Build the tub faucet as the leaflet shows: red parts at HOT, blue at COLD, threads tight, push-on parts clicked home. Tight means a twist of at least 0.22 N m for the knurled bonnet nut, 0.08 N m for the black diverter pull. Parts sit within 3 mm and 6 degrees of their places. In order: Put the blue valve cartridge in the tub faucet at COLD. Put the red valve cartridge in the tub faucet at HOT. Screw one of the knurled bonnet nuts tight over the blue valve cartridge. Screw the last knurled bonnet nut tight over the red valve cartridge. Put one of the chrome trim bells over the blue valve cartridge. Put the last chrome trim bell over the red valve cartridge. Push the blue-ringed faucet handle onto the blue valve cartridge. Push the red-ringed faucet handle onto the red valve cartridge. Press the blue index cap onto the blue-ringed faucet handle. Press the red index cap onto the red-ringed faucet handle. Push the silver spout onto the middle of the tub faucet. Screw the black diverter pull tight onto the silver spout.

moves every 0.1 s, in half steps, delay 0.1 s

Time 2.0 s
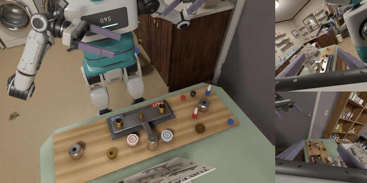C548 R479604398593534488493484401128e376641384 L537603449433517428436537568128e561656530

hold
Le501506487
Le506516469
Le508522455
Le510522451
Le508518451
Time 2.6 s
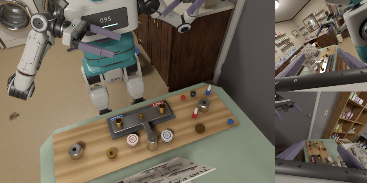C548 R479604398593534488493484401128e376641384 L537603449433517428436537568128e562660521

Le507516448
Le507512457
hold
hold
hold
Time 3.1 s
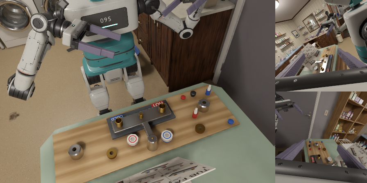C548 R479604398593534488493484401128e376641384 L537603449433517428436537568128e563663513

hold
R499522484502494510460 L515524487507494499460
R495544469504486520460 L532550473514486498460
R493558459506482525460 L545570461521482499460
R493562455504482529460 L550580455523480498500
R492566452502480529468 L553584454526476497460
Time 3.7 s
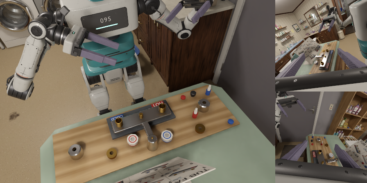C548 R478614391588547499506487401085e374641385 L544615443440526424430530565115e560665516

R492566452501480531500 L554584455526474497460
R490564451501482531500 L554582455525474498460
R490564451499482530500 L556582456524474500472
R491564449496482531500 L555584457524474500500
R489564448495482531500 L555582457524474500500
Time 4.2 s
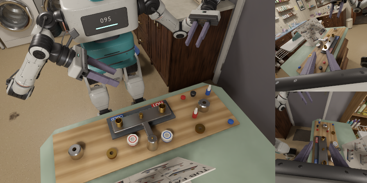C548 R475632378570570515527493404064e378637382 L559638431458545421417516553038e557666520

R487564448493482530500 L553582458526474501500
R487566448492482532500 L553580458523472502500
R488564446490482531500e524458482 L553578458523472502500
R489562444488482530500e517448483 L554576461522472504500
R487562443487484527500e526460486 L547566467519476502500
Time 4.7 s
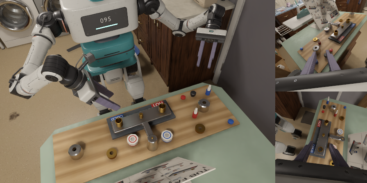C548 R472650364543588520546497411064e386628378 L573660419476562426406504534038e559664520

R489562444485482526500e534468489 L537554473515480501500
R488562441485482528500e537468491 L521530483508488502500
R488560441483482527500e540478495 L507508494
R488562441481482526500e546490497
R490560440480482524500e542492500
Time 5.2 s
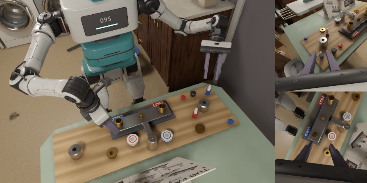C548 R469667348516598513561500421064e397621376 L580670415483568429403500523038e561663519

R491554445480484519500e536496499
R493544455483488517500
R495526473489494510500
hold
hold
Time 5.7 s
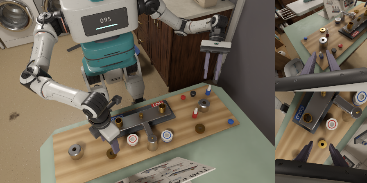C548 R467678337500600500570500428064e403621376 L579670415483568429403500523038e561663519

R500500500500500500500
hold
hold
L502514492
L501528483
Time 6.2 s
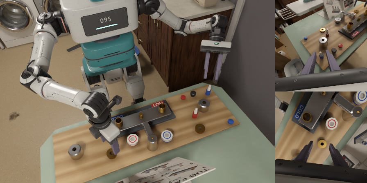C548 R467678337500600500570500428064e403621376 L579670414483568429403500523038e561663519

L500536480
L499538479
L496536480
L496530485
L500516491
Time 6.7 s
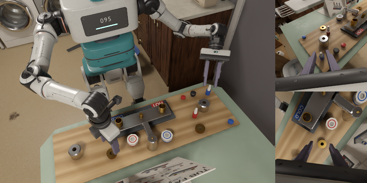C548 R467678337500600500570500428064e403621376 L579680409483568429403500523038e559666517

hold
L500500500
hold
L500500500501500498462
hold
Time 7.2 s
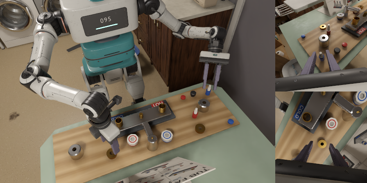C548 R467678337500600500570500428064e403621376 L579681408484569429403500523038e559666517

L500500500500500500500
hold
hold
hold
L500496500
L496478498
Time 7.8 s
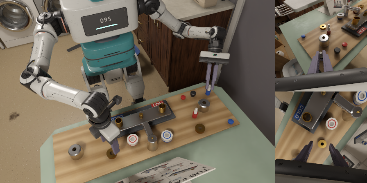C548 R467678337500600500570500428064e403621376 L579681408484569429403500523012e559666517

L489460495
L463450485500504500500
L436448472500508500500
L421450465500510500500
L413454464499512502500
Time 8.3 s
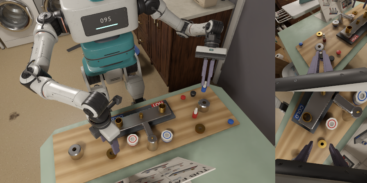C548 R467678337500600500570500428064e403621376 L567668403481569430404501527012e565662512

L410460462499512502500e519492449
L409468459499512502500
L407478458499512502500
L406484460499512502500
L404492459499512502500e494510429
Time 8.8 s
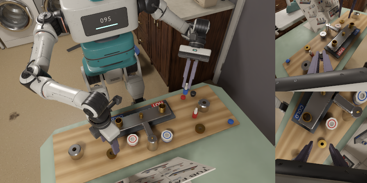C548 R467678337500600500570500428064e403621376 L542660392473569433407500537012e569660496

L402496459497512501500e483516423
L403498457498512499500e477516423
L405500458500512500500e471512420
L404500459499512502500e466512422
L404500459499510502500e462510425
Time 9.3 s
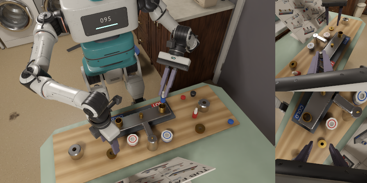C548 R467678337500600500570500428064e403621376 L515660381466569436412500547012e563663475

L404500459499510502500e457508427
L406502460500512500500e454504430
L406504460500512500500e451502435
L404504459499512502500e449500439
L406506460499512502500e447498444
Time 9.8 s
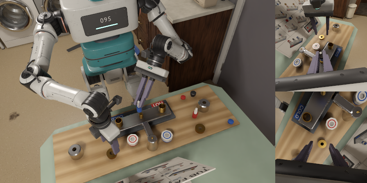C548 R467678337500600500570500428064e403621376 L489661369459569440417500556012e550664455

L411506463500510500500e447496449
L429504469498508499500
L448504478497506501500
L472502489
hold
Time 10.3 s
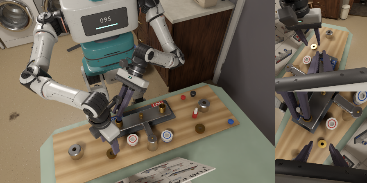C548 R467678337500600500570500428064e403621376 L472662362455568443421500562012e540663446

hold
hold
hold
R493492514505508494500 L502506501503502499500
R484482530510518487500 L502514501504502497500
R477476540515524483500 L500524500
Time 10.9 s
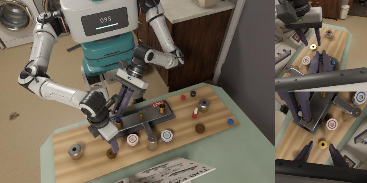C548 R465676340505600503565500424064e398622376 L472663362455569444422500563012e540663446

R477474544516526479500 L500532500
R479472545516526479500 L502534501
R479474545515526478500 L502542501
R478474543514526476500 L502548501506500496500
R477472540514528476500 L502552501
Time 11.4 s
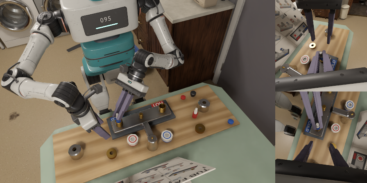C548 R459669352528595512544499410064e378626379 L472670362454568443422500563012e540666450

R477472540514528476500 L502554501510498493500
R479472541511526476500 L502554501511498492500
R478472538509526476500 L504554502
R479472535508526473500 L504552502
R478472534506526472500 L504536502509500495500
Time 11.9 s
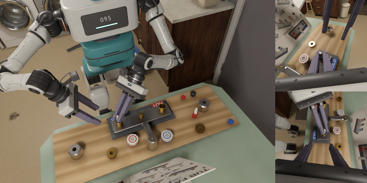C548 R453660364552585509519499402064e355629390 L471672362455569443422501562012e540666450

R478472534506526474500 L504520502506500496500
R478472534504526473500 L504510502505500498500e494504499
R478470534501526474500 L504504502503500499500
R478470532500524476500
R483474527500518480500 L502502501
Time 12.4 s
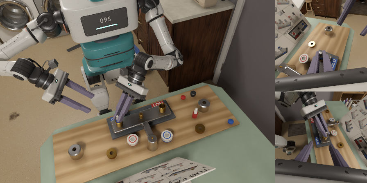C548 R446652373572569495493499400064e332621410 L471672362455569443422500563012e540667451

R491486515501510489500
hold
hold
hold
hold
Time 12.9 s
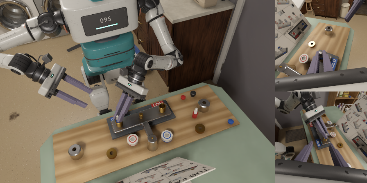C548 R445650375575566492489500401064e329616415 L471672362455569443422500563012e540667451

L504502502503500499526
hold
hold
hold
hold
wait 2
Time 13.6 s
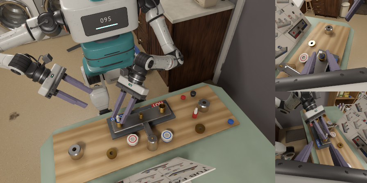C548 R445650375575566492489500401064e329616415 L472672363455570444422500563038e540667450

hold
R504506491500500504500 L505492504
R512518475502500514500 L513476515
R522530457502498523500 L535464525500496500500
R530538446503498530500 L560460533500492500500
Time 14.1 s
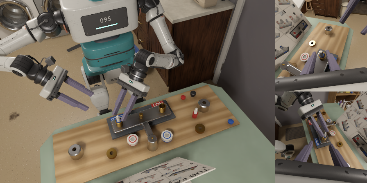C548 R448654370568573493490500401064e336625406 L475667366456570443421500562038e543666451

R532542442504498535500 L582472532499488502500
R533542440503498537500 L595492524499484502500
R533540440501498536500 L602506519499482502500e544506561
R530540441501498536500 L605508516497480501500e540506565
R530540441501498536500 L605508516498480499500e539500567
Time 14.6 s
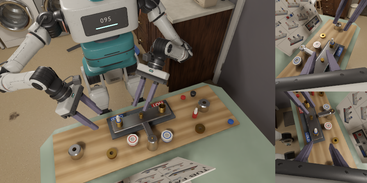C548 R456665354541591497492501400064e365631385 L501665372464568436413500549038e556666465

R531538439501498536500 L605510516500480500500e537496566
R529540438501496536500 L605510516499480502500e533494566
R529540438501496536500 L605510516498480499500e530494567
R526534444500498533500 L605508516498480499500e526490563
R523528451498498528500 L605508516497480501500
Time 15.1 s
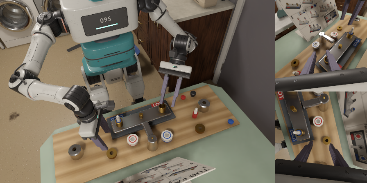C548 R464675338509600501495501400064e396624376 L530667377476567430405500532038e564664484

R516520466498498519500 L605510516498480499500
R508510484 L604508518498480499500
L592506517498482499500
L571506513500486500500
L548506507500490500500
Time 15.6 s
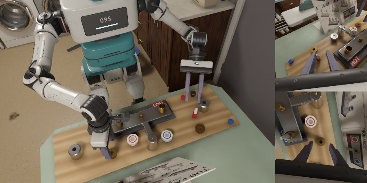C548 R466678333500600500496500400064e406621376 L556669381488566426401500516038e569660497

L521502503
hold
hold
hold
L498514490
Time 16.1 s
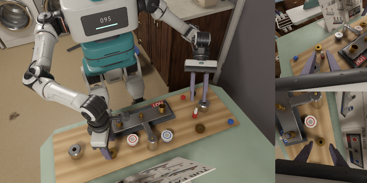C548 R466678333500600500496500400064e405622376 L558669381490566425401500514038e569660498

L495530482
L494538480
L494540480e481522489
L496536480
L497530483
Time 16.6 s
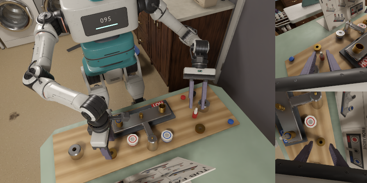C548 R466678333501600500496500400064e405622376 L557679376490566425401500514038e565665495

L500516491
hold
L500502500
hold
hold
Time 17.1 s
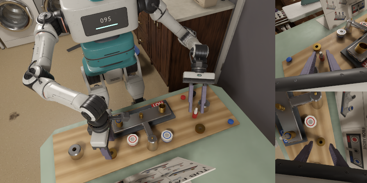C548 R466678333501600500496500400064e405622376 L557681375490566425401500514038e564665495

hold
L500498500500500500462
hold
L500500500
hold
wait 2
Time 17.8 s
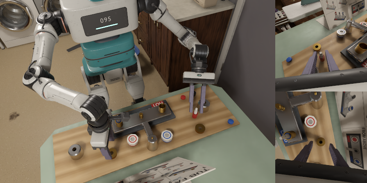C548 R466678333501600500496500400064e405622376 L557681375490566425401500514013e564665495

hold
hold
L499488502
L497466501
L484440501500504500500
L461418504500512500500
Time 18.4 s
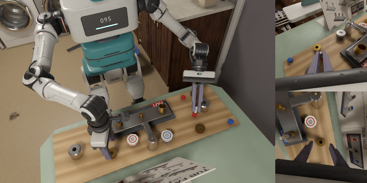C548 R466678333501600500496500400064e405622376 L556676375490566425401500514012e566663492

L435420507500522500500
L412438509500530500500
L397464513500534500500
L389490514500536500500e488508470
L398504514499534502500
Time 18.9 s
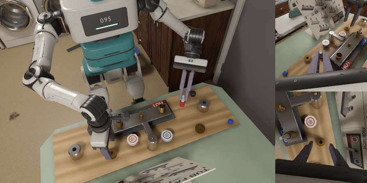C548 R466678333500600500496500400064e405622376 L535660378473566430407501537012e568660483

L420510511499528502500
L448508507500518500500
L477504502
hold
hold
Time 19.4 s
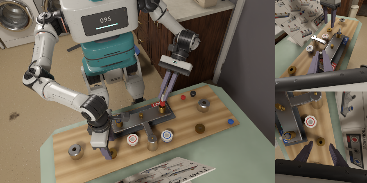C548 R466678333501600500496500400064e405622376 L519662380461566436415501553012e566662480

R497516501 L503508499502500501500
R497534501 L501518498
R497544501 L500526500
R500542500499500502500 L500530500
R500540500 L502534501
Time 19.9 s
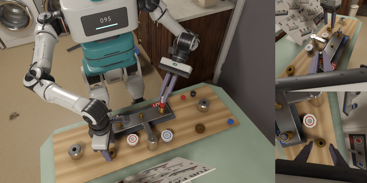C548 R466685334500600500496500400064e405625377 L519666380460566436415500553012e565663483

R500534500 L502542501
R500520500 L502546501505500498500
L500546500508500497500
R501500498 L500548500511500496500
L500554500511500494500
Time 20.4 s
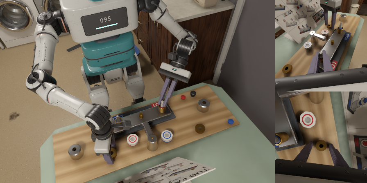C548 R466691334500600500496500400064e405627377 L519672379460566436415500553012e564665485

L502558501
L502554501
L502538501511500496500
L502522501507500499500e493508497
L502512501504500500500
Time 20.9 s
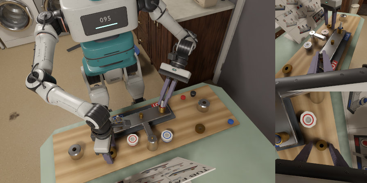C548 R466691334500600500496500400064e405628377 L519672379460566436415500553012e564665485

L502506501
L500504500503500499500
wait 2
R500500500500500500460 L502504501503500499540
R500500500500500500460 L502504501503500499540
R500502500500500500460 L502504501503500499540
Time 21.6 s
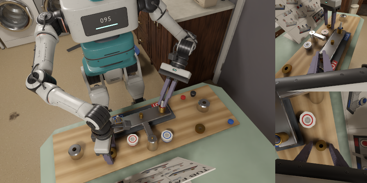C548 R466691334500600500496500400064e405627377 L519672379460566436415500553012e564665485

L502504501501500498540
R500502500500500500460 L502504501501500498540
R500500500500500500490 L502504501503500499540
R500500500500500500490 L502504501503500499540
R500500500500500500490 L502502501500500500540
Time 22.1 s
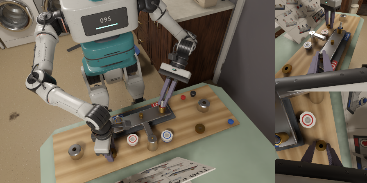C548 R466691334500600500496500400041e405627377 L519672380460566437415500553027e564665485

L500498500500500500526
hold
hold
hold
R500498500 L502498501
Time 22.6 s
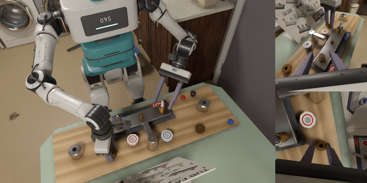C548 R466691334500600500496500400041e405627377 L519672380460566437415500553064e564665485

R500482500 L507486512
R501462503 L517470521501498498500
R503440512500498500500 L533458520507490494500
R504424520500496500500 L547456509514482493500
R506416529502494501500 L545470493519478491500
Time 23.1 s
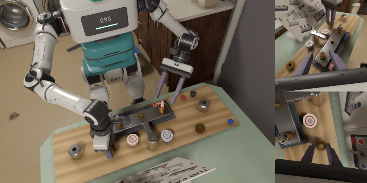C548 R466681335500600499497499400041e404622376 L525665383465569437413500549064e568660483

R509418542502492501500 L542488480522476490500
R513436557500486500500e487458494 L541496473522474490500
R517456572500484500500e476446495 L539498474521474492500
R518478584502482501500e484458497 L539500474523474493500
R518494584502482501500e494486499 L539502474523474493500e499460442
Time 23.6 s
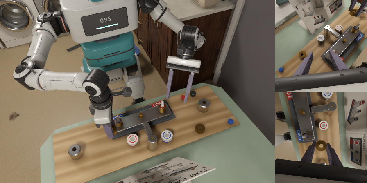C548 R470664350500600499509499400041e400611375 L536662377484583447404499527064e569652466

R516500569503486499500e498498499 L537502473522474495500e504450449
R511500552503490499500e500494500 L536502475524474496500e504448453
R505500527502494501500e500492500 L536504475523474498500e502448454
L536508475522474499500e497452459
R502500501 L535514477522474499500e493454459
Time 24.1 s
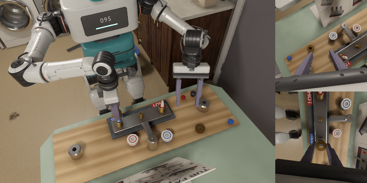C548 R473663364499600499519500402041e400610375 L546663370499594466400499502064e569638452

L535516477522474499500e488456459
L533524476523474502500e484460459
L533532476522474504500
L533540476522476506500
L531544477520476505500
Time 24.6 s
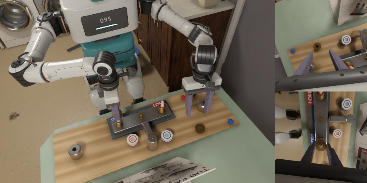C548 R473663364499600500519500402041e400610375 L556670364502599488403499478064e563628440

L525542481516480503500
L518536486512486503500
L511520492506492501500
L504506497
L500500500498500499500
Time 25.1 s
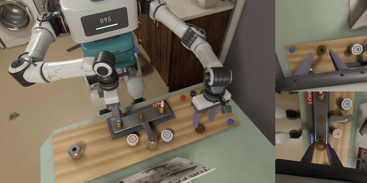C548 R473663364499600500519500402041e400610375 L561678360500600501407500464064e556625433

hold
hold
R500506500
R500516500501500498500
R500528500
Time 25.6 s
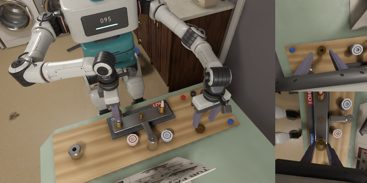C548 R473664364500600500519500402041e400611375 L561678360500600500407500464064e557625434

R498538499
R500542500
R500540500
R500530500
R500520500500506500500
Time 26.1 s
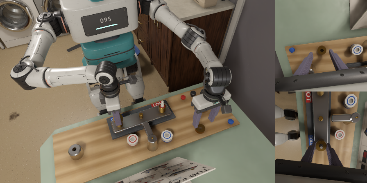C548 R473675364500600500519500402041e399616375 L561678360500600500407500464064e557625434

R500510500500544500500
R500504500500584500500
R500504500500602500500
R500504500500606500500
R500504500500608500500
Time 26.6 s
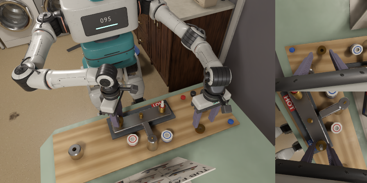C548 R473676364500600500459500409041e399617375 L561678360500600500407500464064e557625434

R500504500500608500500
R500504500500608500500
R500504500500606500500
R500504500501606498500
R500504500501608498500
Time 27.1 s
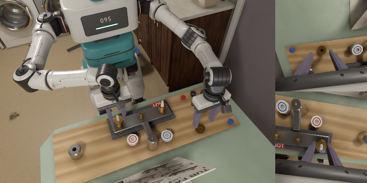C548 R473676364500600500401500485041e399619375 L561678360500600500407500464064e557625434

R500504500501608498500
R500504500501606498500
R500504500501606498500
R500504500500608500500
R500504500500608500500
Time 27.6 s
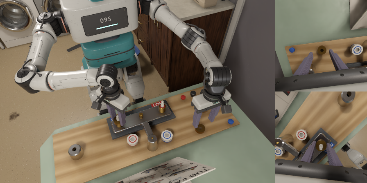C548 R473676364500600500434500575041e400621375 L561678360500600500407500464064e557625434

R500504500500600500500
R500504500500562500500
R500504500500524500500
hold
hold
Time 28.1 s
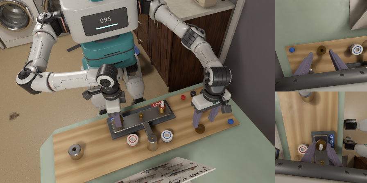C548 R473676364500600500486500599041e400622376 L561678360500600500407500464064e557625434

R500504500500500500510
R500504500500500500509
hold
hold
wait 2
R500500500500492500500
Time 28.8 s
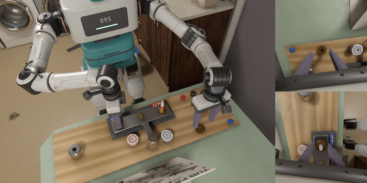C548 R473677364500600500486500599050e400622376 L561678360500600500407500464064e557625434

R500500500500454500500
R500498500500412500500
R500498500500394500500
R500500500500390500500
R500500500500390500500
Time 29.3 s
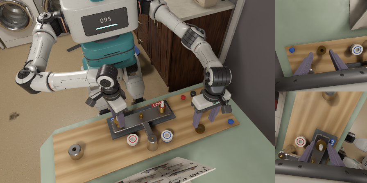C548 R473676364500600500429500570050e400620375 L561678360500600500407500464064e557625434

R500500500500390500500
R500500500500390500500
R500500500500390500500
R500500500501390498500
R500500500501390498500
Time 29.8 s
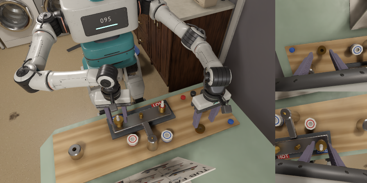C548 R473676364500600500403500475050e399618375 L561678360500600500407500464064e557625434

R500500500500388500500
R500500500498388499500
R500500500500390500500
R500498500500390500500
R500498500500390500500
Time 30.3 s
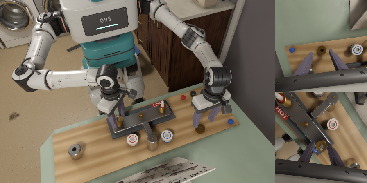C548 R473676364500600500473500404050e399617375 L561678360500600500407500464064e557625434

R500500500500390500500
R500500500500390500500
R500500500500390500500
R500500500500390500500
R500500500500390500500
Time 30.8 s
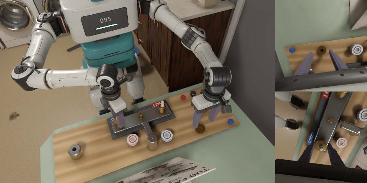C548 R473676364500600500570500428050e399615375 L561678360500600500407500464064e557625434

R500500500500390500500
R500500500500390500500
R500500500500390500500
R500500500500390500500
R500500500500390500500
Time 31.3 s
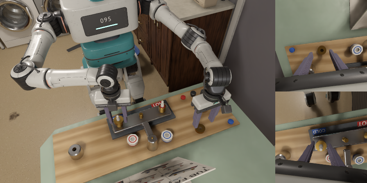C548 R473676364500600500597500523050e399614375 L561678360500600500407500464064e557625434

R500500500500388500500
R500500500500388500500
R500500500500398500500
R500500500500436500500
hold
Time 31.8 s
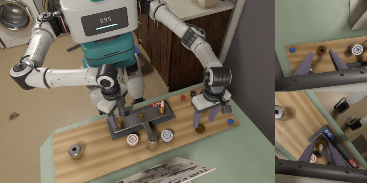C548 R473676364500600500535500594050e399614375 L561678360500600500407500464064e557625434

hold
hold
R500500500500500500480
hold
hold
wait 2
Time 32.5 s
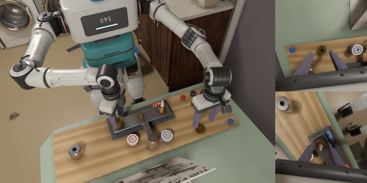C548 R473676364500600500531500595041e399614375 L561678360500600500407500464064e557625434

hold
R500500500500526500500
R500500500500570500500
R500500500500600500500
R500500500500608500500
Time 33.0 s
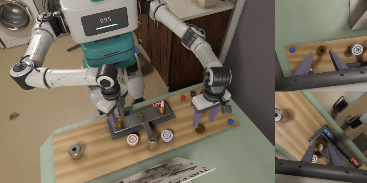C548 R473676364500600500569500572041e399614375 L561678360500600500407500464064e557625434

R500500500500610500500
R500500500500610500500
R500500500500610500500
R500500500500610500500
R500500500500612500500
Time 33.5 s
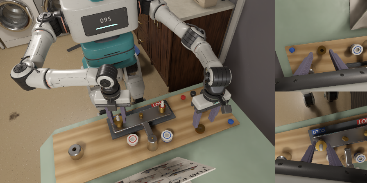C548 R473676364500600500598500478041e399615375 L561678360500600500407500464064e557625434

R500500500500612500500
R500500500500610500500
R500500500500610500500
R500500500500610500500
R500500500500612500500
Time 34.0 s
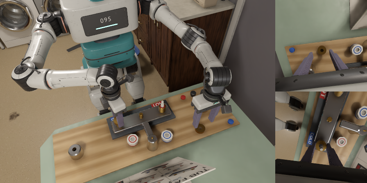C548 R473676364500600500530500405041e399616375 L561678360500600500407500464064e557625434

R500500500500612500500
R500500500500610500500
R500500500501610498500
R500500500501610498500
R500500500500610500500
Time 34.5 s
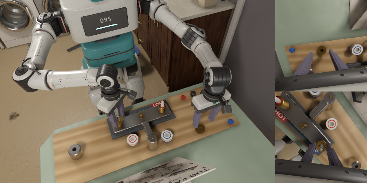C548 R473676364500600500433500426041e399618375 L561678360500600500407500464064e557625434

R500500500500612500500
R500500500501612498500
R500500500501610498500
R500500500501610498500
R500500500501610498500
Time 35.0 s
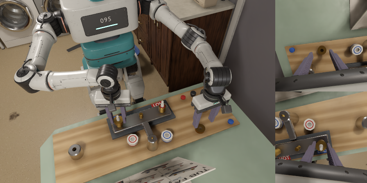C548 R473676364500600500402500521041e399620375 L561678360500600500407500464064e557625434

R500500500501610498500
R500500500501612498500
R500500500500612500500
R500500500500610500500
R500500500500586500500
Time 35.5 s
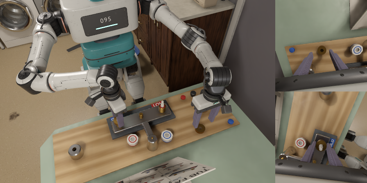C548 R473676364500600500469500595041e400622376 L561678360500600500407500464064e557625434

R500500500500542500500
hold
hold
R500500500500500500510
R500500500500500500509
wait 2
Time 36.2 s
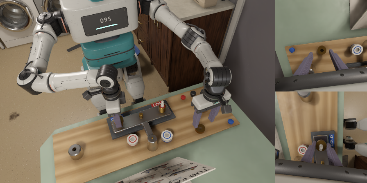C548 R473676364500600500487500599049e400622376 L561678360500600500407500464064e557625434

hold
hold
R500500500500492500500
R500500500500454500500
R500500500500412500500
R500500500500394500500
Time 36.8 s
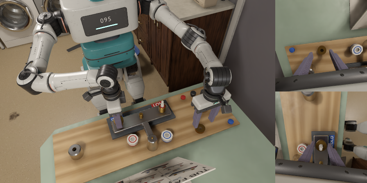C548 R473676364500600500464500593050e400622376 L561678360500600500407500464064e557625434

R500500500500390500500
R500500500500390500500
R500500500500390500500
R500500500499390497500
R500500500499390497500
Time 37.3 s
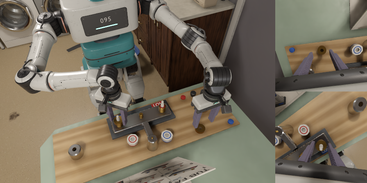C548 R473677364500600500401500516050e399619375 L561678360500600500407500464064e557625434

R500500500500390500500
R500498500500390500500
R502498501500390500500
R500500500500390500500
R500502500500390500500
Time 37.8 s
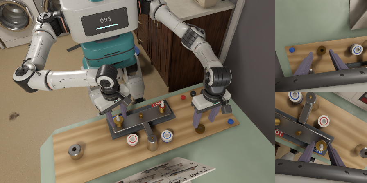C548 R473676364500600500436500423050e399618375 L561678360500600500407500464064e557625434

R500500500500390500500
R500500500498388499500
R500500500498388499500
R500500500500390500500
R500500500502390501500
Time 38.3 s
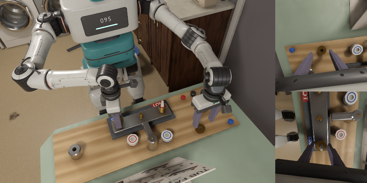C548 R473676364500600500534499406050e399616375 L561678360500600500407500464064e557625434

R500500500500390500500
R500500500500390500500
R500500500500390500500
R500500500500390500500
R498500499500390500500
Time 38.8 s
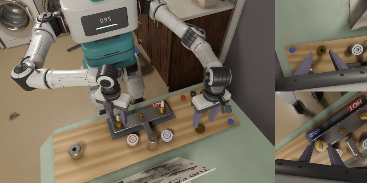C548 R473676364500600500598500481050e399615375 L561678360500600500407500464064e557625434

R500500500500390500500
R500500500500390500500
R500500500500390500500
R500500500498390499500
R500500500498398499500
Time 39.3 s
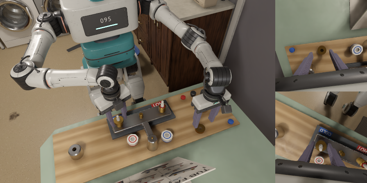C548 R473677364500600500566500575050e398614375 L561678360500600500407500464064e557625434

R500500500500436500500
R500500500500476500500
hold
hold
R500500500500502500480
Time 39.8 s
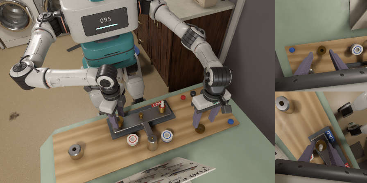C548 R473677364500600500532500595050e398614375 L561678360500600500407500464064e557625434

hold
hold
hold
hold
hold
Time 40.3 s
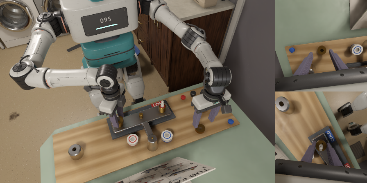C548 R473676364500600500532500595041e398614375 L561678360500600500407500464064e557625434

R500500500500508500500
R500500500502546501500
R500500500502586501500
R500500500500606500500
R500500500500610500500
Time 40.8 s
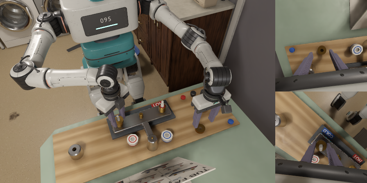C548 R473677364500600500576500564041e399614375 L561678360500600500407500464064e557625434

R500500500500610500500
R500500500500610500500
R500500500500612500500
R500500500501612498500
R500500500501610498500
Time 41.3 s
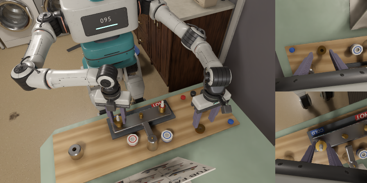C548 R473677364500600500594500466041e399616375 L561678360500600500407500464064e557625434

R500500500501610498500
R500500500501610498500
R500500500501610498500
R500500500500610500500
R500500500500610500500
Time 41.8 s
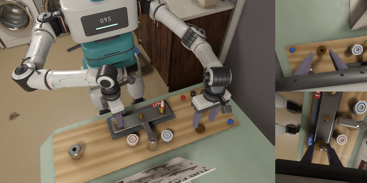C548 R473677364500600500519500402041e399617375 L561678360500600500407500464064e557625434

R500500500500612500500
R500500500500612500500
R500500500500610500500
R500500500500610500500
R500500500500610500500
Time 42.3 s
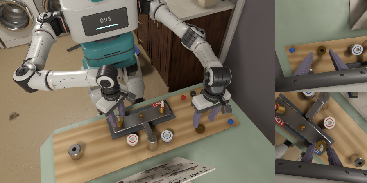C548 R473677364500600500425500434041e399618375 L561678360500600500407500464064e557625434

R500500500500610500500
R500500500500610500500e500498500
R500500500500610500500
R500500500500612500500
R500500500500612500500
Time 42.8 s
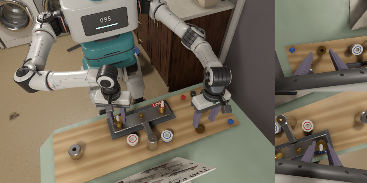C548 R473677364500600500405500531041e399619375 L561678360500600500407500464064e557625434

R500500500500610500500
R500500500500610500500 L500500500
R500500500500610500500
R500500500501602498500
R500500500501564498500
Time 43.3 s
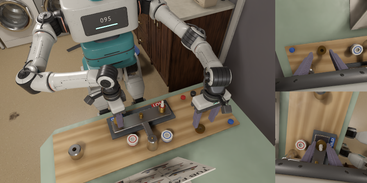C548 R473677364500600500477500597041e400622376 L561678360500600500407500464064e557625434

R500500500500524500500
hold
hold
R500500500500500500510
R500500500500500500509
hold
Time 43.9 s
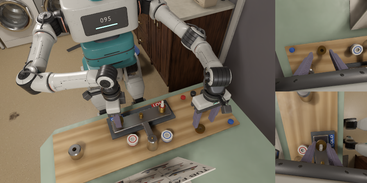C548 R473677364500600500487500599043e399622376 L561678360500600500407500464064e557625434

hold
R500500500500492500500
R500500500500454500500
R500500500500412500500
R500500500500394500500
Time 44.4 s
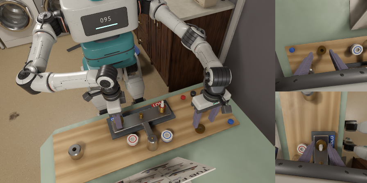C548 R473677364500600500464500593050e399621376 L561678360500600500407500464064e557625434

R500500500500390500500
R500498500500390500500
R500500500498390499500
R500500500498388499500
R500500500500388500500
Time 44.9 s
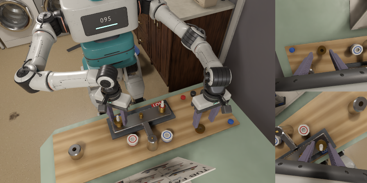C548 R473677364500600500401500517050e399619375 L561678360500600500407500464064e557625434

R500500500500390500500
R500500500500390500500
R500500500500390500500
R500500500500390500500
R500500500500390500500
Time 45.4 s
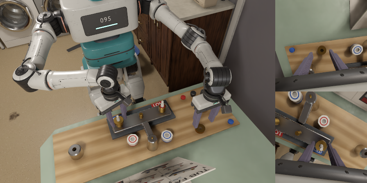C548 R473677364500600500436500423050e399617375 L561678360500600500407500464064e557625434

R500500500500390500500
R500500500500390500500
R500500500500390500500
R500500500500390500500
R500500500500390500500
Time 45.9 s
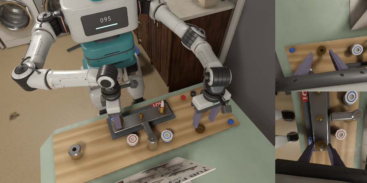C548 R473677364500600500534500406050e399616375 L561678360500600500407500464064e557625434

R500500500500388500500
R500500500500388500500
R500500500500390500500
R500500500500390500500
R500500500500390500500
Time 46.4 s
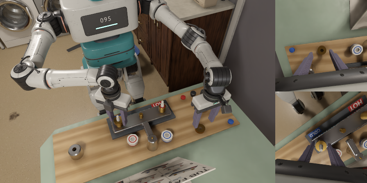C548 R473677364500600500598500482050e399615375 L561678360500600500407500464064e557625434

R500500500500390500500
R500498500500390500500
R500498500500390500500
R500500500500390500500
R500502500500398500500
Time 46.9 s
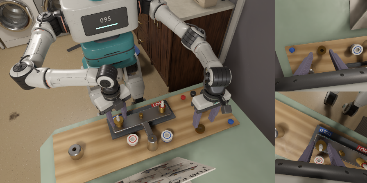C548 R473677364500600500566500575050e398614375 L561678360500600500407500464064e557625434

R500500500500436500500
R500500500500476500500
hold
hold
R500500500500502500480
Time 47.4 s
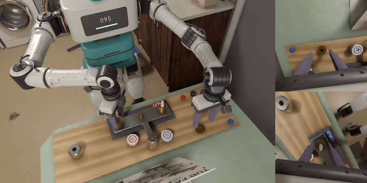C548 R473677364500600500531499595050e398614375 L561678360500600500407500464064e557625434

hold
hold
hold
hold
hold
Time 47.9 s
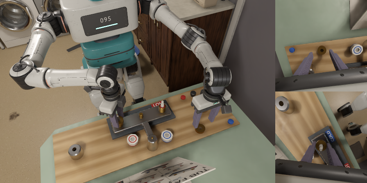C548 R473677364500600500532500595041e398614375 L561678360500600500407500464064e557625434

R500500500500506500500 L500502500
R500500500500542500500 L498516499
R500500500500582500500 L496532500
R500500500500600500500 L496540500
R500500500500604500500 L496542498
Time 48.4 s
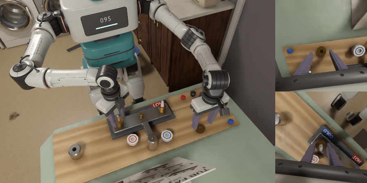C548 R473677364500600500574500567041e398614375 L560684360500600500407500464064e556628434

R500500500500604500500 L498540499
R500500500500604500500 L500534500
R500500500502604501500 L500518500
R500500500502604501500 L500504500
R502500501500604500500
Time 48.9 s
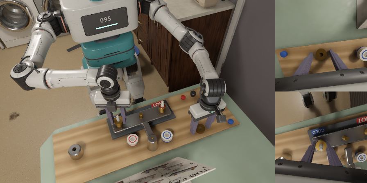C548 R473677364500600500597500476041e399615375 L560691360500600500407500464064e555631435

R502500501500604500500
R502500501500604500500
R502500501500604500500
R502500501500604500500
R502500501502604501500
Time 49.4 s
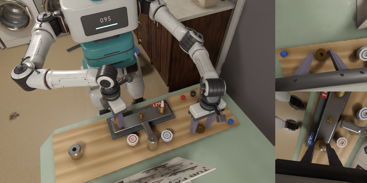C548 R473677364500600500534500406041e399616375 L560691360500600500407500464064e556631435

R502500501502604501500
R502500501500604500500
R502500501501604498500
R502500501501604498500
R502500501501604498500
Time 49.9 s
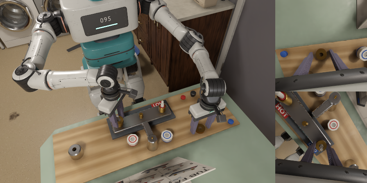C548 R473677364500600500441500419041e399618375 L560691360500600500407500464064e556631435

R502500501501604498500
R500500500501604498500
R500500500501596498500
R500500500501560498500
hold
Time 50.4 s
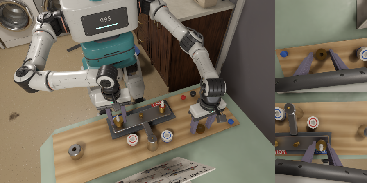C548 R473677364500600500401500488041e399619375 L560691360500600500407500464064e556631435

R501500498500508500500
hold
hold
R501500498500504500539 L500502500500500500460
L500502500500500500460
L500500500500500500460
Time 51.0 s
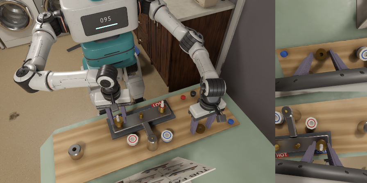C548 R473677364500600500401500490041e399619375 L560691360500600500407500464062e556631435

L500500500500500500460
L500500500500500500490
L500500500500500500490
R499496502 L500496500500500500490
R499478502 L497476501
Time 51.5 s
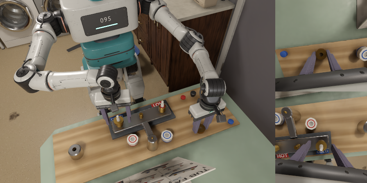C548 R473677364500600500400500491080e399619375 L560691360500600500407500464041e556631435

R496454498498500499500 L494450504500498500500
R479436488489494499500 L480424510500492500500
R459430479481486498500 L464410521500488500500
R446446470475482497500 L449410529500482500500e518478508
R440468467471480495500 L433422535500476500500e523470513
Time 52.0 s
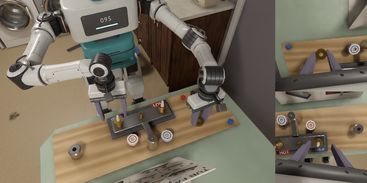C548 R467663361502599489401501485080e391612375 L554673363500600499409500458041e559626436

R439484465470480493500 L420448544502472501500e524472516
R441488466470480493500 L407474552503468504500e522474515
R441492466472478494500 L402490553503466504500e518474513
R441496466471478491500 L405498552501466503500e513468506
R443502467472480489500 L420500544501472503500e509468504
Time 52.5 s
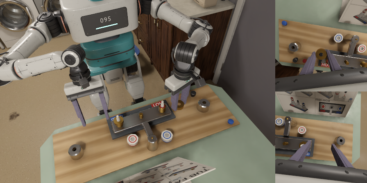C548 R451658351514592464406500465080e365612381 L531663376501600499425500434041e565618440

R442508468473480487500 L440500534503480504500e503470499
R444516469474480485500 L467500518504488502500e502480501
R444528469474480485500 L489500506502496501500
R446544470474480485500
R447556471475480484500
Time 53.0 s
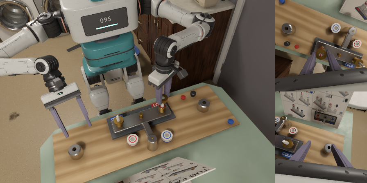C548 R435663342533577446415500448080e338616402 L521663382500600500434500425041e565614440

R457554478480484486500
R471544486487488490500
R487524494494494495500
R496508498
hold
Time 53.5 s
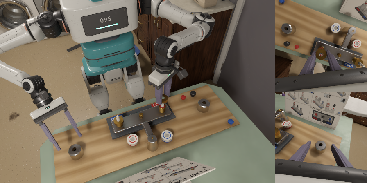C548 R427674338546566441421500438080e330616413 L521663381500600500434500425041e565614440

hold
L498506499
L498516499e505494504
L500528500e505494504
L500536500e503506504
L500544500e503512504
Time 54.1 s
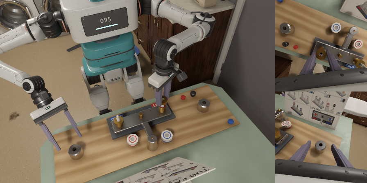C548 R427674338546566441421500439080e330615413 L520668381500600500433500425041e566614440

L500542500e501518503
L502530501e501518503
L500518500498508499500e501510503
L500508500498544499500e500502500
L500504500500586500500e502494501
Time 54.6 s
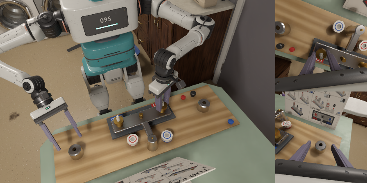C548 R427674338546566441421500439080e330615412 L521676381500600499429500430041e566617441

L500504500500606500500
L500504500500610500500
L500504500500610500500
L500504500500610500500
L500504500501610498500
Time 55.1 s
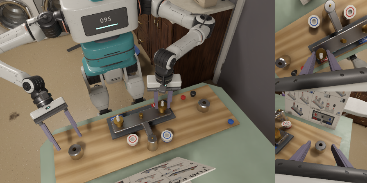C548 R427674338546566441421500439080e330616413 L520676381500600500402500520041e567615441

L500504500499610497500
L500504500498610499500
L500504500498610499500
L500504500498610499500
L500504500498610499500
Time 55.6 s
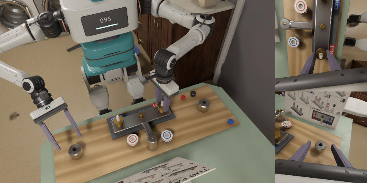C548 R427674338546566441421500439080e330616413 L520676381499600500465500594041e567615441

L500504500498610499500
L500504500498610499500
L500504500498610499500
L500504500498610499500
L500504500498610499500
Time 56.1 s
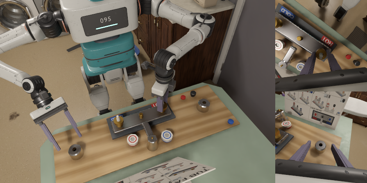C548 R427674338546566441421500439080e330616413 L520676381500600500562500578041e566614441

L500504500498610499500
L500504500500610500500
L500504500500610500500
L500504500500608500500
L500504500500602500500
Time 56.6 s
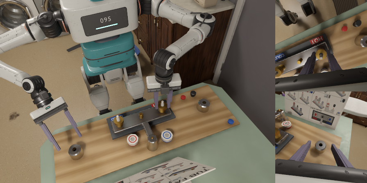C548 R427674338546566441421500439080e330616413 L521676381500600500599500488041e567614441

L500504500500564500500
L500504500500524500500
hold
hold
L500504500500500500510
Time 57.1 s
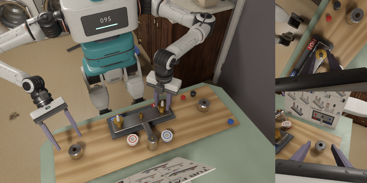C548 R427674338546566441421500439080e330616413 L521676381500600500588500452041e567614441

L500504500500500500509
hold
hold
L500500500500494500500
L500498500500454500500
L500500500500412500500
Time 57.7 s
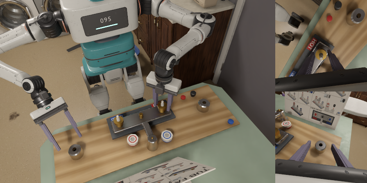C548 R427674338546566441421500439080e330616413 L521677381500600500594500465050e567614441

L498500499500394500500e500496500
L498498499500390500500
L500498500500390500500
L500502500499390502500
L500500500499390502500
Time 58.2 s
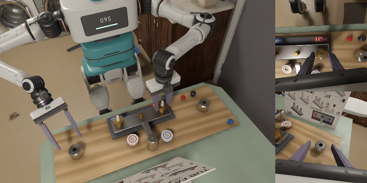C548 R427674338546566441421500439080e330616413 L520677381500600499579500561050e567614441

L500500500500390500500
L500500500502390501500
L500500500499388502500
L500498500499388502500
L500500500500390500500
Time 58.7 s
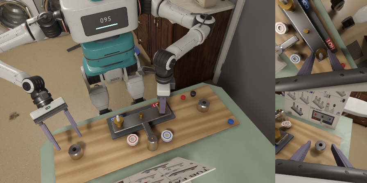C548 R427674338546566441421500439080e330616412 L520676381500600499486501599050e567615441

L500500500500390500500
L500500500500390500500
L500500500500390500500e500498500
L500500500500390500500
L500498500499390502500
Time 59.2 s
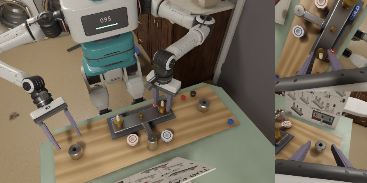C548 R427674338546566441421500439080e330615412 L520676381500600500408500539050e566615441

L500500500499390502500
L500500500500390500500
L500500500500390500500
L500500500500388500500
L500500500500388500500
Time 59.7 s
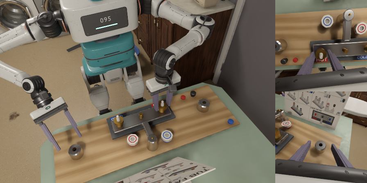C548 R427674338546566441421500439080e330616412 L520676381500600499420500440050e566617441

L500500500500390500500
L500500500500390500500
L500498500499390502500e502496501
L500498500499390502500
L502500501502390501500
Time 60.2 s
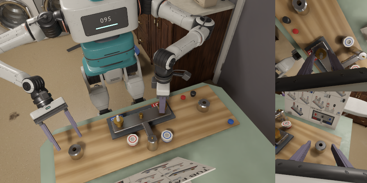C548 R427674338546566441421500439080e330616413 L520676381500600499511499401050e566617441

L500500500502398501500
L500500500500436500500
L500500500500476500500
hold
hold
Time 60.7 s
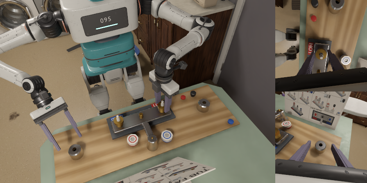C548 R427674338546566441421500439080e330616413 L521676381500600500558500418050e566618441

L500500500500502500480
hold
hold
hold
L500500500500508500500
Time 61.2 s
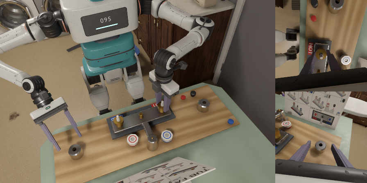C548 R427674338546566441421500439080e330616413 L520676381500600500557500418041e566618441

L500500500500546500500
L500500500500586500500
L500500500500606500500
L500500500498610499500
L500500500498612499500
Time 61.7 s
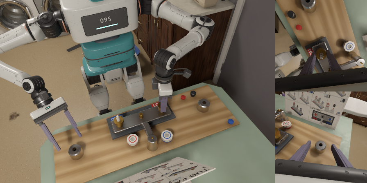C548 R427674338546566441421500439080e330616413 L520676381500600500486500401041e566617441

L500500500500612500500
L500500500498610499500
L500500500498610499500
L500500500500610500500
L500500500500610500500
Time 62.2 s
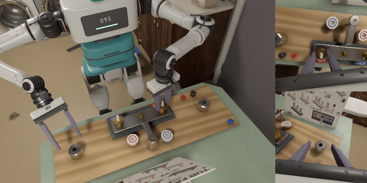C548 R427674338546566441421500439080e330616413 L520676381500600500407500462041e566616441

L500500500500612500500
L500500500500612500500
L500500500500610500500
L500500500500610500500
L500500500498610499500
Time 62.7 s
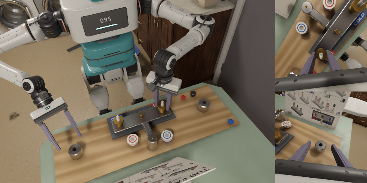C548 R427674338546566441421500439080e330616413 L520676381500600500421500561041e566616441

L500500500498610499500
L500500500498612499500
L500500500498612499500
L500500500498610499500
L500500500498610499500
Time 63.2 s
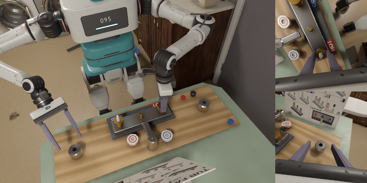C548 R427674338546566441421500439080e330616413 L520676381500600500512500599041e566615441

L500500500498612499500
L500500500498612499500
L500500500498610499500
L500500500498610499500
L500500500500610500500
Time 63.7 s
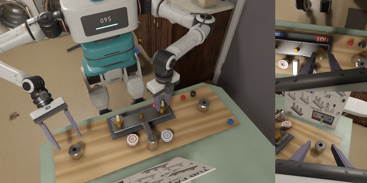C548 R427674338546566441421500439080e330616413 L521676381500600500592500539041e567614441

L500500500500610500500
L500500500500612500500e502488501
L500500500500604500500
L500500500500564500500
L500500500500522500500
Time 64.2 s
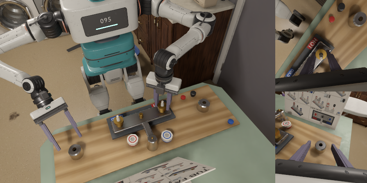C548 R427674338546566441421500439080e330616413 L520676381500600500588500452041e567613441

hold
hold
L500500500500500500510
L500500500500500500509
hold
hold
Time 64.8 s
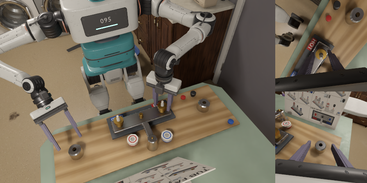C548 R427674338546566441421500439080e330616413 L521676381500600500587500451050e567613441

L500500500500476500500
L500500500500432500500
L500500500500400500500
L500500500500390500500
L500500500500390500500
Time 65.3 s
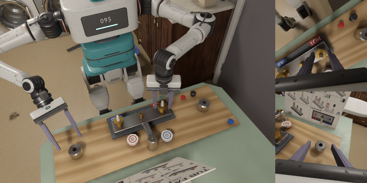C548 R427674338546566441421500439080e330616413 L521676381500600500599500514050e567613441

L500500500500390500500
L500500500499390502500
L500500500499390502500
L500500500500388500500
L500500500502388501500
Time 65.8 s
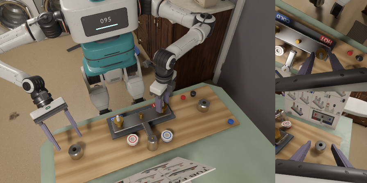C548 R427674338546566441421500439080e330616413 L521676381500600500538500592050e567614441

L500500500499390502500
L500500500499390502500
L500500500500390500500
L500500500500390500500
L500500500500390500500
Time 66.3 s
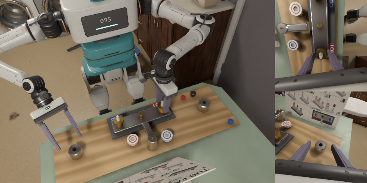C548 R427674338546566441421500439080e330616413 L520676381500600500440500580050e566615441

L500500500500390500500
L500500500500390500500
L500500500499390502500
L500500500499390502500
L500500500500388500500
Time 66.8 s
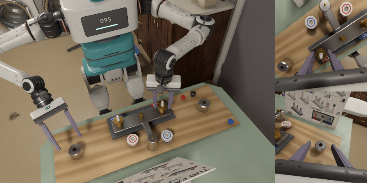C548 R427674338546566441421500439080e330616413 L521676381500600499401500489050e566617441

L500500500500388500500e500496500
L500500500500390500500
L500500500500390500500
L500502500500390500500
L500500500500390500500
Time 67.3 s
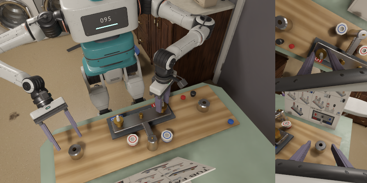C548 R427674338546566441421500439080e330616412 L521676381500600499460500408050e566617441

L500500500499390502500
L500500500499390502500
L500500500502390501500
L500500500502414501500
L500500500500458500500
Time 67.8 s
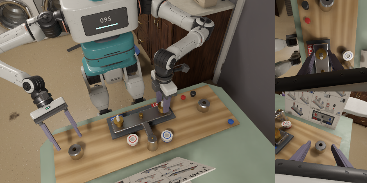C548 R427674338546566441421500439080e330616412 L520676381500600500553500415050e566619441

hold
hold
hold
L500500500500500500480
hold
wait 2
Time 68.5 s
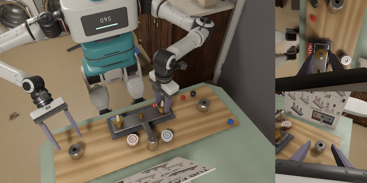C548 R427674338546566441421500439080e330616412 L520676381500600499557500418041e566619441

hold
hold
L500500500500526500500
L500500500500570500500
L500500500500600500500
L500500500500608500500
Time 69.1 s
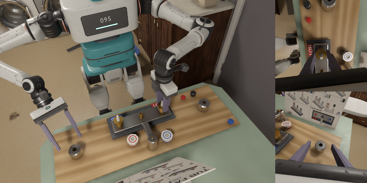C548 R427674338546566441421500439080e330616412 L520676381500600500526500403041e566618441

L500500500501610498500
L500500500501610498500
L500500500500610500500
L500500500500610500500
L500500500500610500500
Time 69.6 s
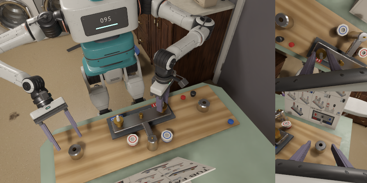C548 R427674338546566441421500439080e330616413 L520676381500600500430500428041e566617441

L500500500500612500500
L500500500500612500500
L500500500498610499500
L500500500498610499500
L500500500500610500500
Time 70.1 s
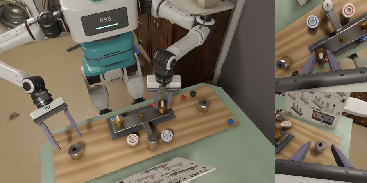C548 R427674338546566441421500439080e330616412 L520676381500600500403500524041e567616441

L500500500501610498500
L500500500499612497500
L500500500499612497500
L500500500498610499500
L500500500498610499500
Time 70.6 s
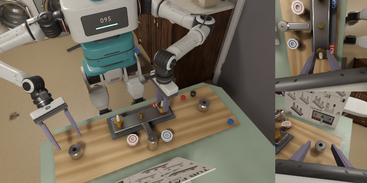C548 R427674338546566441421500439080e330616412 L520677381500600500472500596041e566615441

L500500500498610499500
L500500500498610499500e502490501
L500500500498612499500
L500500500498612499500
L500500500498610499500
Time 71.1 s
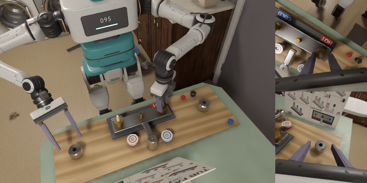C548 R427674338546566441421500439080e330616413 L520677381500600500568500573041e566614441

L500500500497610501500
L500500500500610500500
L500500500500610500500
L500500500500610500500
L500500500500586500500
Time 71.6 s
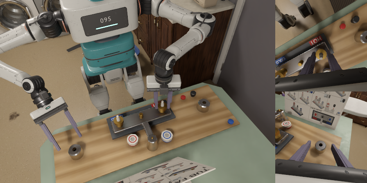C548 R427674338546566441421500439080e330616413 L521677381500600500598500478041e567613441

L500500500500542500500
hold
hold
L500500500500500500510
L500500500500500500509
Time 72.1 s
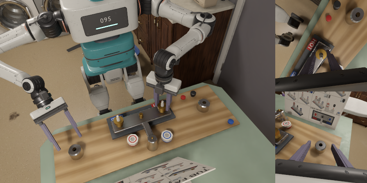C548 R427674338546566441421500439080e330616413 L521677381500600500587500451041e567613441

hold
hold
L500500500500492500500
L500500500500454500500
L500500500500412500500
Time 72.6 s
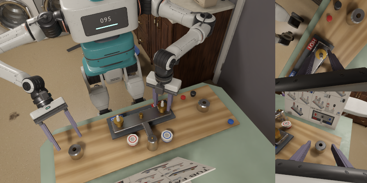C548 R427674338546566441421500439080e330616413 L521677381500600500593500465050e567613441

L500500500500394500500
L500500500500390500500
L500500500499390502500
L498500499499390502500
L500500500499390502500e500498500
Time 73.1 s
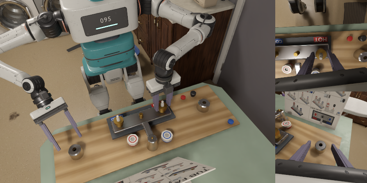C548 R427674338546566441421500439080e330616413 L520677381500600499579500561050e567615441

L500500500500390500500
L500500500500388500500
L500500500499388502500
L501500498499390502500
L500500500502390501500
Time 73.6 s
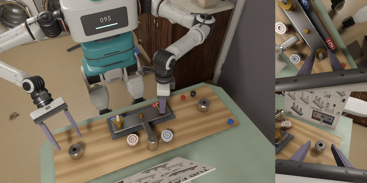C548 R427674338546566441421500439080e330615412 L521677381500600499487501599050e567615441

L500500500502390501500
L500500500500390500500
L500500500498390499500e502496501
L500500500500390500500
L500498500499390502500
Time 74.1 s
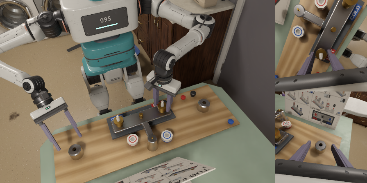C548 R427674338546566441421500439080e330616413 L520677381500600500408500539050e566615441

L500500500499390502500
L500502500500390500500
L500500500500388500500
L500500500500388500500
L500500500500390500500
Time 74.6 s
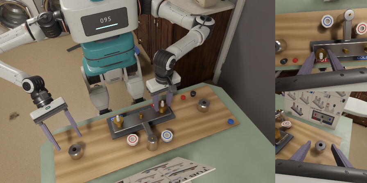C548 R427674338546566441421500439080e330616413 L521677381500600499420500440050e566617441

L500500500500390500500
L500500500500390500500
L500500500499390502500
L500500500499390502500
L500500500502390501500
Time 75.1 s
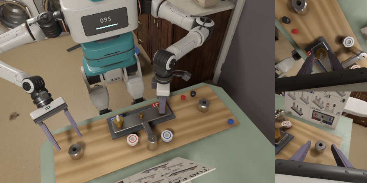C548 R427674338546566441421500439080e330616413 L521677381500600499511499401050e566618441

L500500500502398501500
L500500500500436500500
L500500500500476500500
hold
hold
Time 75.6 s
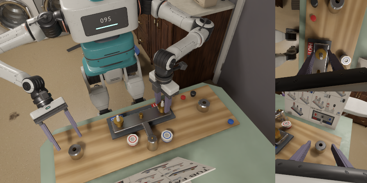C548 R427674338546566441421500439080e330616413 L520677381500600500557500418050e566619441

L499500502500502500480
hold
hold
hold
hold
hold
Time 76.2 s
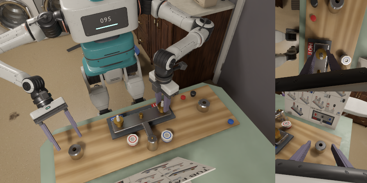C548 R427674338546566441421500439080e330616413 L520677381500600499557500418041e566619441

R501502498 L500500500500506500500
R504514495 L500500500500542500500
R509528491 L500500500500578500500
R511536485 L500500500500596500500
R512536484 L500500500500600500500
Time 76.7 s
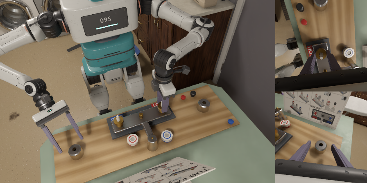C548 R428679336546566441421500439080e332618410 L520677381500600500511500401041e566619441

R511534485 L500500500500600500500
R510528489 L501502498501598498500
R505518494 L501502498501598498500e502488501
L501502498500600500500
L501502498500600500500
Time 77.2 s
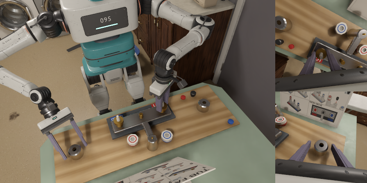C548 R430685334546566441421500439080e335621407 L520677382500600500427500432041e566617441

L501502498500600500500
L501502498498600499500
L501502498498600499500
L501502498498600499500
L501502498500598500500
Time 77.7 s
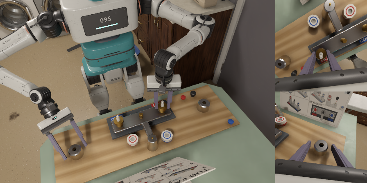C548 R430685334546566441421500439080e335621407 L521677382500600500402500519041e567616441

L499502497500598500500
L499502497498594499500
L499502497498560499500
L500502500
hold
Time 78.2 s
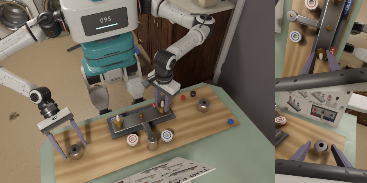C548 R430685334546566441421500439080e335621407 L520677381500600500430500572041e567615441

hold
R500500500500500500460 L502502501501504498539
R500500500500500500460
R500500500500500500460 L502502501500504500500
hold
R502500501500500500460
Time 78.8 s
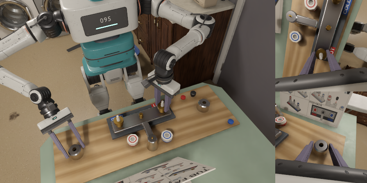C548 R430685334546566441421500439054e335621407 L521677381500600500431500573062e567615441

R502500501500500500490
R500500500500500500490 L498498499
R500500500500500500490
R500488500 L500488500
R502470501 L500468500
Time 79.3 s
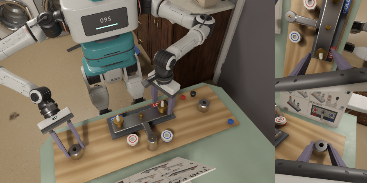C548 R430685334546566441421500439054e335621407 L520676381500600500432500573080e567615441

R512446508500496500500 L512452503496496505500
R527424517498490499500e496472498 L531450510489490510500
R541416526498484499500e503474493 L549468514483484517500
R551418533500480500500 L557492516480482519500
R563432540500476500500 L559510516477480520500
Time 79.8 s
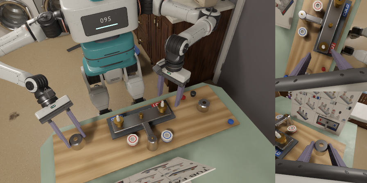C548 R438666339552566446428500431054e335616406 L530667384490599487425501566080e577614455

R575450548500472500500 L559514516475480519500
R585470555500470500500 L561514515476480518500
R590486558501468498500 L562512514476480518500
R590496558501466498500 L562512514474480517500
R587498559500468500500e545502457 L561512515474480514500
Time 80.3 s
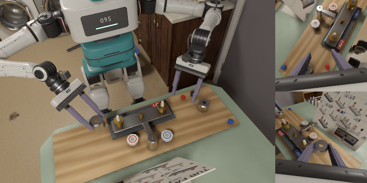C548 R461658354565566463451500413054e344617396 L546671388478590462413500550080e587618484

R576498554500472500500 L561510515474482514500
R560498541500478500500 L564510515474482514500
R536500526501484498500 L567510514473480511500
R515500511 L564508515473480511500
L556506513473482510500
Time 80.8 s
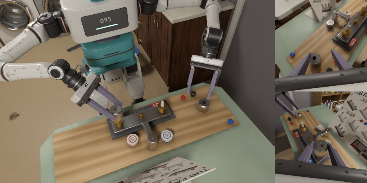C548 R475658363571566476467501405054e352618389 L564673392478574437406500533080e586614509

L546506510480486506500
L530504507488492503500
L514502502
hold
hold
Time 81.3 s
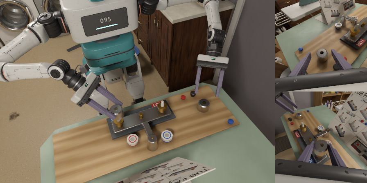C548 R475658363571566476467501406054e352618389 L571674394480566428404500526080e584611516

hold
R500510500497500501500 L495512491500498500500
R498522499 L491528482
R500534500 L491538481
R498538499 L494538480
R500540500 L494534480
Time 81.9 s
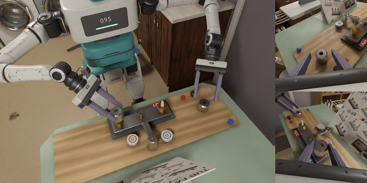C548 R475664363571566475467499406054e352621390 L569680390481566428403500526080e586615511

R500540500 L496530485
R500540500 L497516492
R500538500
R499530502 L500500500
R499522502
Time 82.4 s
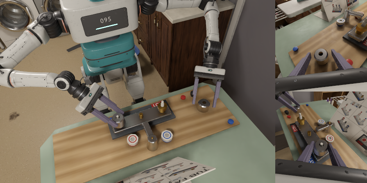C548 R475674363571566475467499406054e352625390 L569685387481566428403500526080e586618508

hold
hold
hold
R500500500500500500520 L500500500500500500460
L500500500500500500460
L500500500500500500460
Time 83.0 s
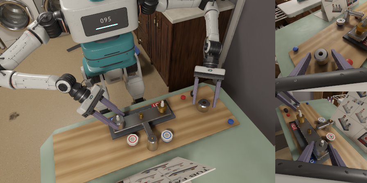C548 R474676363571566475467500406054e352626390 L569685387481566428403500526076e586618508

L500500500500500500460
L500500500500500500460
L500500500500500500490
R493492501 L500488500500500500490
R482478505 L498470499500500500490
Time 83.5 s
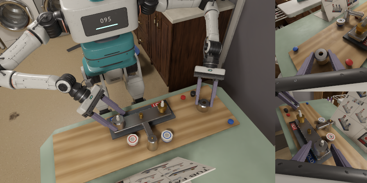C548 R474676363571566475467500406074e352626391 L569685388481567428403500526053e586617508

R464460505 L488446497500502500500
R445448499e450454532 L471426495500506500500
R431446483e445454543 L456418495500508500500
R427452463 L444420492500510500500
R428458451501498498500 L433432488500512500500
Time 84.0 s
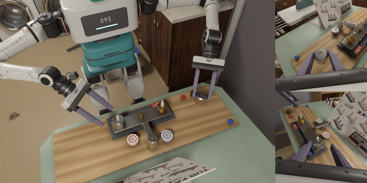C548 R459663360571566475467499406074e340616400 L560666386477567429405500531053e586615508

R428460446 L418448486499514502500e506496468
R427460448500498500500 L406468484497516501500e504502458
R427462448 L401484485498518499500
R437466455500498500500 L401498485500518500500
R453474465 L402498483499518502500
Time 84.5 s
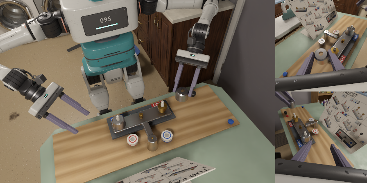C548 R440653346572566476469500405074e332612409 L535658382467567433410501545053e587617496

R470484479 L411498487499516502500
R486494491 L432498490500512500500
L459498494500508500500
L481500498
hold
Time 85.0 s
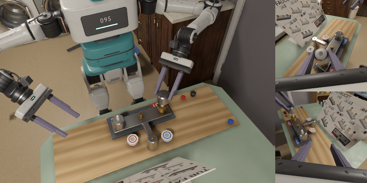C548 R436650343572566476469500405074e332612410 L519658380460566437415500553053e586620486

hold
R500500500
L502506501
L502518501
L502528501
L502536501
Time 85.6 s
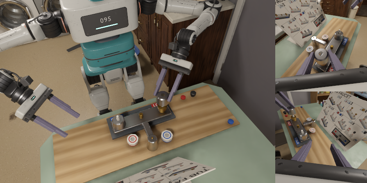C548 R436650343572566476469500405074e332612410 L519662380460566437415500553053e586621486

L500538500
L500540500
L500540500
L500540500
L500534500
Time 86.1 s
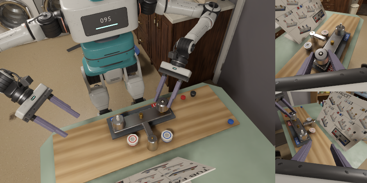C548 R436650343572566476469500405074e332612410 L519673380460566436415500553053e586625487

L500526500
L502516501
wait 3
L500500500500500500521
hold
hold
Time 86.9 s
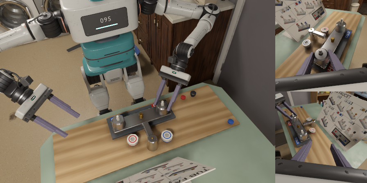C548 R436650343572566476469500405074e332612410 L520676380460566436415500553053e586626487

hold
hold
hold
L504492506
L509478518
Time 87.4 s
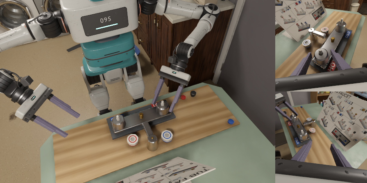C548 R436650343572566476469500405074e332612410 L520676380460566436415500553074e586626487

L517454517500502500500
L521432508500506500500e506468516
L521430479497510501500e502476490
L516446441497516501500e497494450
L509470416498520504500e489512420
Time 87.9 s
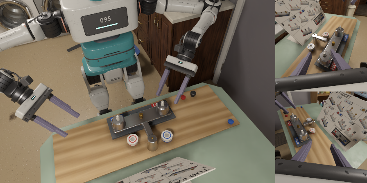C548 R436650344572566476469500405074e332612410 L525661377455565439419501559074e586620486

L508496407496520503500e482520412
L508526413496518503500
L508552426496516503500
L507564443497512501500
L505558461497508501500
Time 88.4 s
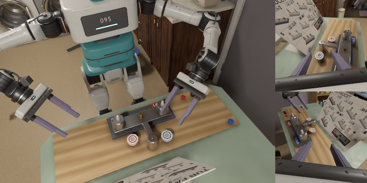C548 R436650343572566476469500405074e332612410 L527668355443562446431499572074e580629466

L503540479
hold
hold
hold
hold
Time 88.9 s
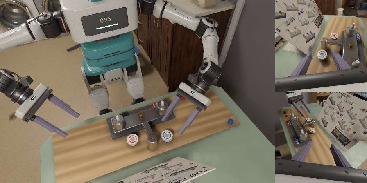C548 R436650343572566476469500405074e332612410 L527673353443562446432500573074e578631463

L494514495500500500496
L485530489
L482540487
L484538486
L486534487
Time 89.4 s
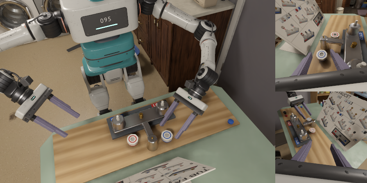C548 R436650343572566476469500405074e332612410 L524681350442562447432500573070e575635460

L488530488
L492518494
hold
L500500500
hold
L500500500501500498460
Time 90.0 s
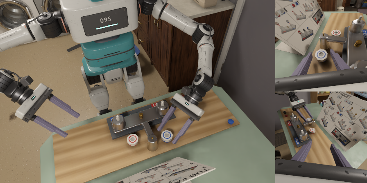C548 R436650343572566476469500405074e332612410 L522685349443562446432500573070e574637459

L500500500500500500460
L500498500500500500460
hold
L500500500500500500460
L500500500500500500490
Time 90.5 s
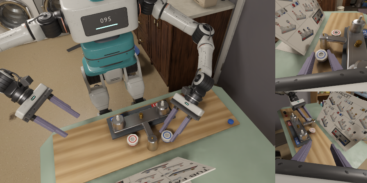C548 R436650343572566476469500405074e332612410 L522685349443562446432500573046e574637459

L500498500500500500490
L497478501500500500490
L493454501
L480428506
L464414512500498500500
L448410516500496500500
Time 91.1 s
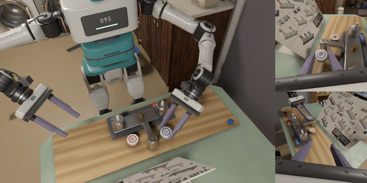C548 R436650343572566476469500405074e332612410 L519673349443562446431500573046e576630459

L437416517500494500500
L424434520500494500500
L411456525499494502500
L403476527499492502500
L399494528501492503500e482488467
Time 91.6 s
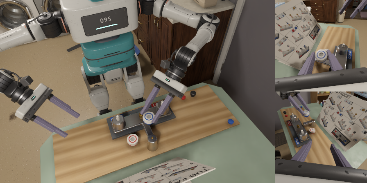C548 R436650343572566476469500405074e332612410 L499655355447562442427501568046e576622455

L399504528501492503500
L403510527499492502500
L421512523500494500500
L442510515502494501500
L470506508
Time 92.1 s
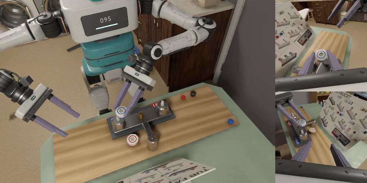C548 R436650343572566476469500405074e332612410 L474657362451562439423500563046e568624445

hold
hold
L500500500
hold
L500506500
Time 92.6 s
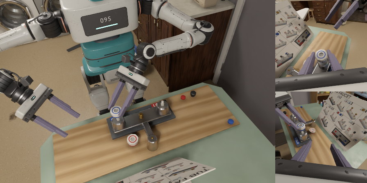C548 R436650343572566476469500405074e332612410 L472658363451562439422500562046e568625444

L500512500
L501522498
L501528498
L500530500501500498500
L500532500504500495500
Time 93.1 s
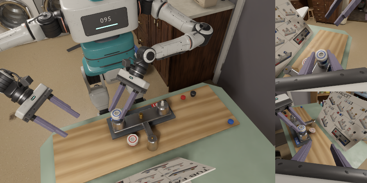C548 R436650343572566476469500405074e332612410 L472663362451562439422500562046e567628445

L500544500507500494500
L500558500510500493500e491506491
L500560500
L500556500
L500540500511500496500
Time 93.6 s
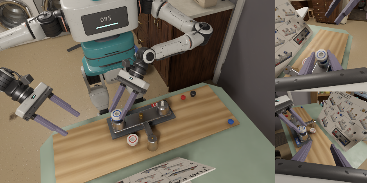C548 R436650344572565476469499405074e332612410 L472663362451562438422502563046e567627445

L500520500507500499500
L500508500504500500500
L500498500502498501500
L498494499
hold
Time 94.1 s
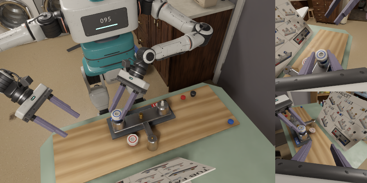C548 R435650343572566476469500405074e332612410 L472663362452562438422501562046e567628445

hold
L500494500501500503500
hold
hold
R500500500500500500496 L500494500501500503518
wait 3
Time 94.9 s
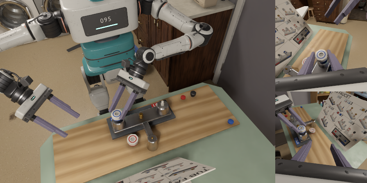C548 R436650343572566476469500405070e332612410 L472662362451562438422501562064e567627444

R504502502 L502504505
R520500500502500505500 L509490513
R540496503504504511500 L522474524
R566494505505506518500 L551470528500494500500
R583496506508508521500 L577474529500488500500
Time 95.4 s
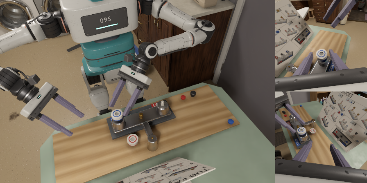C548 R444650344566571477467500406070e338612402 L477657366452562437421500561064e572625450

R592498506509508524500e591480415 L594494520500484500500e546484570
R593502508509508524500 L603510506500480500500
R591512508509508524500 L606520501500478500500
R587526508509508522500 L606520501500476500500
R580546509509508519500 L607520502500476500500
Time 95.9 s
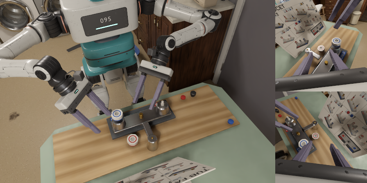C548 R469652346547586480460500408070e366607381 L505659369465562429410500545064e582623469

R569564508508508517500 L607518502500478500500e519490564
R557576505505506513500 L607518502500478500500e517486563
R545580503504504511500 L607518502500476500500
R533568505504502506500 L607520504500476500500
R522548504503502504500 L607518504498476499500
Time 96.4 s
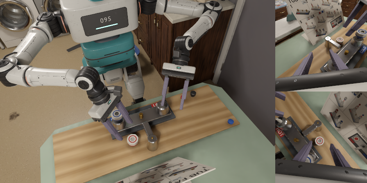C548 R484671348535592483456500410070e387611375 L534664370481561423403500524064e586621486

R511524501 L607516502498478499500
L607518502500478500500
L607518504500476500500
L607520504500476500500
L607520504500476500500
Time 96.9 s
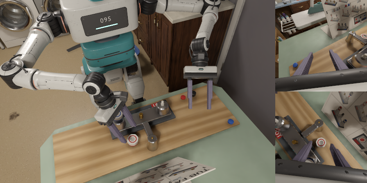C548 R485675348534593483455500411070e389613375 L564669371498561421400500503064e587620496

L607520504501476498500e501492516
L604520505499478497500e500492509
L601520506498478499500
L582520505500482500500
R500502500 L558514503500486500500
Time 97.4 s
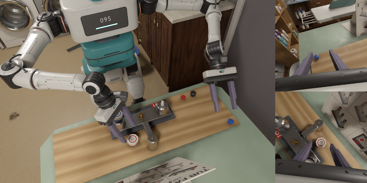C548 R485674348534592483455500411070e389613375 L591675372514561422401500483064e587619498

L531506499
hold
hold
hold
hold
R506514496
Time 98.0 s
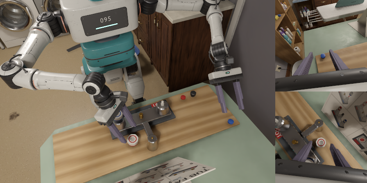C548 R485675348534592483455500411070e389613375 L595676372516561422402500480064e587619498

R512530493
R517538492
R517538492
R517534492
R515530492
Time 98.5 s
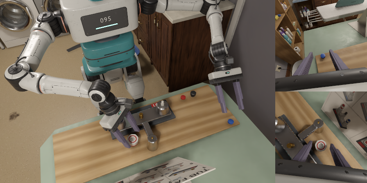C548 R489684346534593483455500411070e393617375 L595676372516561422402500480064e587619498

R509516495499500502500
R503504499
R500500500500500500500
hold
R500500500500500500460
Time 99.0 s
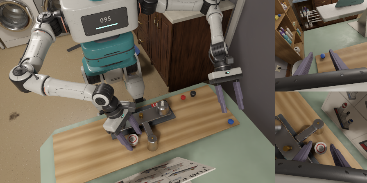C548 R490686345533593483455500411070e395618375 L595676372516561422402500480064e587619498

R500500500500500500460
R500500500500500500460
R500500500500500500460
R500500500500500500490
R500500500500500500490
R500496500500500500490
R500478500
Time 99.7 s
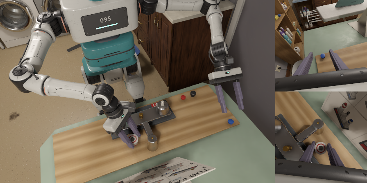C548 R490686345533593483455500411047e395618375 L595676372516561422402500480064e587619498

R501456503
R506430507500498500500
R513412515500496500500
R527410528500492500500
R541422544500488500500
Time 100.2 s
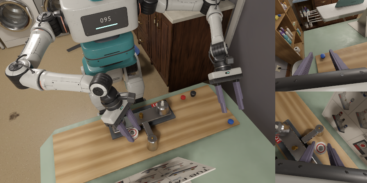C548 R492669347534593483457500410047e397609375 L595676372516561422402500480064e587619498

R554446559500484500500e543468503
R564470570500482500500e553476505
R569488574502480501500
R571496575500478500500
R570498577501478498500
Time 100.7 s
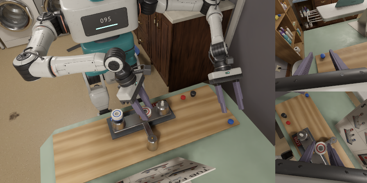C548 R508659365535593490472500404047e412604376 L595676372516561422402500480064e587620498

R567500573501480498500
R555500561500484500500
R541498544500488500500
R520498523
hold
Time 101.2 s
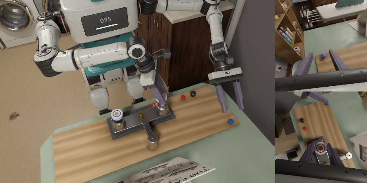C548 R523659381537593495487500401047e424604380 L595676372516561422402500480064e587620498

R500500500
hold
L500502500500500500482
R500506500 L499514493
R501514498499502502500 L496528485
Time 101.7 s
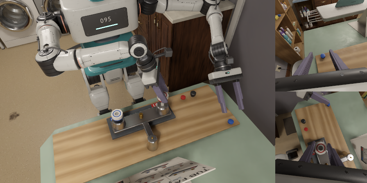C548 R523659381537593495487500401047e424604380 L595677371516560422402500480064e587620497

R501522498 L498538481
R500526500 L501540478
R500526500 L502536481
R500526500 L503530484
R499524502501500503500 L502516490
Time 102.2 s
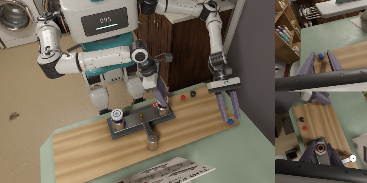C548 R524664381537593494486499401047e424607380 L594686366516560422402500480046e586625491

R497534501502500505500
R497536501
R499532502
R499522502
R499510502501500503500
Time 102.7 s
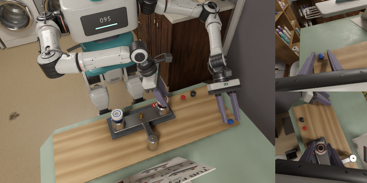C548 R523664381536593495486500401047e424607380 L594687366516560422402500480046e586626491

R499502502500500500500
R499494502
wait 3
R499494502500500500517 L499500502500500500460
L499500502500500500460
L500500500500500500460
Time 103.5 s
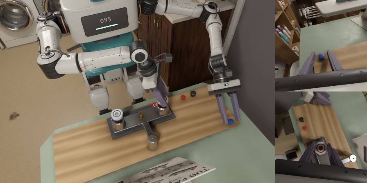C548 R523664381536593494486499401047e424607380 L595687366516561422402500480046e586626491

hold
R498500499 L500500500500500500462
hold
R498498499 L500498500
R493478501 L496478500
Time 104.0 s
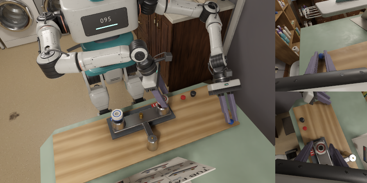C548 R523663381536593495486500401064e424606380 L595687366516561422402500480022e586626491

R479456501 L487454499500502500500e505474504
R452446495499500493500 L461436497500508500500e505474509
R425450487499500488500 L435426498500514500500e504476506
R406470478499500484500 L418424497500516500500
R400490473498500481500 L416426496500518500500
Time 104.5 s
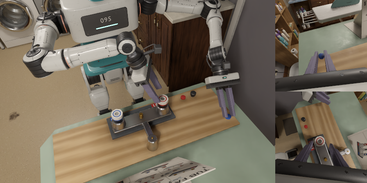C548 R511652379542590493486499401064e405603375 L584672365511560421401500487022e587620492

R398500472498500481500 L411434496500520500500
R397500474498498481500 L405440495500520500500
R396500473498498481500 L396452495500520500500
R396500471500500482500 L390466495502522501500
R396498471500500482500 L388480494500524500500
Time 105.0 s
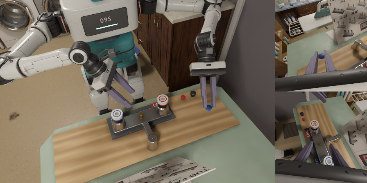C548 R483651372559581491486499401064e366612381 L558656364497561421400501505022e587618487

R396498471498500481500e372514575 L387492496500524500500e497500463
R398500472499500479500e382506586 L384498497499524502500
R400498473498500481500 L384498497499524502500
R416498476498500486500 L386502497502524501500
R440500483499498488500 L386502497500524500500
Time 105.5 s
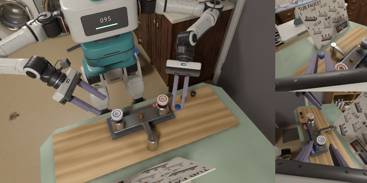C548 R455651364572568489486499401064e337614403 L527654363479561423404500527022e584619474

R468500489 L386500497500524500500
L386502497500524500500
L384502497499524502500e470506433
L386504497499524502500e465504433
L388502498500524500500e461506433
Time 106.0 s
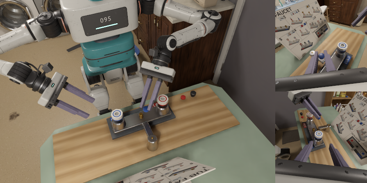C548 R449651363575566490487500401064e334614407 L495655363462561430412500548022e577622457

L392502500500522500500e457506436
L411504500500518500500
L436504499500514500500
L467502500
L488500501
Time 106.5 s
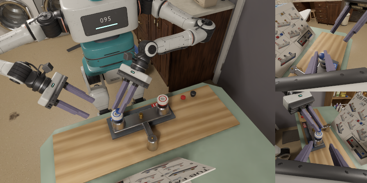C548 R449651362575566490487500401064e334613407 L472655362451561438422501562022e568623444

hold
hold
L503506499499500502500
L503510499
L503512499
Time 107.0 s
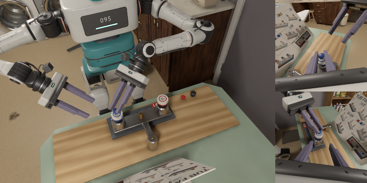C548 R449651363575566490487500401064e334613407 L472656362450560438422500562022e568625445

L501514498
L500520500
L500526500503500499500
R498502499 L501536498506500496500
L500542500507500494500
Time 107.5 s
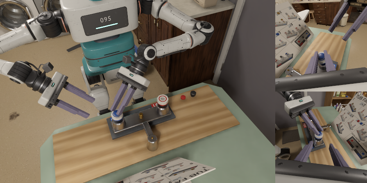C548 R449650363575566490487500401064e334613407 L472659362450560437422500562022e568626445

L500544500
L501542498
L501530498508498497500
L501516498505498498500
L500506500503500499500
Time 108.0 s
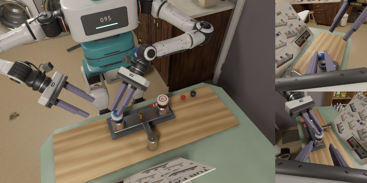C548 R449651363575566490487500401064e334613407 L472659363450559437422501562022e568627445

L500498500502500501500e501490498
L500496500
hold
hold
L500496500500500500524
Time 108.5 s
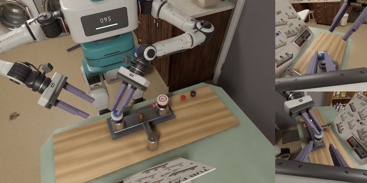C548 R449651363575566490487500401064e334613407 L472659362450560437422500562022e568626445

hold
hold
hold
hold
L500502500
L506494507
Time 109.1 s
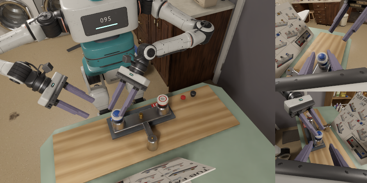C548 R449651363575566490487500401064e334613407 L472658362450560437422500562046e568625445

L514480518
L533470533
L556470546
L575484553503502499500
L584502551504504497500
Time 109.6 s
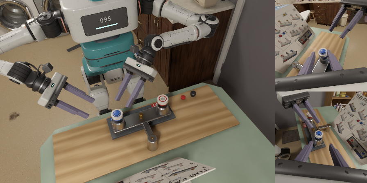C548 R449651363575566490487500401064e334613407 L483652372450560438422500562046e578621457

L590514549504504495500
L591514547506504496500e539476600
L591510547505504498500
L592506548504504497500
L592504548504504495500
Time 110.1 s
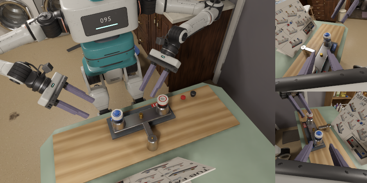C548 R449651363575566490487500401064e334614407 L508654385450564442424500565046e587616485

L592504548504504495500
L591508547504504495500
L589518546506504496500
L585530544504504497500
L582546543504504497500
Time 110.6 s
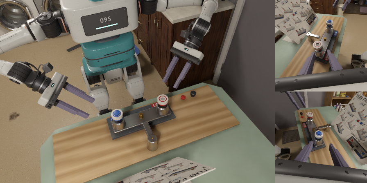C548 R449651363575566490487500401064e334614407 L533658398450567446426500567046e586613507

L576558540504504497500
L568568534504504497500
L555564528502502496500
L541552521502502496500
L526534515
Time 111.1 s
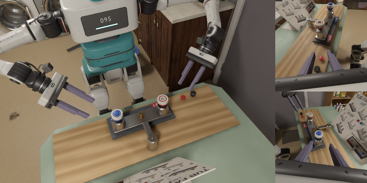C548 R449651363575566490487500401064e334614407 L550674407450570448428500569046e585611515

L511516505
hold
hold
hold
L500500500
L500502500
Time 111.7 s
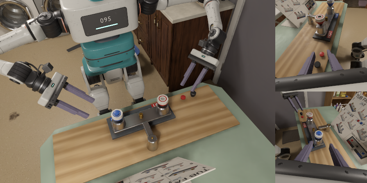C548 R449651363575566490487500401064e334614407 L551676407450570449428500570046e585611515

L494514495
L488528488
L485536484
L483538483
L485536484501500498500
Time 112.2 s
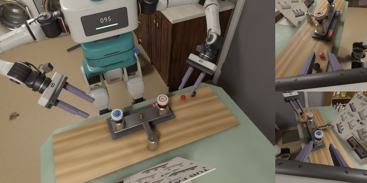C548 R449651363575566490487500401064e334614407 L548683404450570449428500570046e586614511

L490530489
L494516493
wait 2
L500500500500500500460
L500500500500500500460
L500500500500500500460
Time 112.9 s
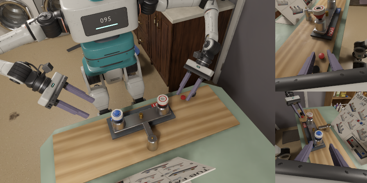C548 R449651363575566490487500401064e334614407 L547687403451571449428500570046e586616508

hold
L500500500500500500465
hold
L500496500
L498478499
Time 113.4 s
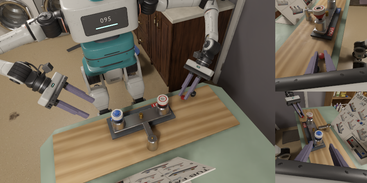C548 R449651363575566490487500401064e334614407 L547687403451571449428500570022e586616508

L496452498
L491426491500496500500
L481408484500492500500
L472402476500490500500
L465406470499488502500
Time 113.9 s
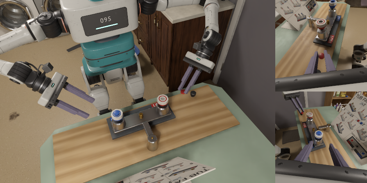C548 R449651363575566490487500401064e334614407 L544670400453571447425500567022e586613509

L451424459499484502500e508496460
L437446446502478501500e510498436
L428474437500474500500
L426496437500472500500
L436504448499476502500
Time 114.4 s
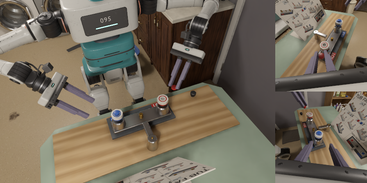C548 R449651363575566490487500401064e334614407 L528655387464571440414501552022e587614491

L454502461499482502500
L476502480499490502500
hold
hold
L503500499
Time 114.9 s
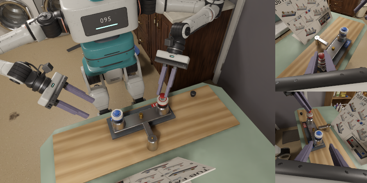C548 R449651363575566490487500401064e334614407 L519655380470571436409500542022e586615481

L501502498
L501506498
L500512500498498499500
L500514500
L500514500500500500500
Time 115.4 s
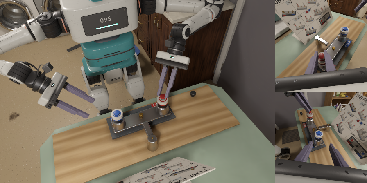C548 R449651363575566490487500401064e334614407 L520657379471570435409500541022e586616482

L500518500503500499500
L500524500503500499500
L502530501505500498500
L502540501508500497500
L502542501510500498500
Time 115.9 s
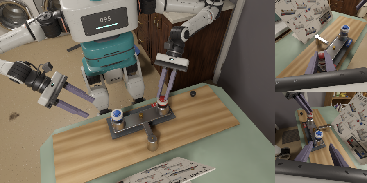C548 R449650363575566490487500401064e334613407 L520659379471570435409501542022e586617481

hold
L502528501506500501500
L502514501504500500500
L502504501502498501500
L500496500
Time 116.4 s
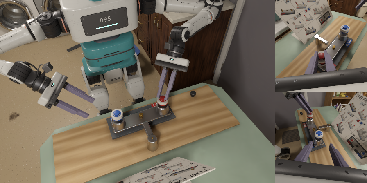C548 R449651363575566490487500401064e334614407 L520659379471570435409501542022e586617482

L500494500
hold
hold
L500494500500500500528
hold
hold
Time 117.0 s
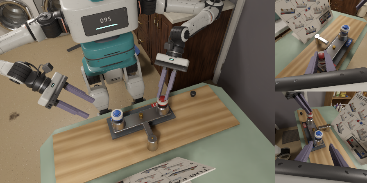C548 R449651363575566490487500401064e334614407 L520659379471571435409501541026e586617481

hold
hold
hold
R510502498500504500500 L503494508
R526502492502512501500 L509478518
R547502485501522503500 L523470531505500498500
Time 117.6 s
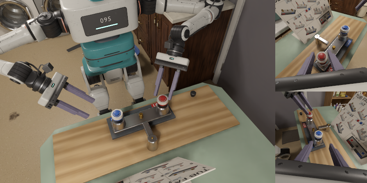C548 R450651362574566488485500401064e335614405 L520657380471571435409500541050e587616483

R565502480500530504500 L538474546513498495500
R575502478502534505500 L551494551521496492500e503474530
R575502476502536505500 L557520542527494489500
R575502476502538505500 L559538534531492486500
R576500474503538504500e603496436 L556544531533492487500
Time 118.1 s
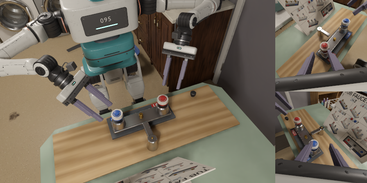C548 R469652357565570469457500410064e354616387 L532656392479583448407500538050e587611489

R574502475503538504500e610494444 L555542533532492488500
R573506477503536504500e612496453 L557542533532492488500
R574514479503536504500 L557540533532494488500
R575522478503536504500 L557540533532494488500
R574536479504536502500 L556540535532492488500
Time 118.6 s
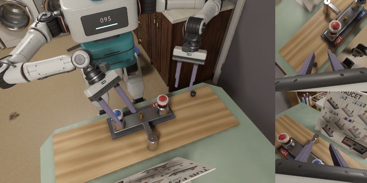C548 R490654350548573452429500430064e386615376 L548667401491596474405500532050e587611485

R573550481504536502500 L555538534531492490500
R563554483504530502500 L548532529528494491500
R546548486502522501500 L538524522523494493500
R526534492500514500500 L522516515513496495500
R510516498500506500500 L508506506505498498500
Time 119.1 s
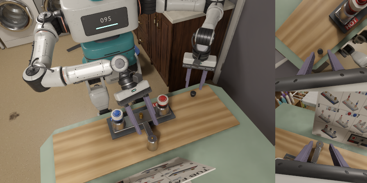C548 R506666345532575443413500451064e410620377 L561676408499600499403500525050e586612480

hold
hold
hold
L500500500
R500502500
R503514495
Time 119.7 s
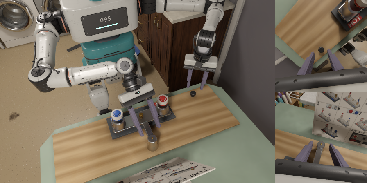C548 R506667345531575442412500453064e411620377 L561676409500600500403500525050e586612480

R504528486
R506538483
R508538482
R510534483
R509528486
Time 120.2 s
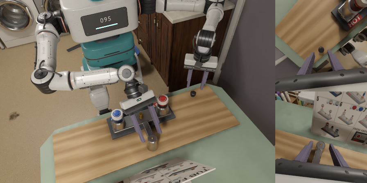C548 R508675341531575442412500453064e412625378 L561676409500600500403500525050e586612480

R503516493
R501506498
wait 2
R500500500500500500460
R500500500500500500460
R500500500500500500460
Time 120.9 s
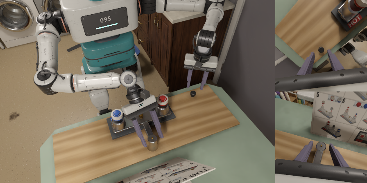C548 R509678340531575442412500453064e413626378 L561676409500600500403500525050e586612480

hold
R500500500500500500460
R500500500500500500490
R500490500500500500490
R500474500500500500490
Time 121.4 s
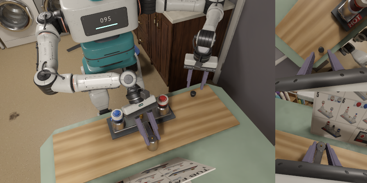C548 R509678340531576442412500453037e413626378 L561676409500600500403500525050e586612480

R500458500
R499448502
R495442515e496468494
R487440538e490466493
R477448562e489476495
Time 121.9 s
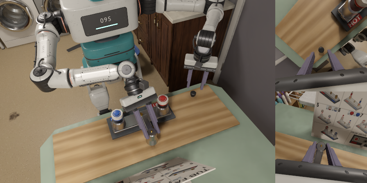C548 R507665344531575442412500452037e411619377 L561676409500600500403500525050e586612480

R472466578e486484496
R469486585
R468498587
R472504579
R478506560
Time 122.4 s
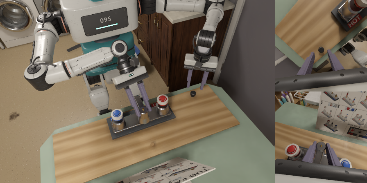C548 R499660366532575442412500452037e409617376 L561676409500600500403500525050e586612480

R487506538
R494502517
R500500504
hold
hold
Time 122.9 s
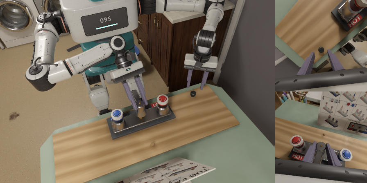C548 R498661371531575442412500453037e410618376 L561676409500600500403500525050e586612480

R499506502500504500500 L498516499
R499512502498506499500 L497532496
R500518500 L499542497
R500522500500502500500 L500542500
R500524500 L499538502
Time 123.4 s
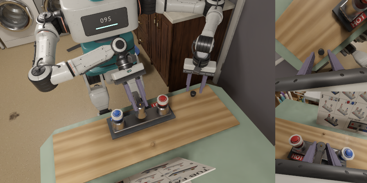C548 R498665371530575441411500455037e411620377 L561684409500600500403500525050e586615479

R499524502 L500532500
R499528502502500501500 L500520500
R500532500505500503500
R499542502509498504500
R499556502511498505500
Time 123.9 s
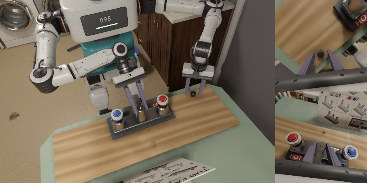C548 R498669371529575441410500456037e411623377 L560688409500600500403500525050e586616479

R499560502
R499554502
R499532502507502503500
R499514502504502502500
R499510502
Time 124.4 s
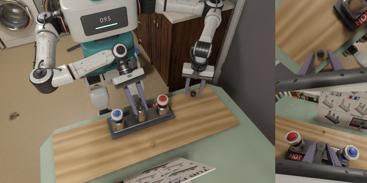C548 R498670371530575441411500455037e410623377 L561689409500600500403500525050e586616479

hold
hold
hold
R501504503502500501500
R501500503500500500500
R501496503
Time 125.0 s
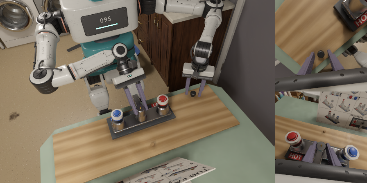C548 R498670371530575441411500455037e410623377 L561689409500600500403500525050e586616479

R499494502
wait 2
R501494503500502500523 L500500500500500500460
L500500500500500500460
L500500500500500500460
hold
R497502501
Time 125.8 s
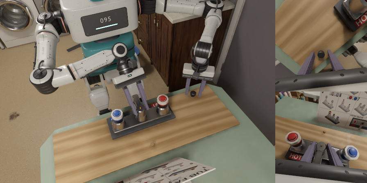C548 R498669371530575441411500455060e411623377 L561689408500600500403500525042e586616479

R498504499500500500500 L500500500500500500469
hold
hold
R496492505 L500488500
R491474515 L498466499
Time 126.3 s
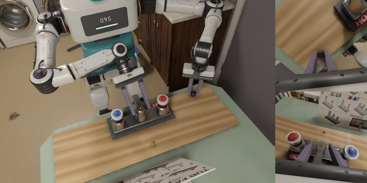C548 R498669371530575441411500455060e410623377 L561688409500600500403500525026e586616479

R478452518500496500500 L486438493500496500500
R463434513498490499500e465458490 L470418484500488500500e494470471
R446432492496484498500e426458488 L458406476501484498500e494464457
R435444469496476498500 L453404473501482498500e486464449
R431464450495470497500 L446410470502478501500
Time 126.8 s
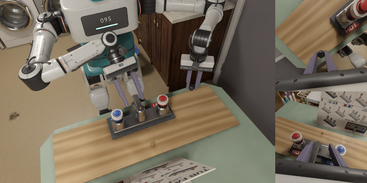C548 R488655372536573443415500447060e394615375 L554669405501600500401501516026e584608471

R434478434494468495500 L435418465501474503500
R434490434495468496500 L425436458500470500500
R426496441495468496500 L416454454500468500500
R418502453495468496500 L409472449500464500500
R413502464495468496500 L406488447500462500500
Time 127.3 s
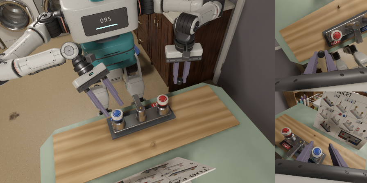C548 R469650356555569453435500424060e354616388 L534651394500600500401500489026e574601451

R422500468496470494500 L406504447498462499500
R441500470495476496500 L407512448497462501500
R464502479496486498500 L407522448497462501500
R485502489498494499500 L409532449499464502500
L420534454499468502500
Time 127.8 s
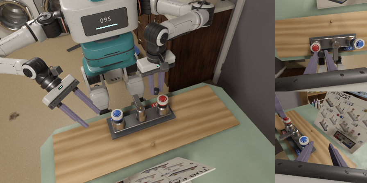C548 R453651349566565464452500412060e338615401 L508653379501600500411501454026e556600432

L439532465497474501500
L462522478497484501500
L485510491
hold
L502500501500500500500
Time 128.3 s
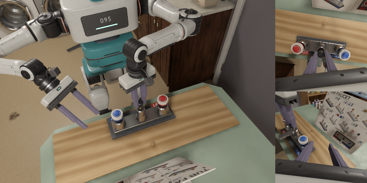C548 R453651349566565464452500412060e338615401 L497659373500600500420500441026e548602427

hold
L500502500
L500508500
L500512500
L500514500
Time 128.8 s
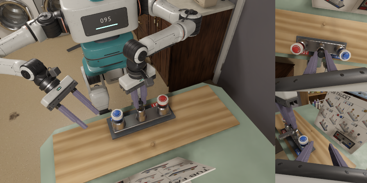C548 R453651349566565464452500412060e339615401 L497660373500600500420500441026e548603427

L502514501
L502514501
L500510500500522500500
L500506500501566498500
L500506500500596500500
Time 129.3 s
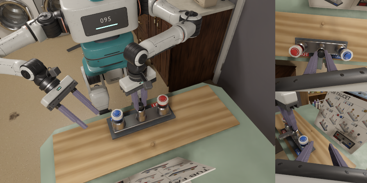C548 R453651349566565464452500412060e339615401 L497663373500600499409500460026e549604427

R500500500 L500506500500606500500
L500506500501608498500
L502506501501608498500
L502506501500606500500
L502506501501606498500
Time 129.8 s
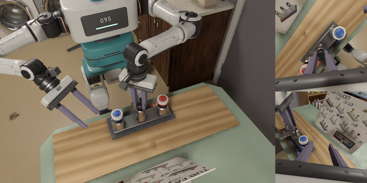C548 R453651349566565464452500412060e338615401 L497663373500600500416500554026e549605427

L502506501501608498500
L502506501500608500500
L502506501501608498500
L503506499501608498500
L503506499500606500500
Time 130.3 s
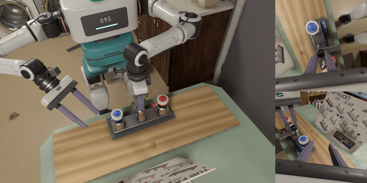C548 R453651349566565464452500412060e338615401 L496663373500600500501500600026e548605426

L503506499498606499500
L503506499498608499500
L503506499500608500500
L503506499498606499500
L501506498498606499500
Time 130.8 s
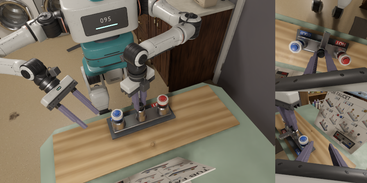C548 R453651349566565464452500412060e338615401 L497663373500600500584500554026e548606426

L501506498500608500500
L501506498500608500500
L501506498500608500500
L501506498500608500500
L501506498500584500500
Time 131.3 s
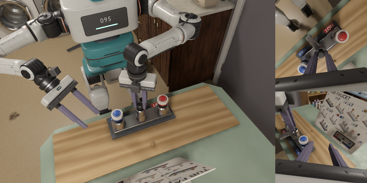C548 R453651349566565464452500412060e339615401 L497663373500600500591500458026e548606426

L501506498500540500500
hold
L501506498500502500500
hold
hold
L501506498500500500510
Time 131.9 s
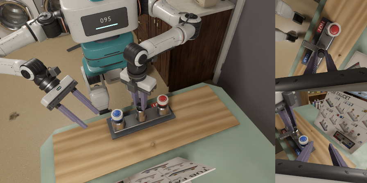C548 R453651349566565464452500412060e338615401 L497663373500600500582500443026e548606426

hold
hold
hold
hold
hold
L500500500500476500500
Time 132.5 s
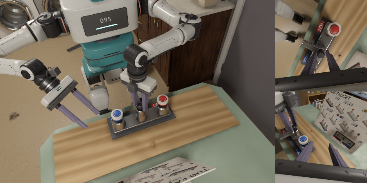C548 R453651349566565464452500412060e339615401 L497664373500600500582500443036e548606426

L500500500500432500500
L500500500500400500500
L500498500500390500500
L500498500500390500500
L500500500500390500500
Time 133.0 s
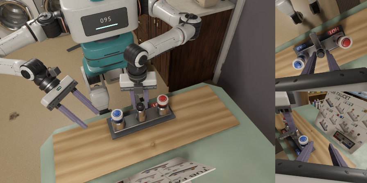C548 R453651349566565464452500412060e339615401 L497663373500600500597500524036e548606426

L498500499500390500500
L498500499500390500500
L500500500500390500500
L500500500500390500500
L500500500498390499500
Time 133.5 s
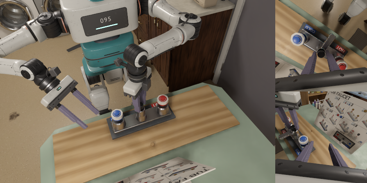C548 R453651349566565464452500412060e339615401 L497663373500600501528499596036e548606426

L500500500498390499500e505490504
L500498500499390502500
L500498500499390502500
L500500500500390500500
L500500500500390500500
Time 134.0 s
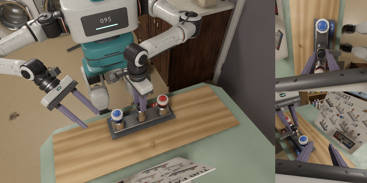C548 R453651349566565464452500412060e339615401 L497663373500600500432500573036e548604427

L500500500500390500500
L500500500500390500500
L500500500500390500500
L500498500500390500500
L500498500500390500500
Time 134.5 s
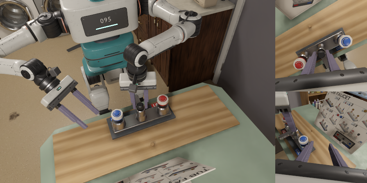C548 R453651349566565464452500412060e339615401 L497663373500600500402500479036e548603427

L500500500500390500500
L500500500500390500500
L500500500500390500500
L500500500500390500500
L502500501500390500500
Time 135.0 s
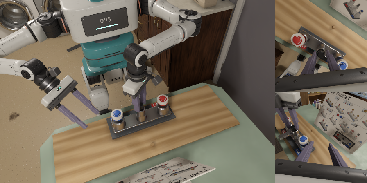C548 R453651349566565464452500412060e339615401 L497663373500600500469500405036e548602427

L502500501500390500500
L500500500500390500500
L498500499500414500500
L498500499500458500500
L500500500
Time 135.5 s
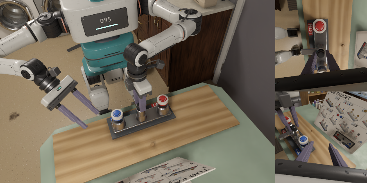C548 R453651349566565464452500412060e339615401 L497663373500600500547500412036e548602427

hold
hold
L500500500500500500479
hold
hold
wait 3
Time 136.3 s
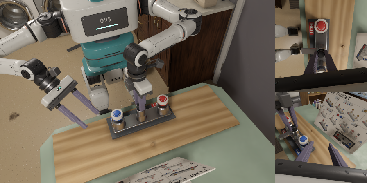C548 R453651349566565464452500412060e339615401 L497663373500600500547500412026e548602427

L500500500500526500500
L500500500500570500500
L500500500500600500500
L500500500500608500500
L500500500500610500500
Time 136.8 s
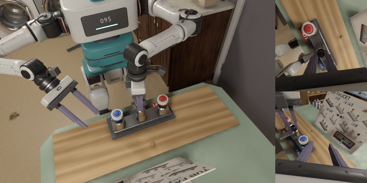C548 R453651349566565464452500412060e339615401 L497663373500600500484500401026e548602427

L500500500500610500500
L500500500500610500500
L500500500500610500500
L500500500500610500500
L500500500500610500500
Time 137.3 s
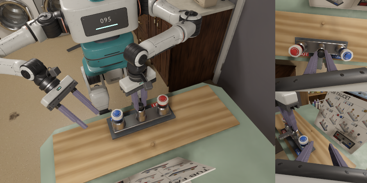C548 R453651349566565464452500412060e339615401 L497663373500600500407500463026e548604427

L500500500500610500500
L500500500500610500500
L500500500500612500500
L500500500500612500500
L500500500500610500500
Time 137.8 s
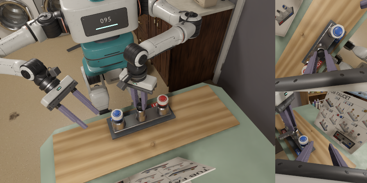C548 R453651349566565464452500412060e339615401 L497663373500600500422500562026e548604427

L500500500500610500500
L500500500500610500500
L500500500500610500500
L500500500500610500500
L500500500500610500500
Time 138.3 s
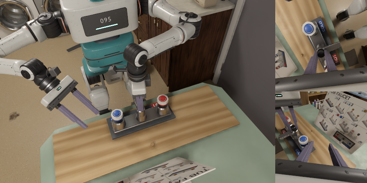C548 R453651349566565464452500412060e339615401 L497663373500600500513500599026e548605426

L501500498500610500500
L501500498500610500500
L500500500500610500500
L500500500500610500500
L500500500500612500500
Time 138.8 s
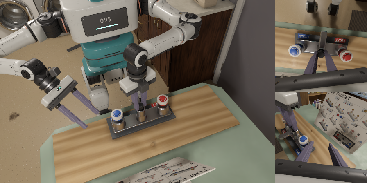C548 R453651349566565464452500412060e339615401 L497663373500600500592500539026e548606426

L501500498500612500500
L501500498500610500500
L500500500500610500500
L500500500500586500500
L500500500500542500500
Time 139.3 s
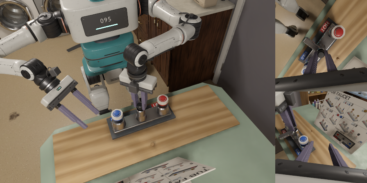C548 R453651349566565464452500412060e339615401 L497663373500600500584500446026e548606426

hold
hold
L500500500500498500510
hold
L500500500500500500500
hold
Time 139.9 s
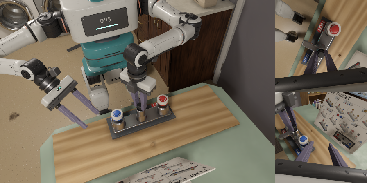C548 R453651349566565464452500412060e339615401 L497663373500600500582500442026e548606426

hold
hold
L500500500500492500500
L500500500500454500500
L500500500500414500500
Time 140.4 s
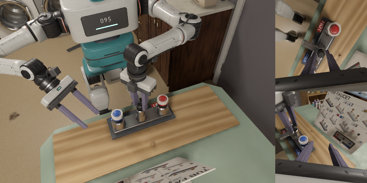C548 R453651349566565464452500412060e339615401 L497663373500600500585500448036e548606426

L500500500500394500500
L500500500500390500500
L500500500500390500500
L500500500500390500500
L500500500500390500500
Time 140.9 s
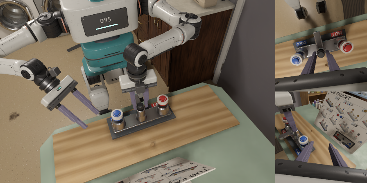C548 R453651349566565464452500412060e339615401 L497663373500600500590500543036e548606426

L500500500500390500500
L500500500499390502500
L500500500499390502500
L500500500500390500500
L500500500500390500500
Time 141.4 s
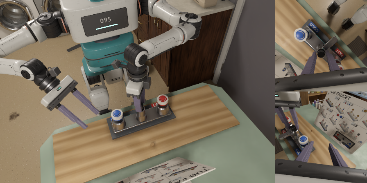C548 R453651349566565464452500412060e339615401 L497663373500600500509500600036e548606426

L500500500500390500500e500492500
L500500500500388500500
L500500500500388500500
L500500500500390500500
L500500500500390500500
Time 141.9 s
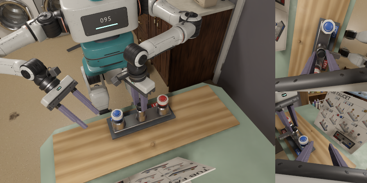C548 R453651349566565464452500412060e338614401 L497663373500600500418500558036e548604427

L500500500500390500500
L500500500500390500500
L500500500500390500500
L500500500500390500500
L500500500500390500500
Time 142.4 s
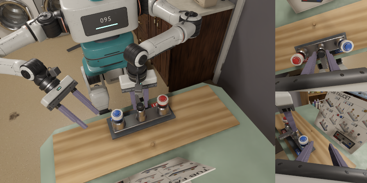C548 R453651349566565464452500412060e338614401 L497663373500600500409500459036e548604427

L500500500500390500500
L500500500500390500500
L500500500500390500500
L500500500500390500500
L500500500500390500500
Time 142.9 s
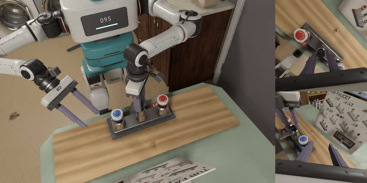C548 R453651349566565464452500412060e338614401 L497663373500600500489500401036e549603427

L500500500500398500500
L500500500500436500500
hold
L500500500500496500500
hold
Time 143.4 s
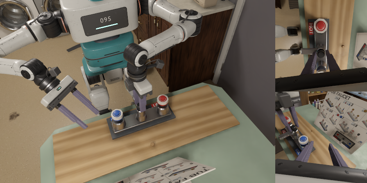C548 R453651349566565464452500412060e338614401 L497663373500600500547500412036e549603427

hold
L500500500500502500479
hold
hold
hold
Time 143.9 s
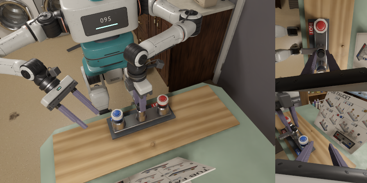C548 R453651349566565464452500412060e338614401 L497663373500600500546500411027e549603427

hold
hold
L500500500500506500500
L500500500500546500500
L500500500500588500500
L500500500500606500500
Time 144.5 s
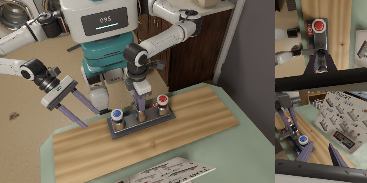C548 R453651349566565464452500412060e338614401 L497663373500600500524500403026e549603427

L500500500501610498500
L501500498501610498500
L501500498500610500500
L501500498500610500500
L501500498501610498500
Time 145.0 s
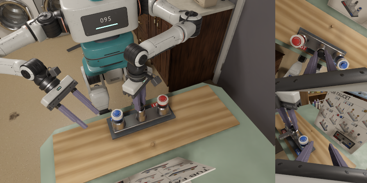C548 R453651349566565464452500412060e338614401 L497663373500600500429500429026e549604427

L501500498500610500500
L501500498500610500500
L501500498498610499500
L501500498498610499500
L501500498500610500500
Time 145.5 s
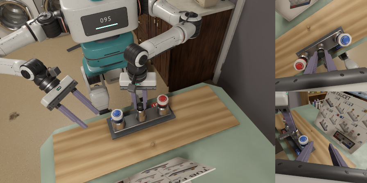C548 R453651349566565464452500412060e338614401 L497663373500600500403500525026e549605427

L501500498498610499500
L501500498498612499500
L501500498498612499500
L500500500498610499500
L500500500498610499500
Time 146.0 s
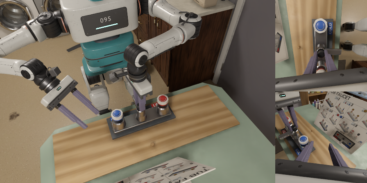C548 R453651349566565464452500412060e338614401 L497663373500600500473500596026e548605426

L500500500498610499500
L500500500500610500500
L500500500500610500500
L500500500500610500500
L500500500500612500500
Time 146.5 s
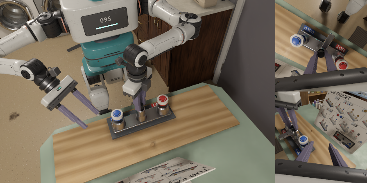C548 R453651349566565464452500412060e338614401 L497663373500600500569499573026e548606426

L500500500500612500500
L500500500500610500500
L500500500500610500500
L500500500500610500500
L500500500500602500500
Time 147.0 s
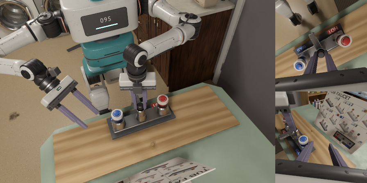C548 R453651349566565464452500412060e338614401 L497663373501600500597499477026e548606426

L500500500500564500500
L500500500500524500500
hold
hold
L500500500500498500510
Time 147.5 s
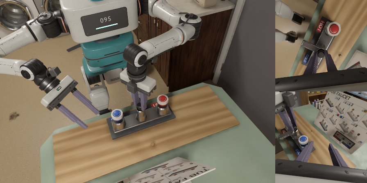C548 R453651349566565464452500412060e338614401 L497664373500600500581499441026e548606426

hold
hold
hold
L500500500500492500500
L500500500500454500500
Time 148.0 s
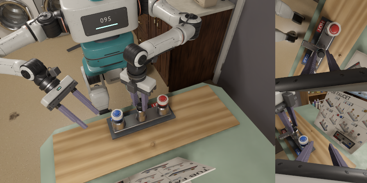C548 R453651349566565464452500412060e338614401 L497663373500600500583499444036e548606426

L500500500500414500500
L500500500500394500500
L500500500499390502500
L500500500499390502500
L500500500500390500500
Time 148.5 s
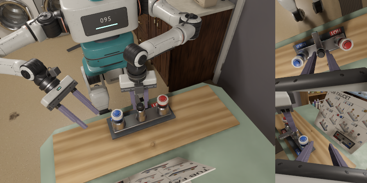C548 R453651349566565464452500412060e338614401 L497663373500600500594500533036e548606427

L500500500500390500500
L500500500500390500500
L502500501500390500500
L500500500500390500500
L500500500499390502500
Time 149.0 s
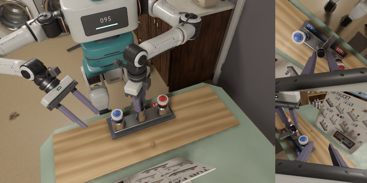C548 R453651349566565464452500412060e338614401 L497664373501600500519500598036e548606426

L500500500499390502500
L500500500500390500500
L500500500500390500500e498488499
L500500500500390500500
L500500500500390500500
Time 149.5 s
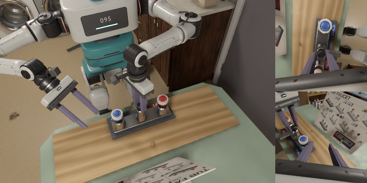C548 R453651349566565464452500412060e338614401 L497664373500600500425500567036e548604427

L500500500500390500500
L500500500500390500500
L500500500500390500500
L500500500500390500500
L500500500500390500500
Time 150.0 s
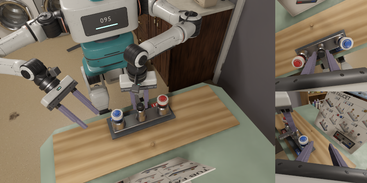C548 R453651349566565464452500412060e338614401 L497664373500600500405500470036e548604427

L500500500500390500500
L500500500500390500500
L500500500500390500500
L500500500500390500500
L500500500500390500500
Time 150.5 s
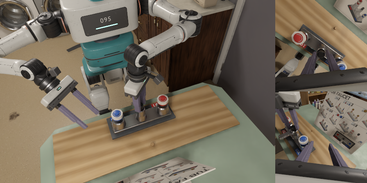C548 R453651349566565464452500412060e338614401 L497664373500600500478500403036e549603427

L500500500500390500500
L500500500500398500500
L500500500500436500500
hold
L500500500500496500500
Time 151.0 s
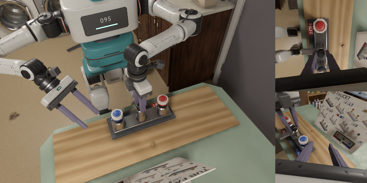C548 R453651349566565464452500412060e338614401 L497664373500600500546500411036e549602427

hold
hold
L500500500500502500485
hold
hold
hold
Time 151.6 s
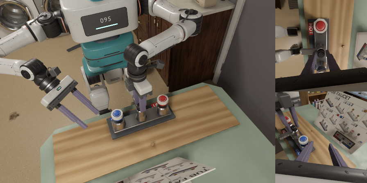C548 R453651349566565464452500412060e338614401 L497664373500600500545500411027e549602427

hold
hold
L500500500500506500500
L500500500500542500490
L500500500500580500500
L500500500501598498500
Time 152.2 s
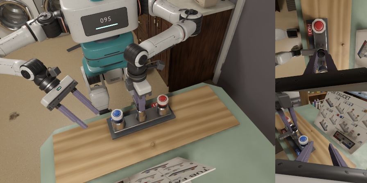C548 R453651349566565464452500412060e338614401 L497664373500600500525500403026e549603427

L500500500501602498500
L500500500500602500500
L500500500500602500500
L500500500500602500500
L500500500500602500500
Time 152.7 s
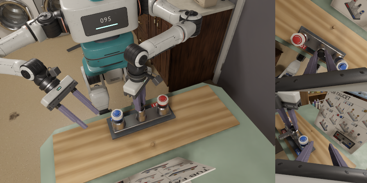C548 R453651349566565464452500412060e338614401 L497664373500600500435500424026e549604427

L500500500500602500500
L500500500500602500500
L500500500500602500500
L500500500500602500500
L500500500500602500500
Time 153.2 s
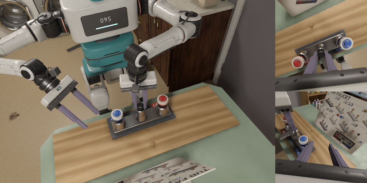C548 R453651349566565464452500412060e338614401 L497664373500600500400500509026e548604427

L500500500500600500500
L500500500500600500500
L500500500498596499500
L500500500498562499500
L502500501500524500500
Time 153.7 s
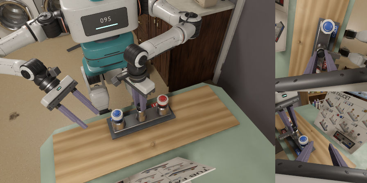C548 R453651349566565464452500412060e338614401 L497664373500600500444500583027e549605427

hold
hold
L500500500500504500534
hold
hold
hold
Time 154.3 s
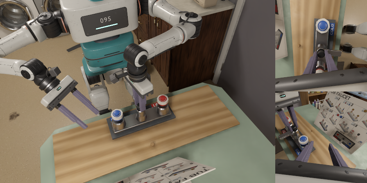C548 R453651349566565464452500412060e338614401 L497664373500600500447500585050e549605427

L500500500
hold
L502488501
L507468503498498504500
L519460511493494510500
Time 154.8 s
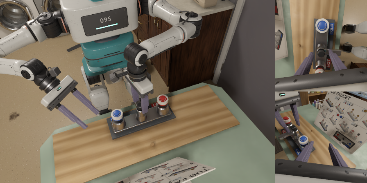C548 R453651349566565464452500412060e338614401 L497661373499600499448500585060e550604427

L538468522489488519500
L552478531484484525500
L557486533480484528500
L557490533481484526500
L558494532481484526500
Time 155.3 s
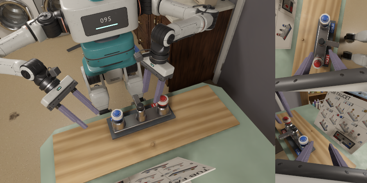C548 R453651349566565464452500412060e338614401 L511655381479596482437501577060e573608448

L559496530479484526500
L559494530477484525500
L559494530476484524500
L561494531476484522500
L561492531476484522500
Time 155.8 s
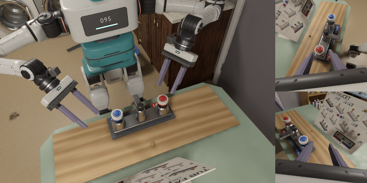C548 R453651349566565464452500412060e338614401 L527653389463582457425501566060e587615483

L561492531476486522500
L555492528478486518500
L545492521482488514500
L529494514487492509500
hold
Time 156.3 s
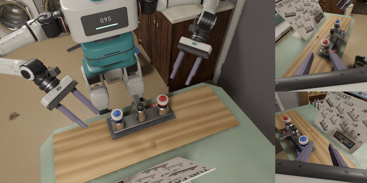C548 R453651349566565464452500412060e338614401 L540651395457566438418500557060e586612510

L502502501
hold
hold
hold
hold
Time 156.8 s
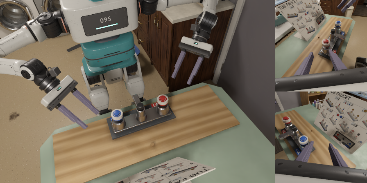C548 R453651349566565464452500412060e338614401 L540651396457566438418500557060e586612511

hold
hold
hold
hold
hold
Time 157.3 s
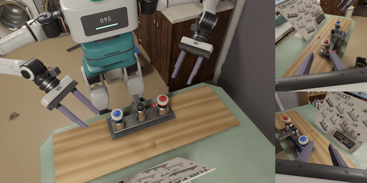C548 R453651349566565464452500412060e338614401 L540651396457566438418500557060e586612511

done
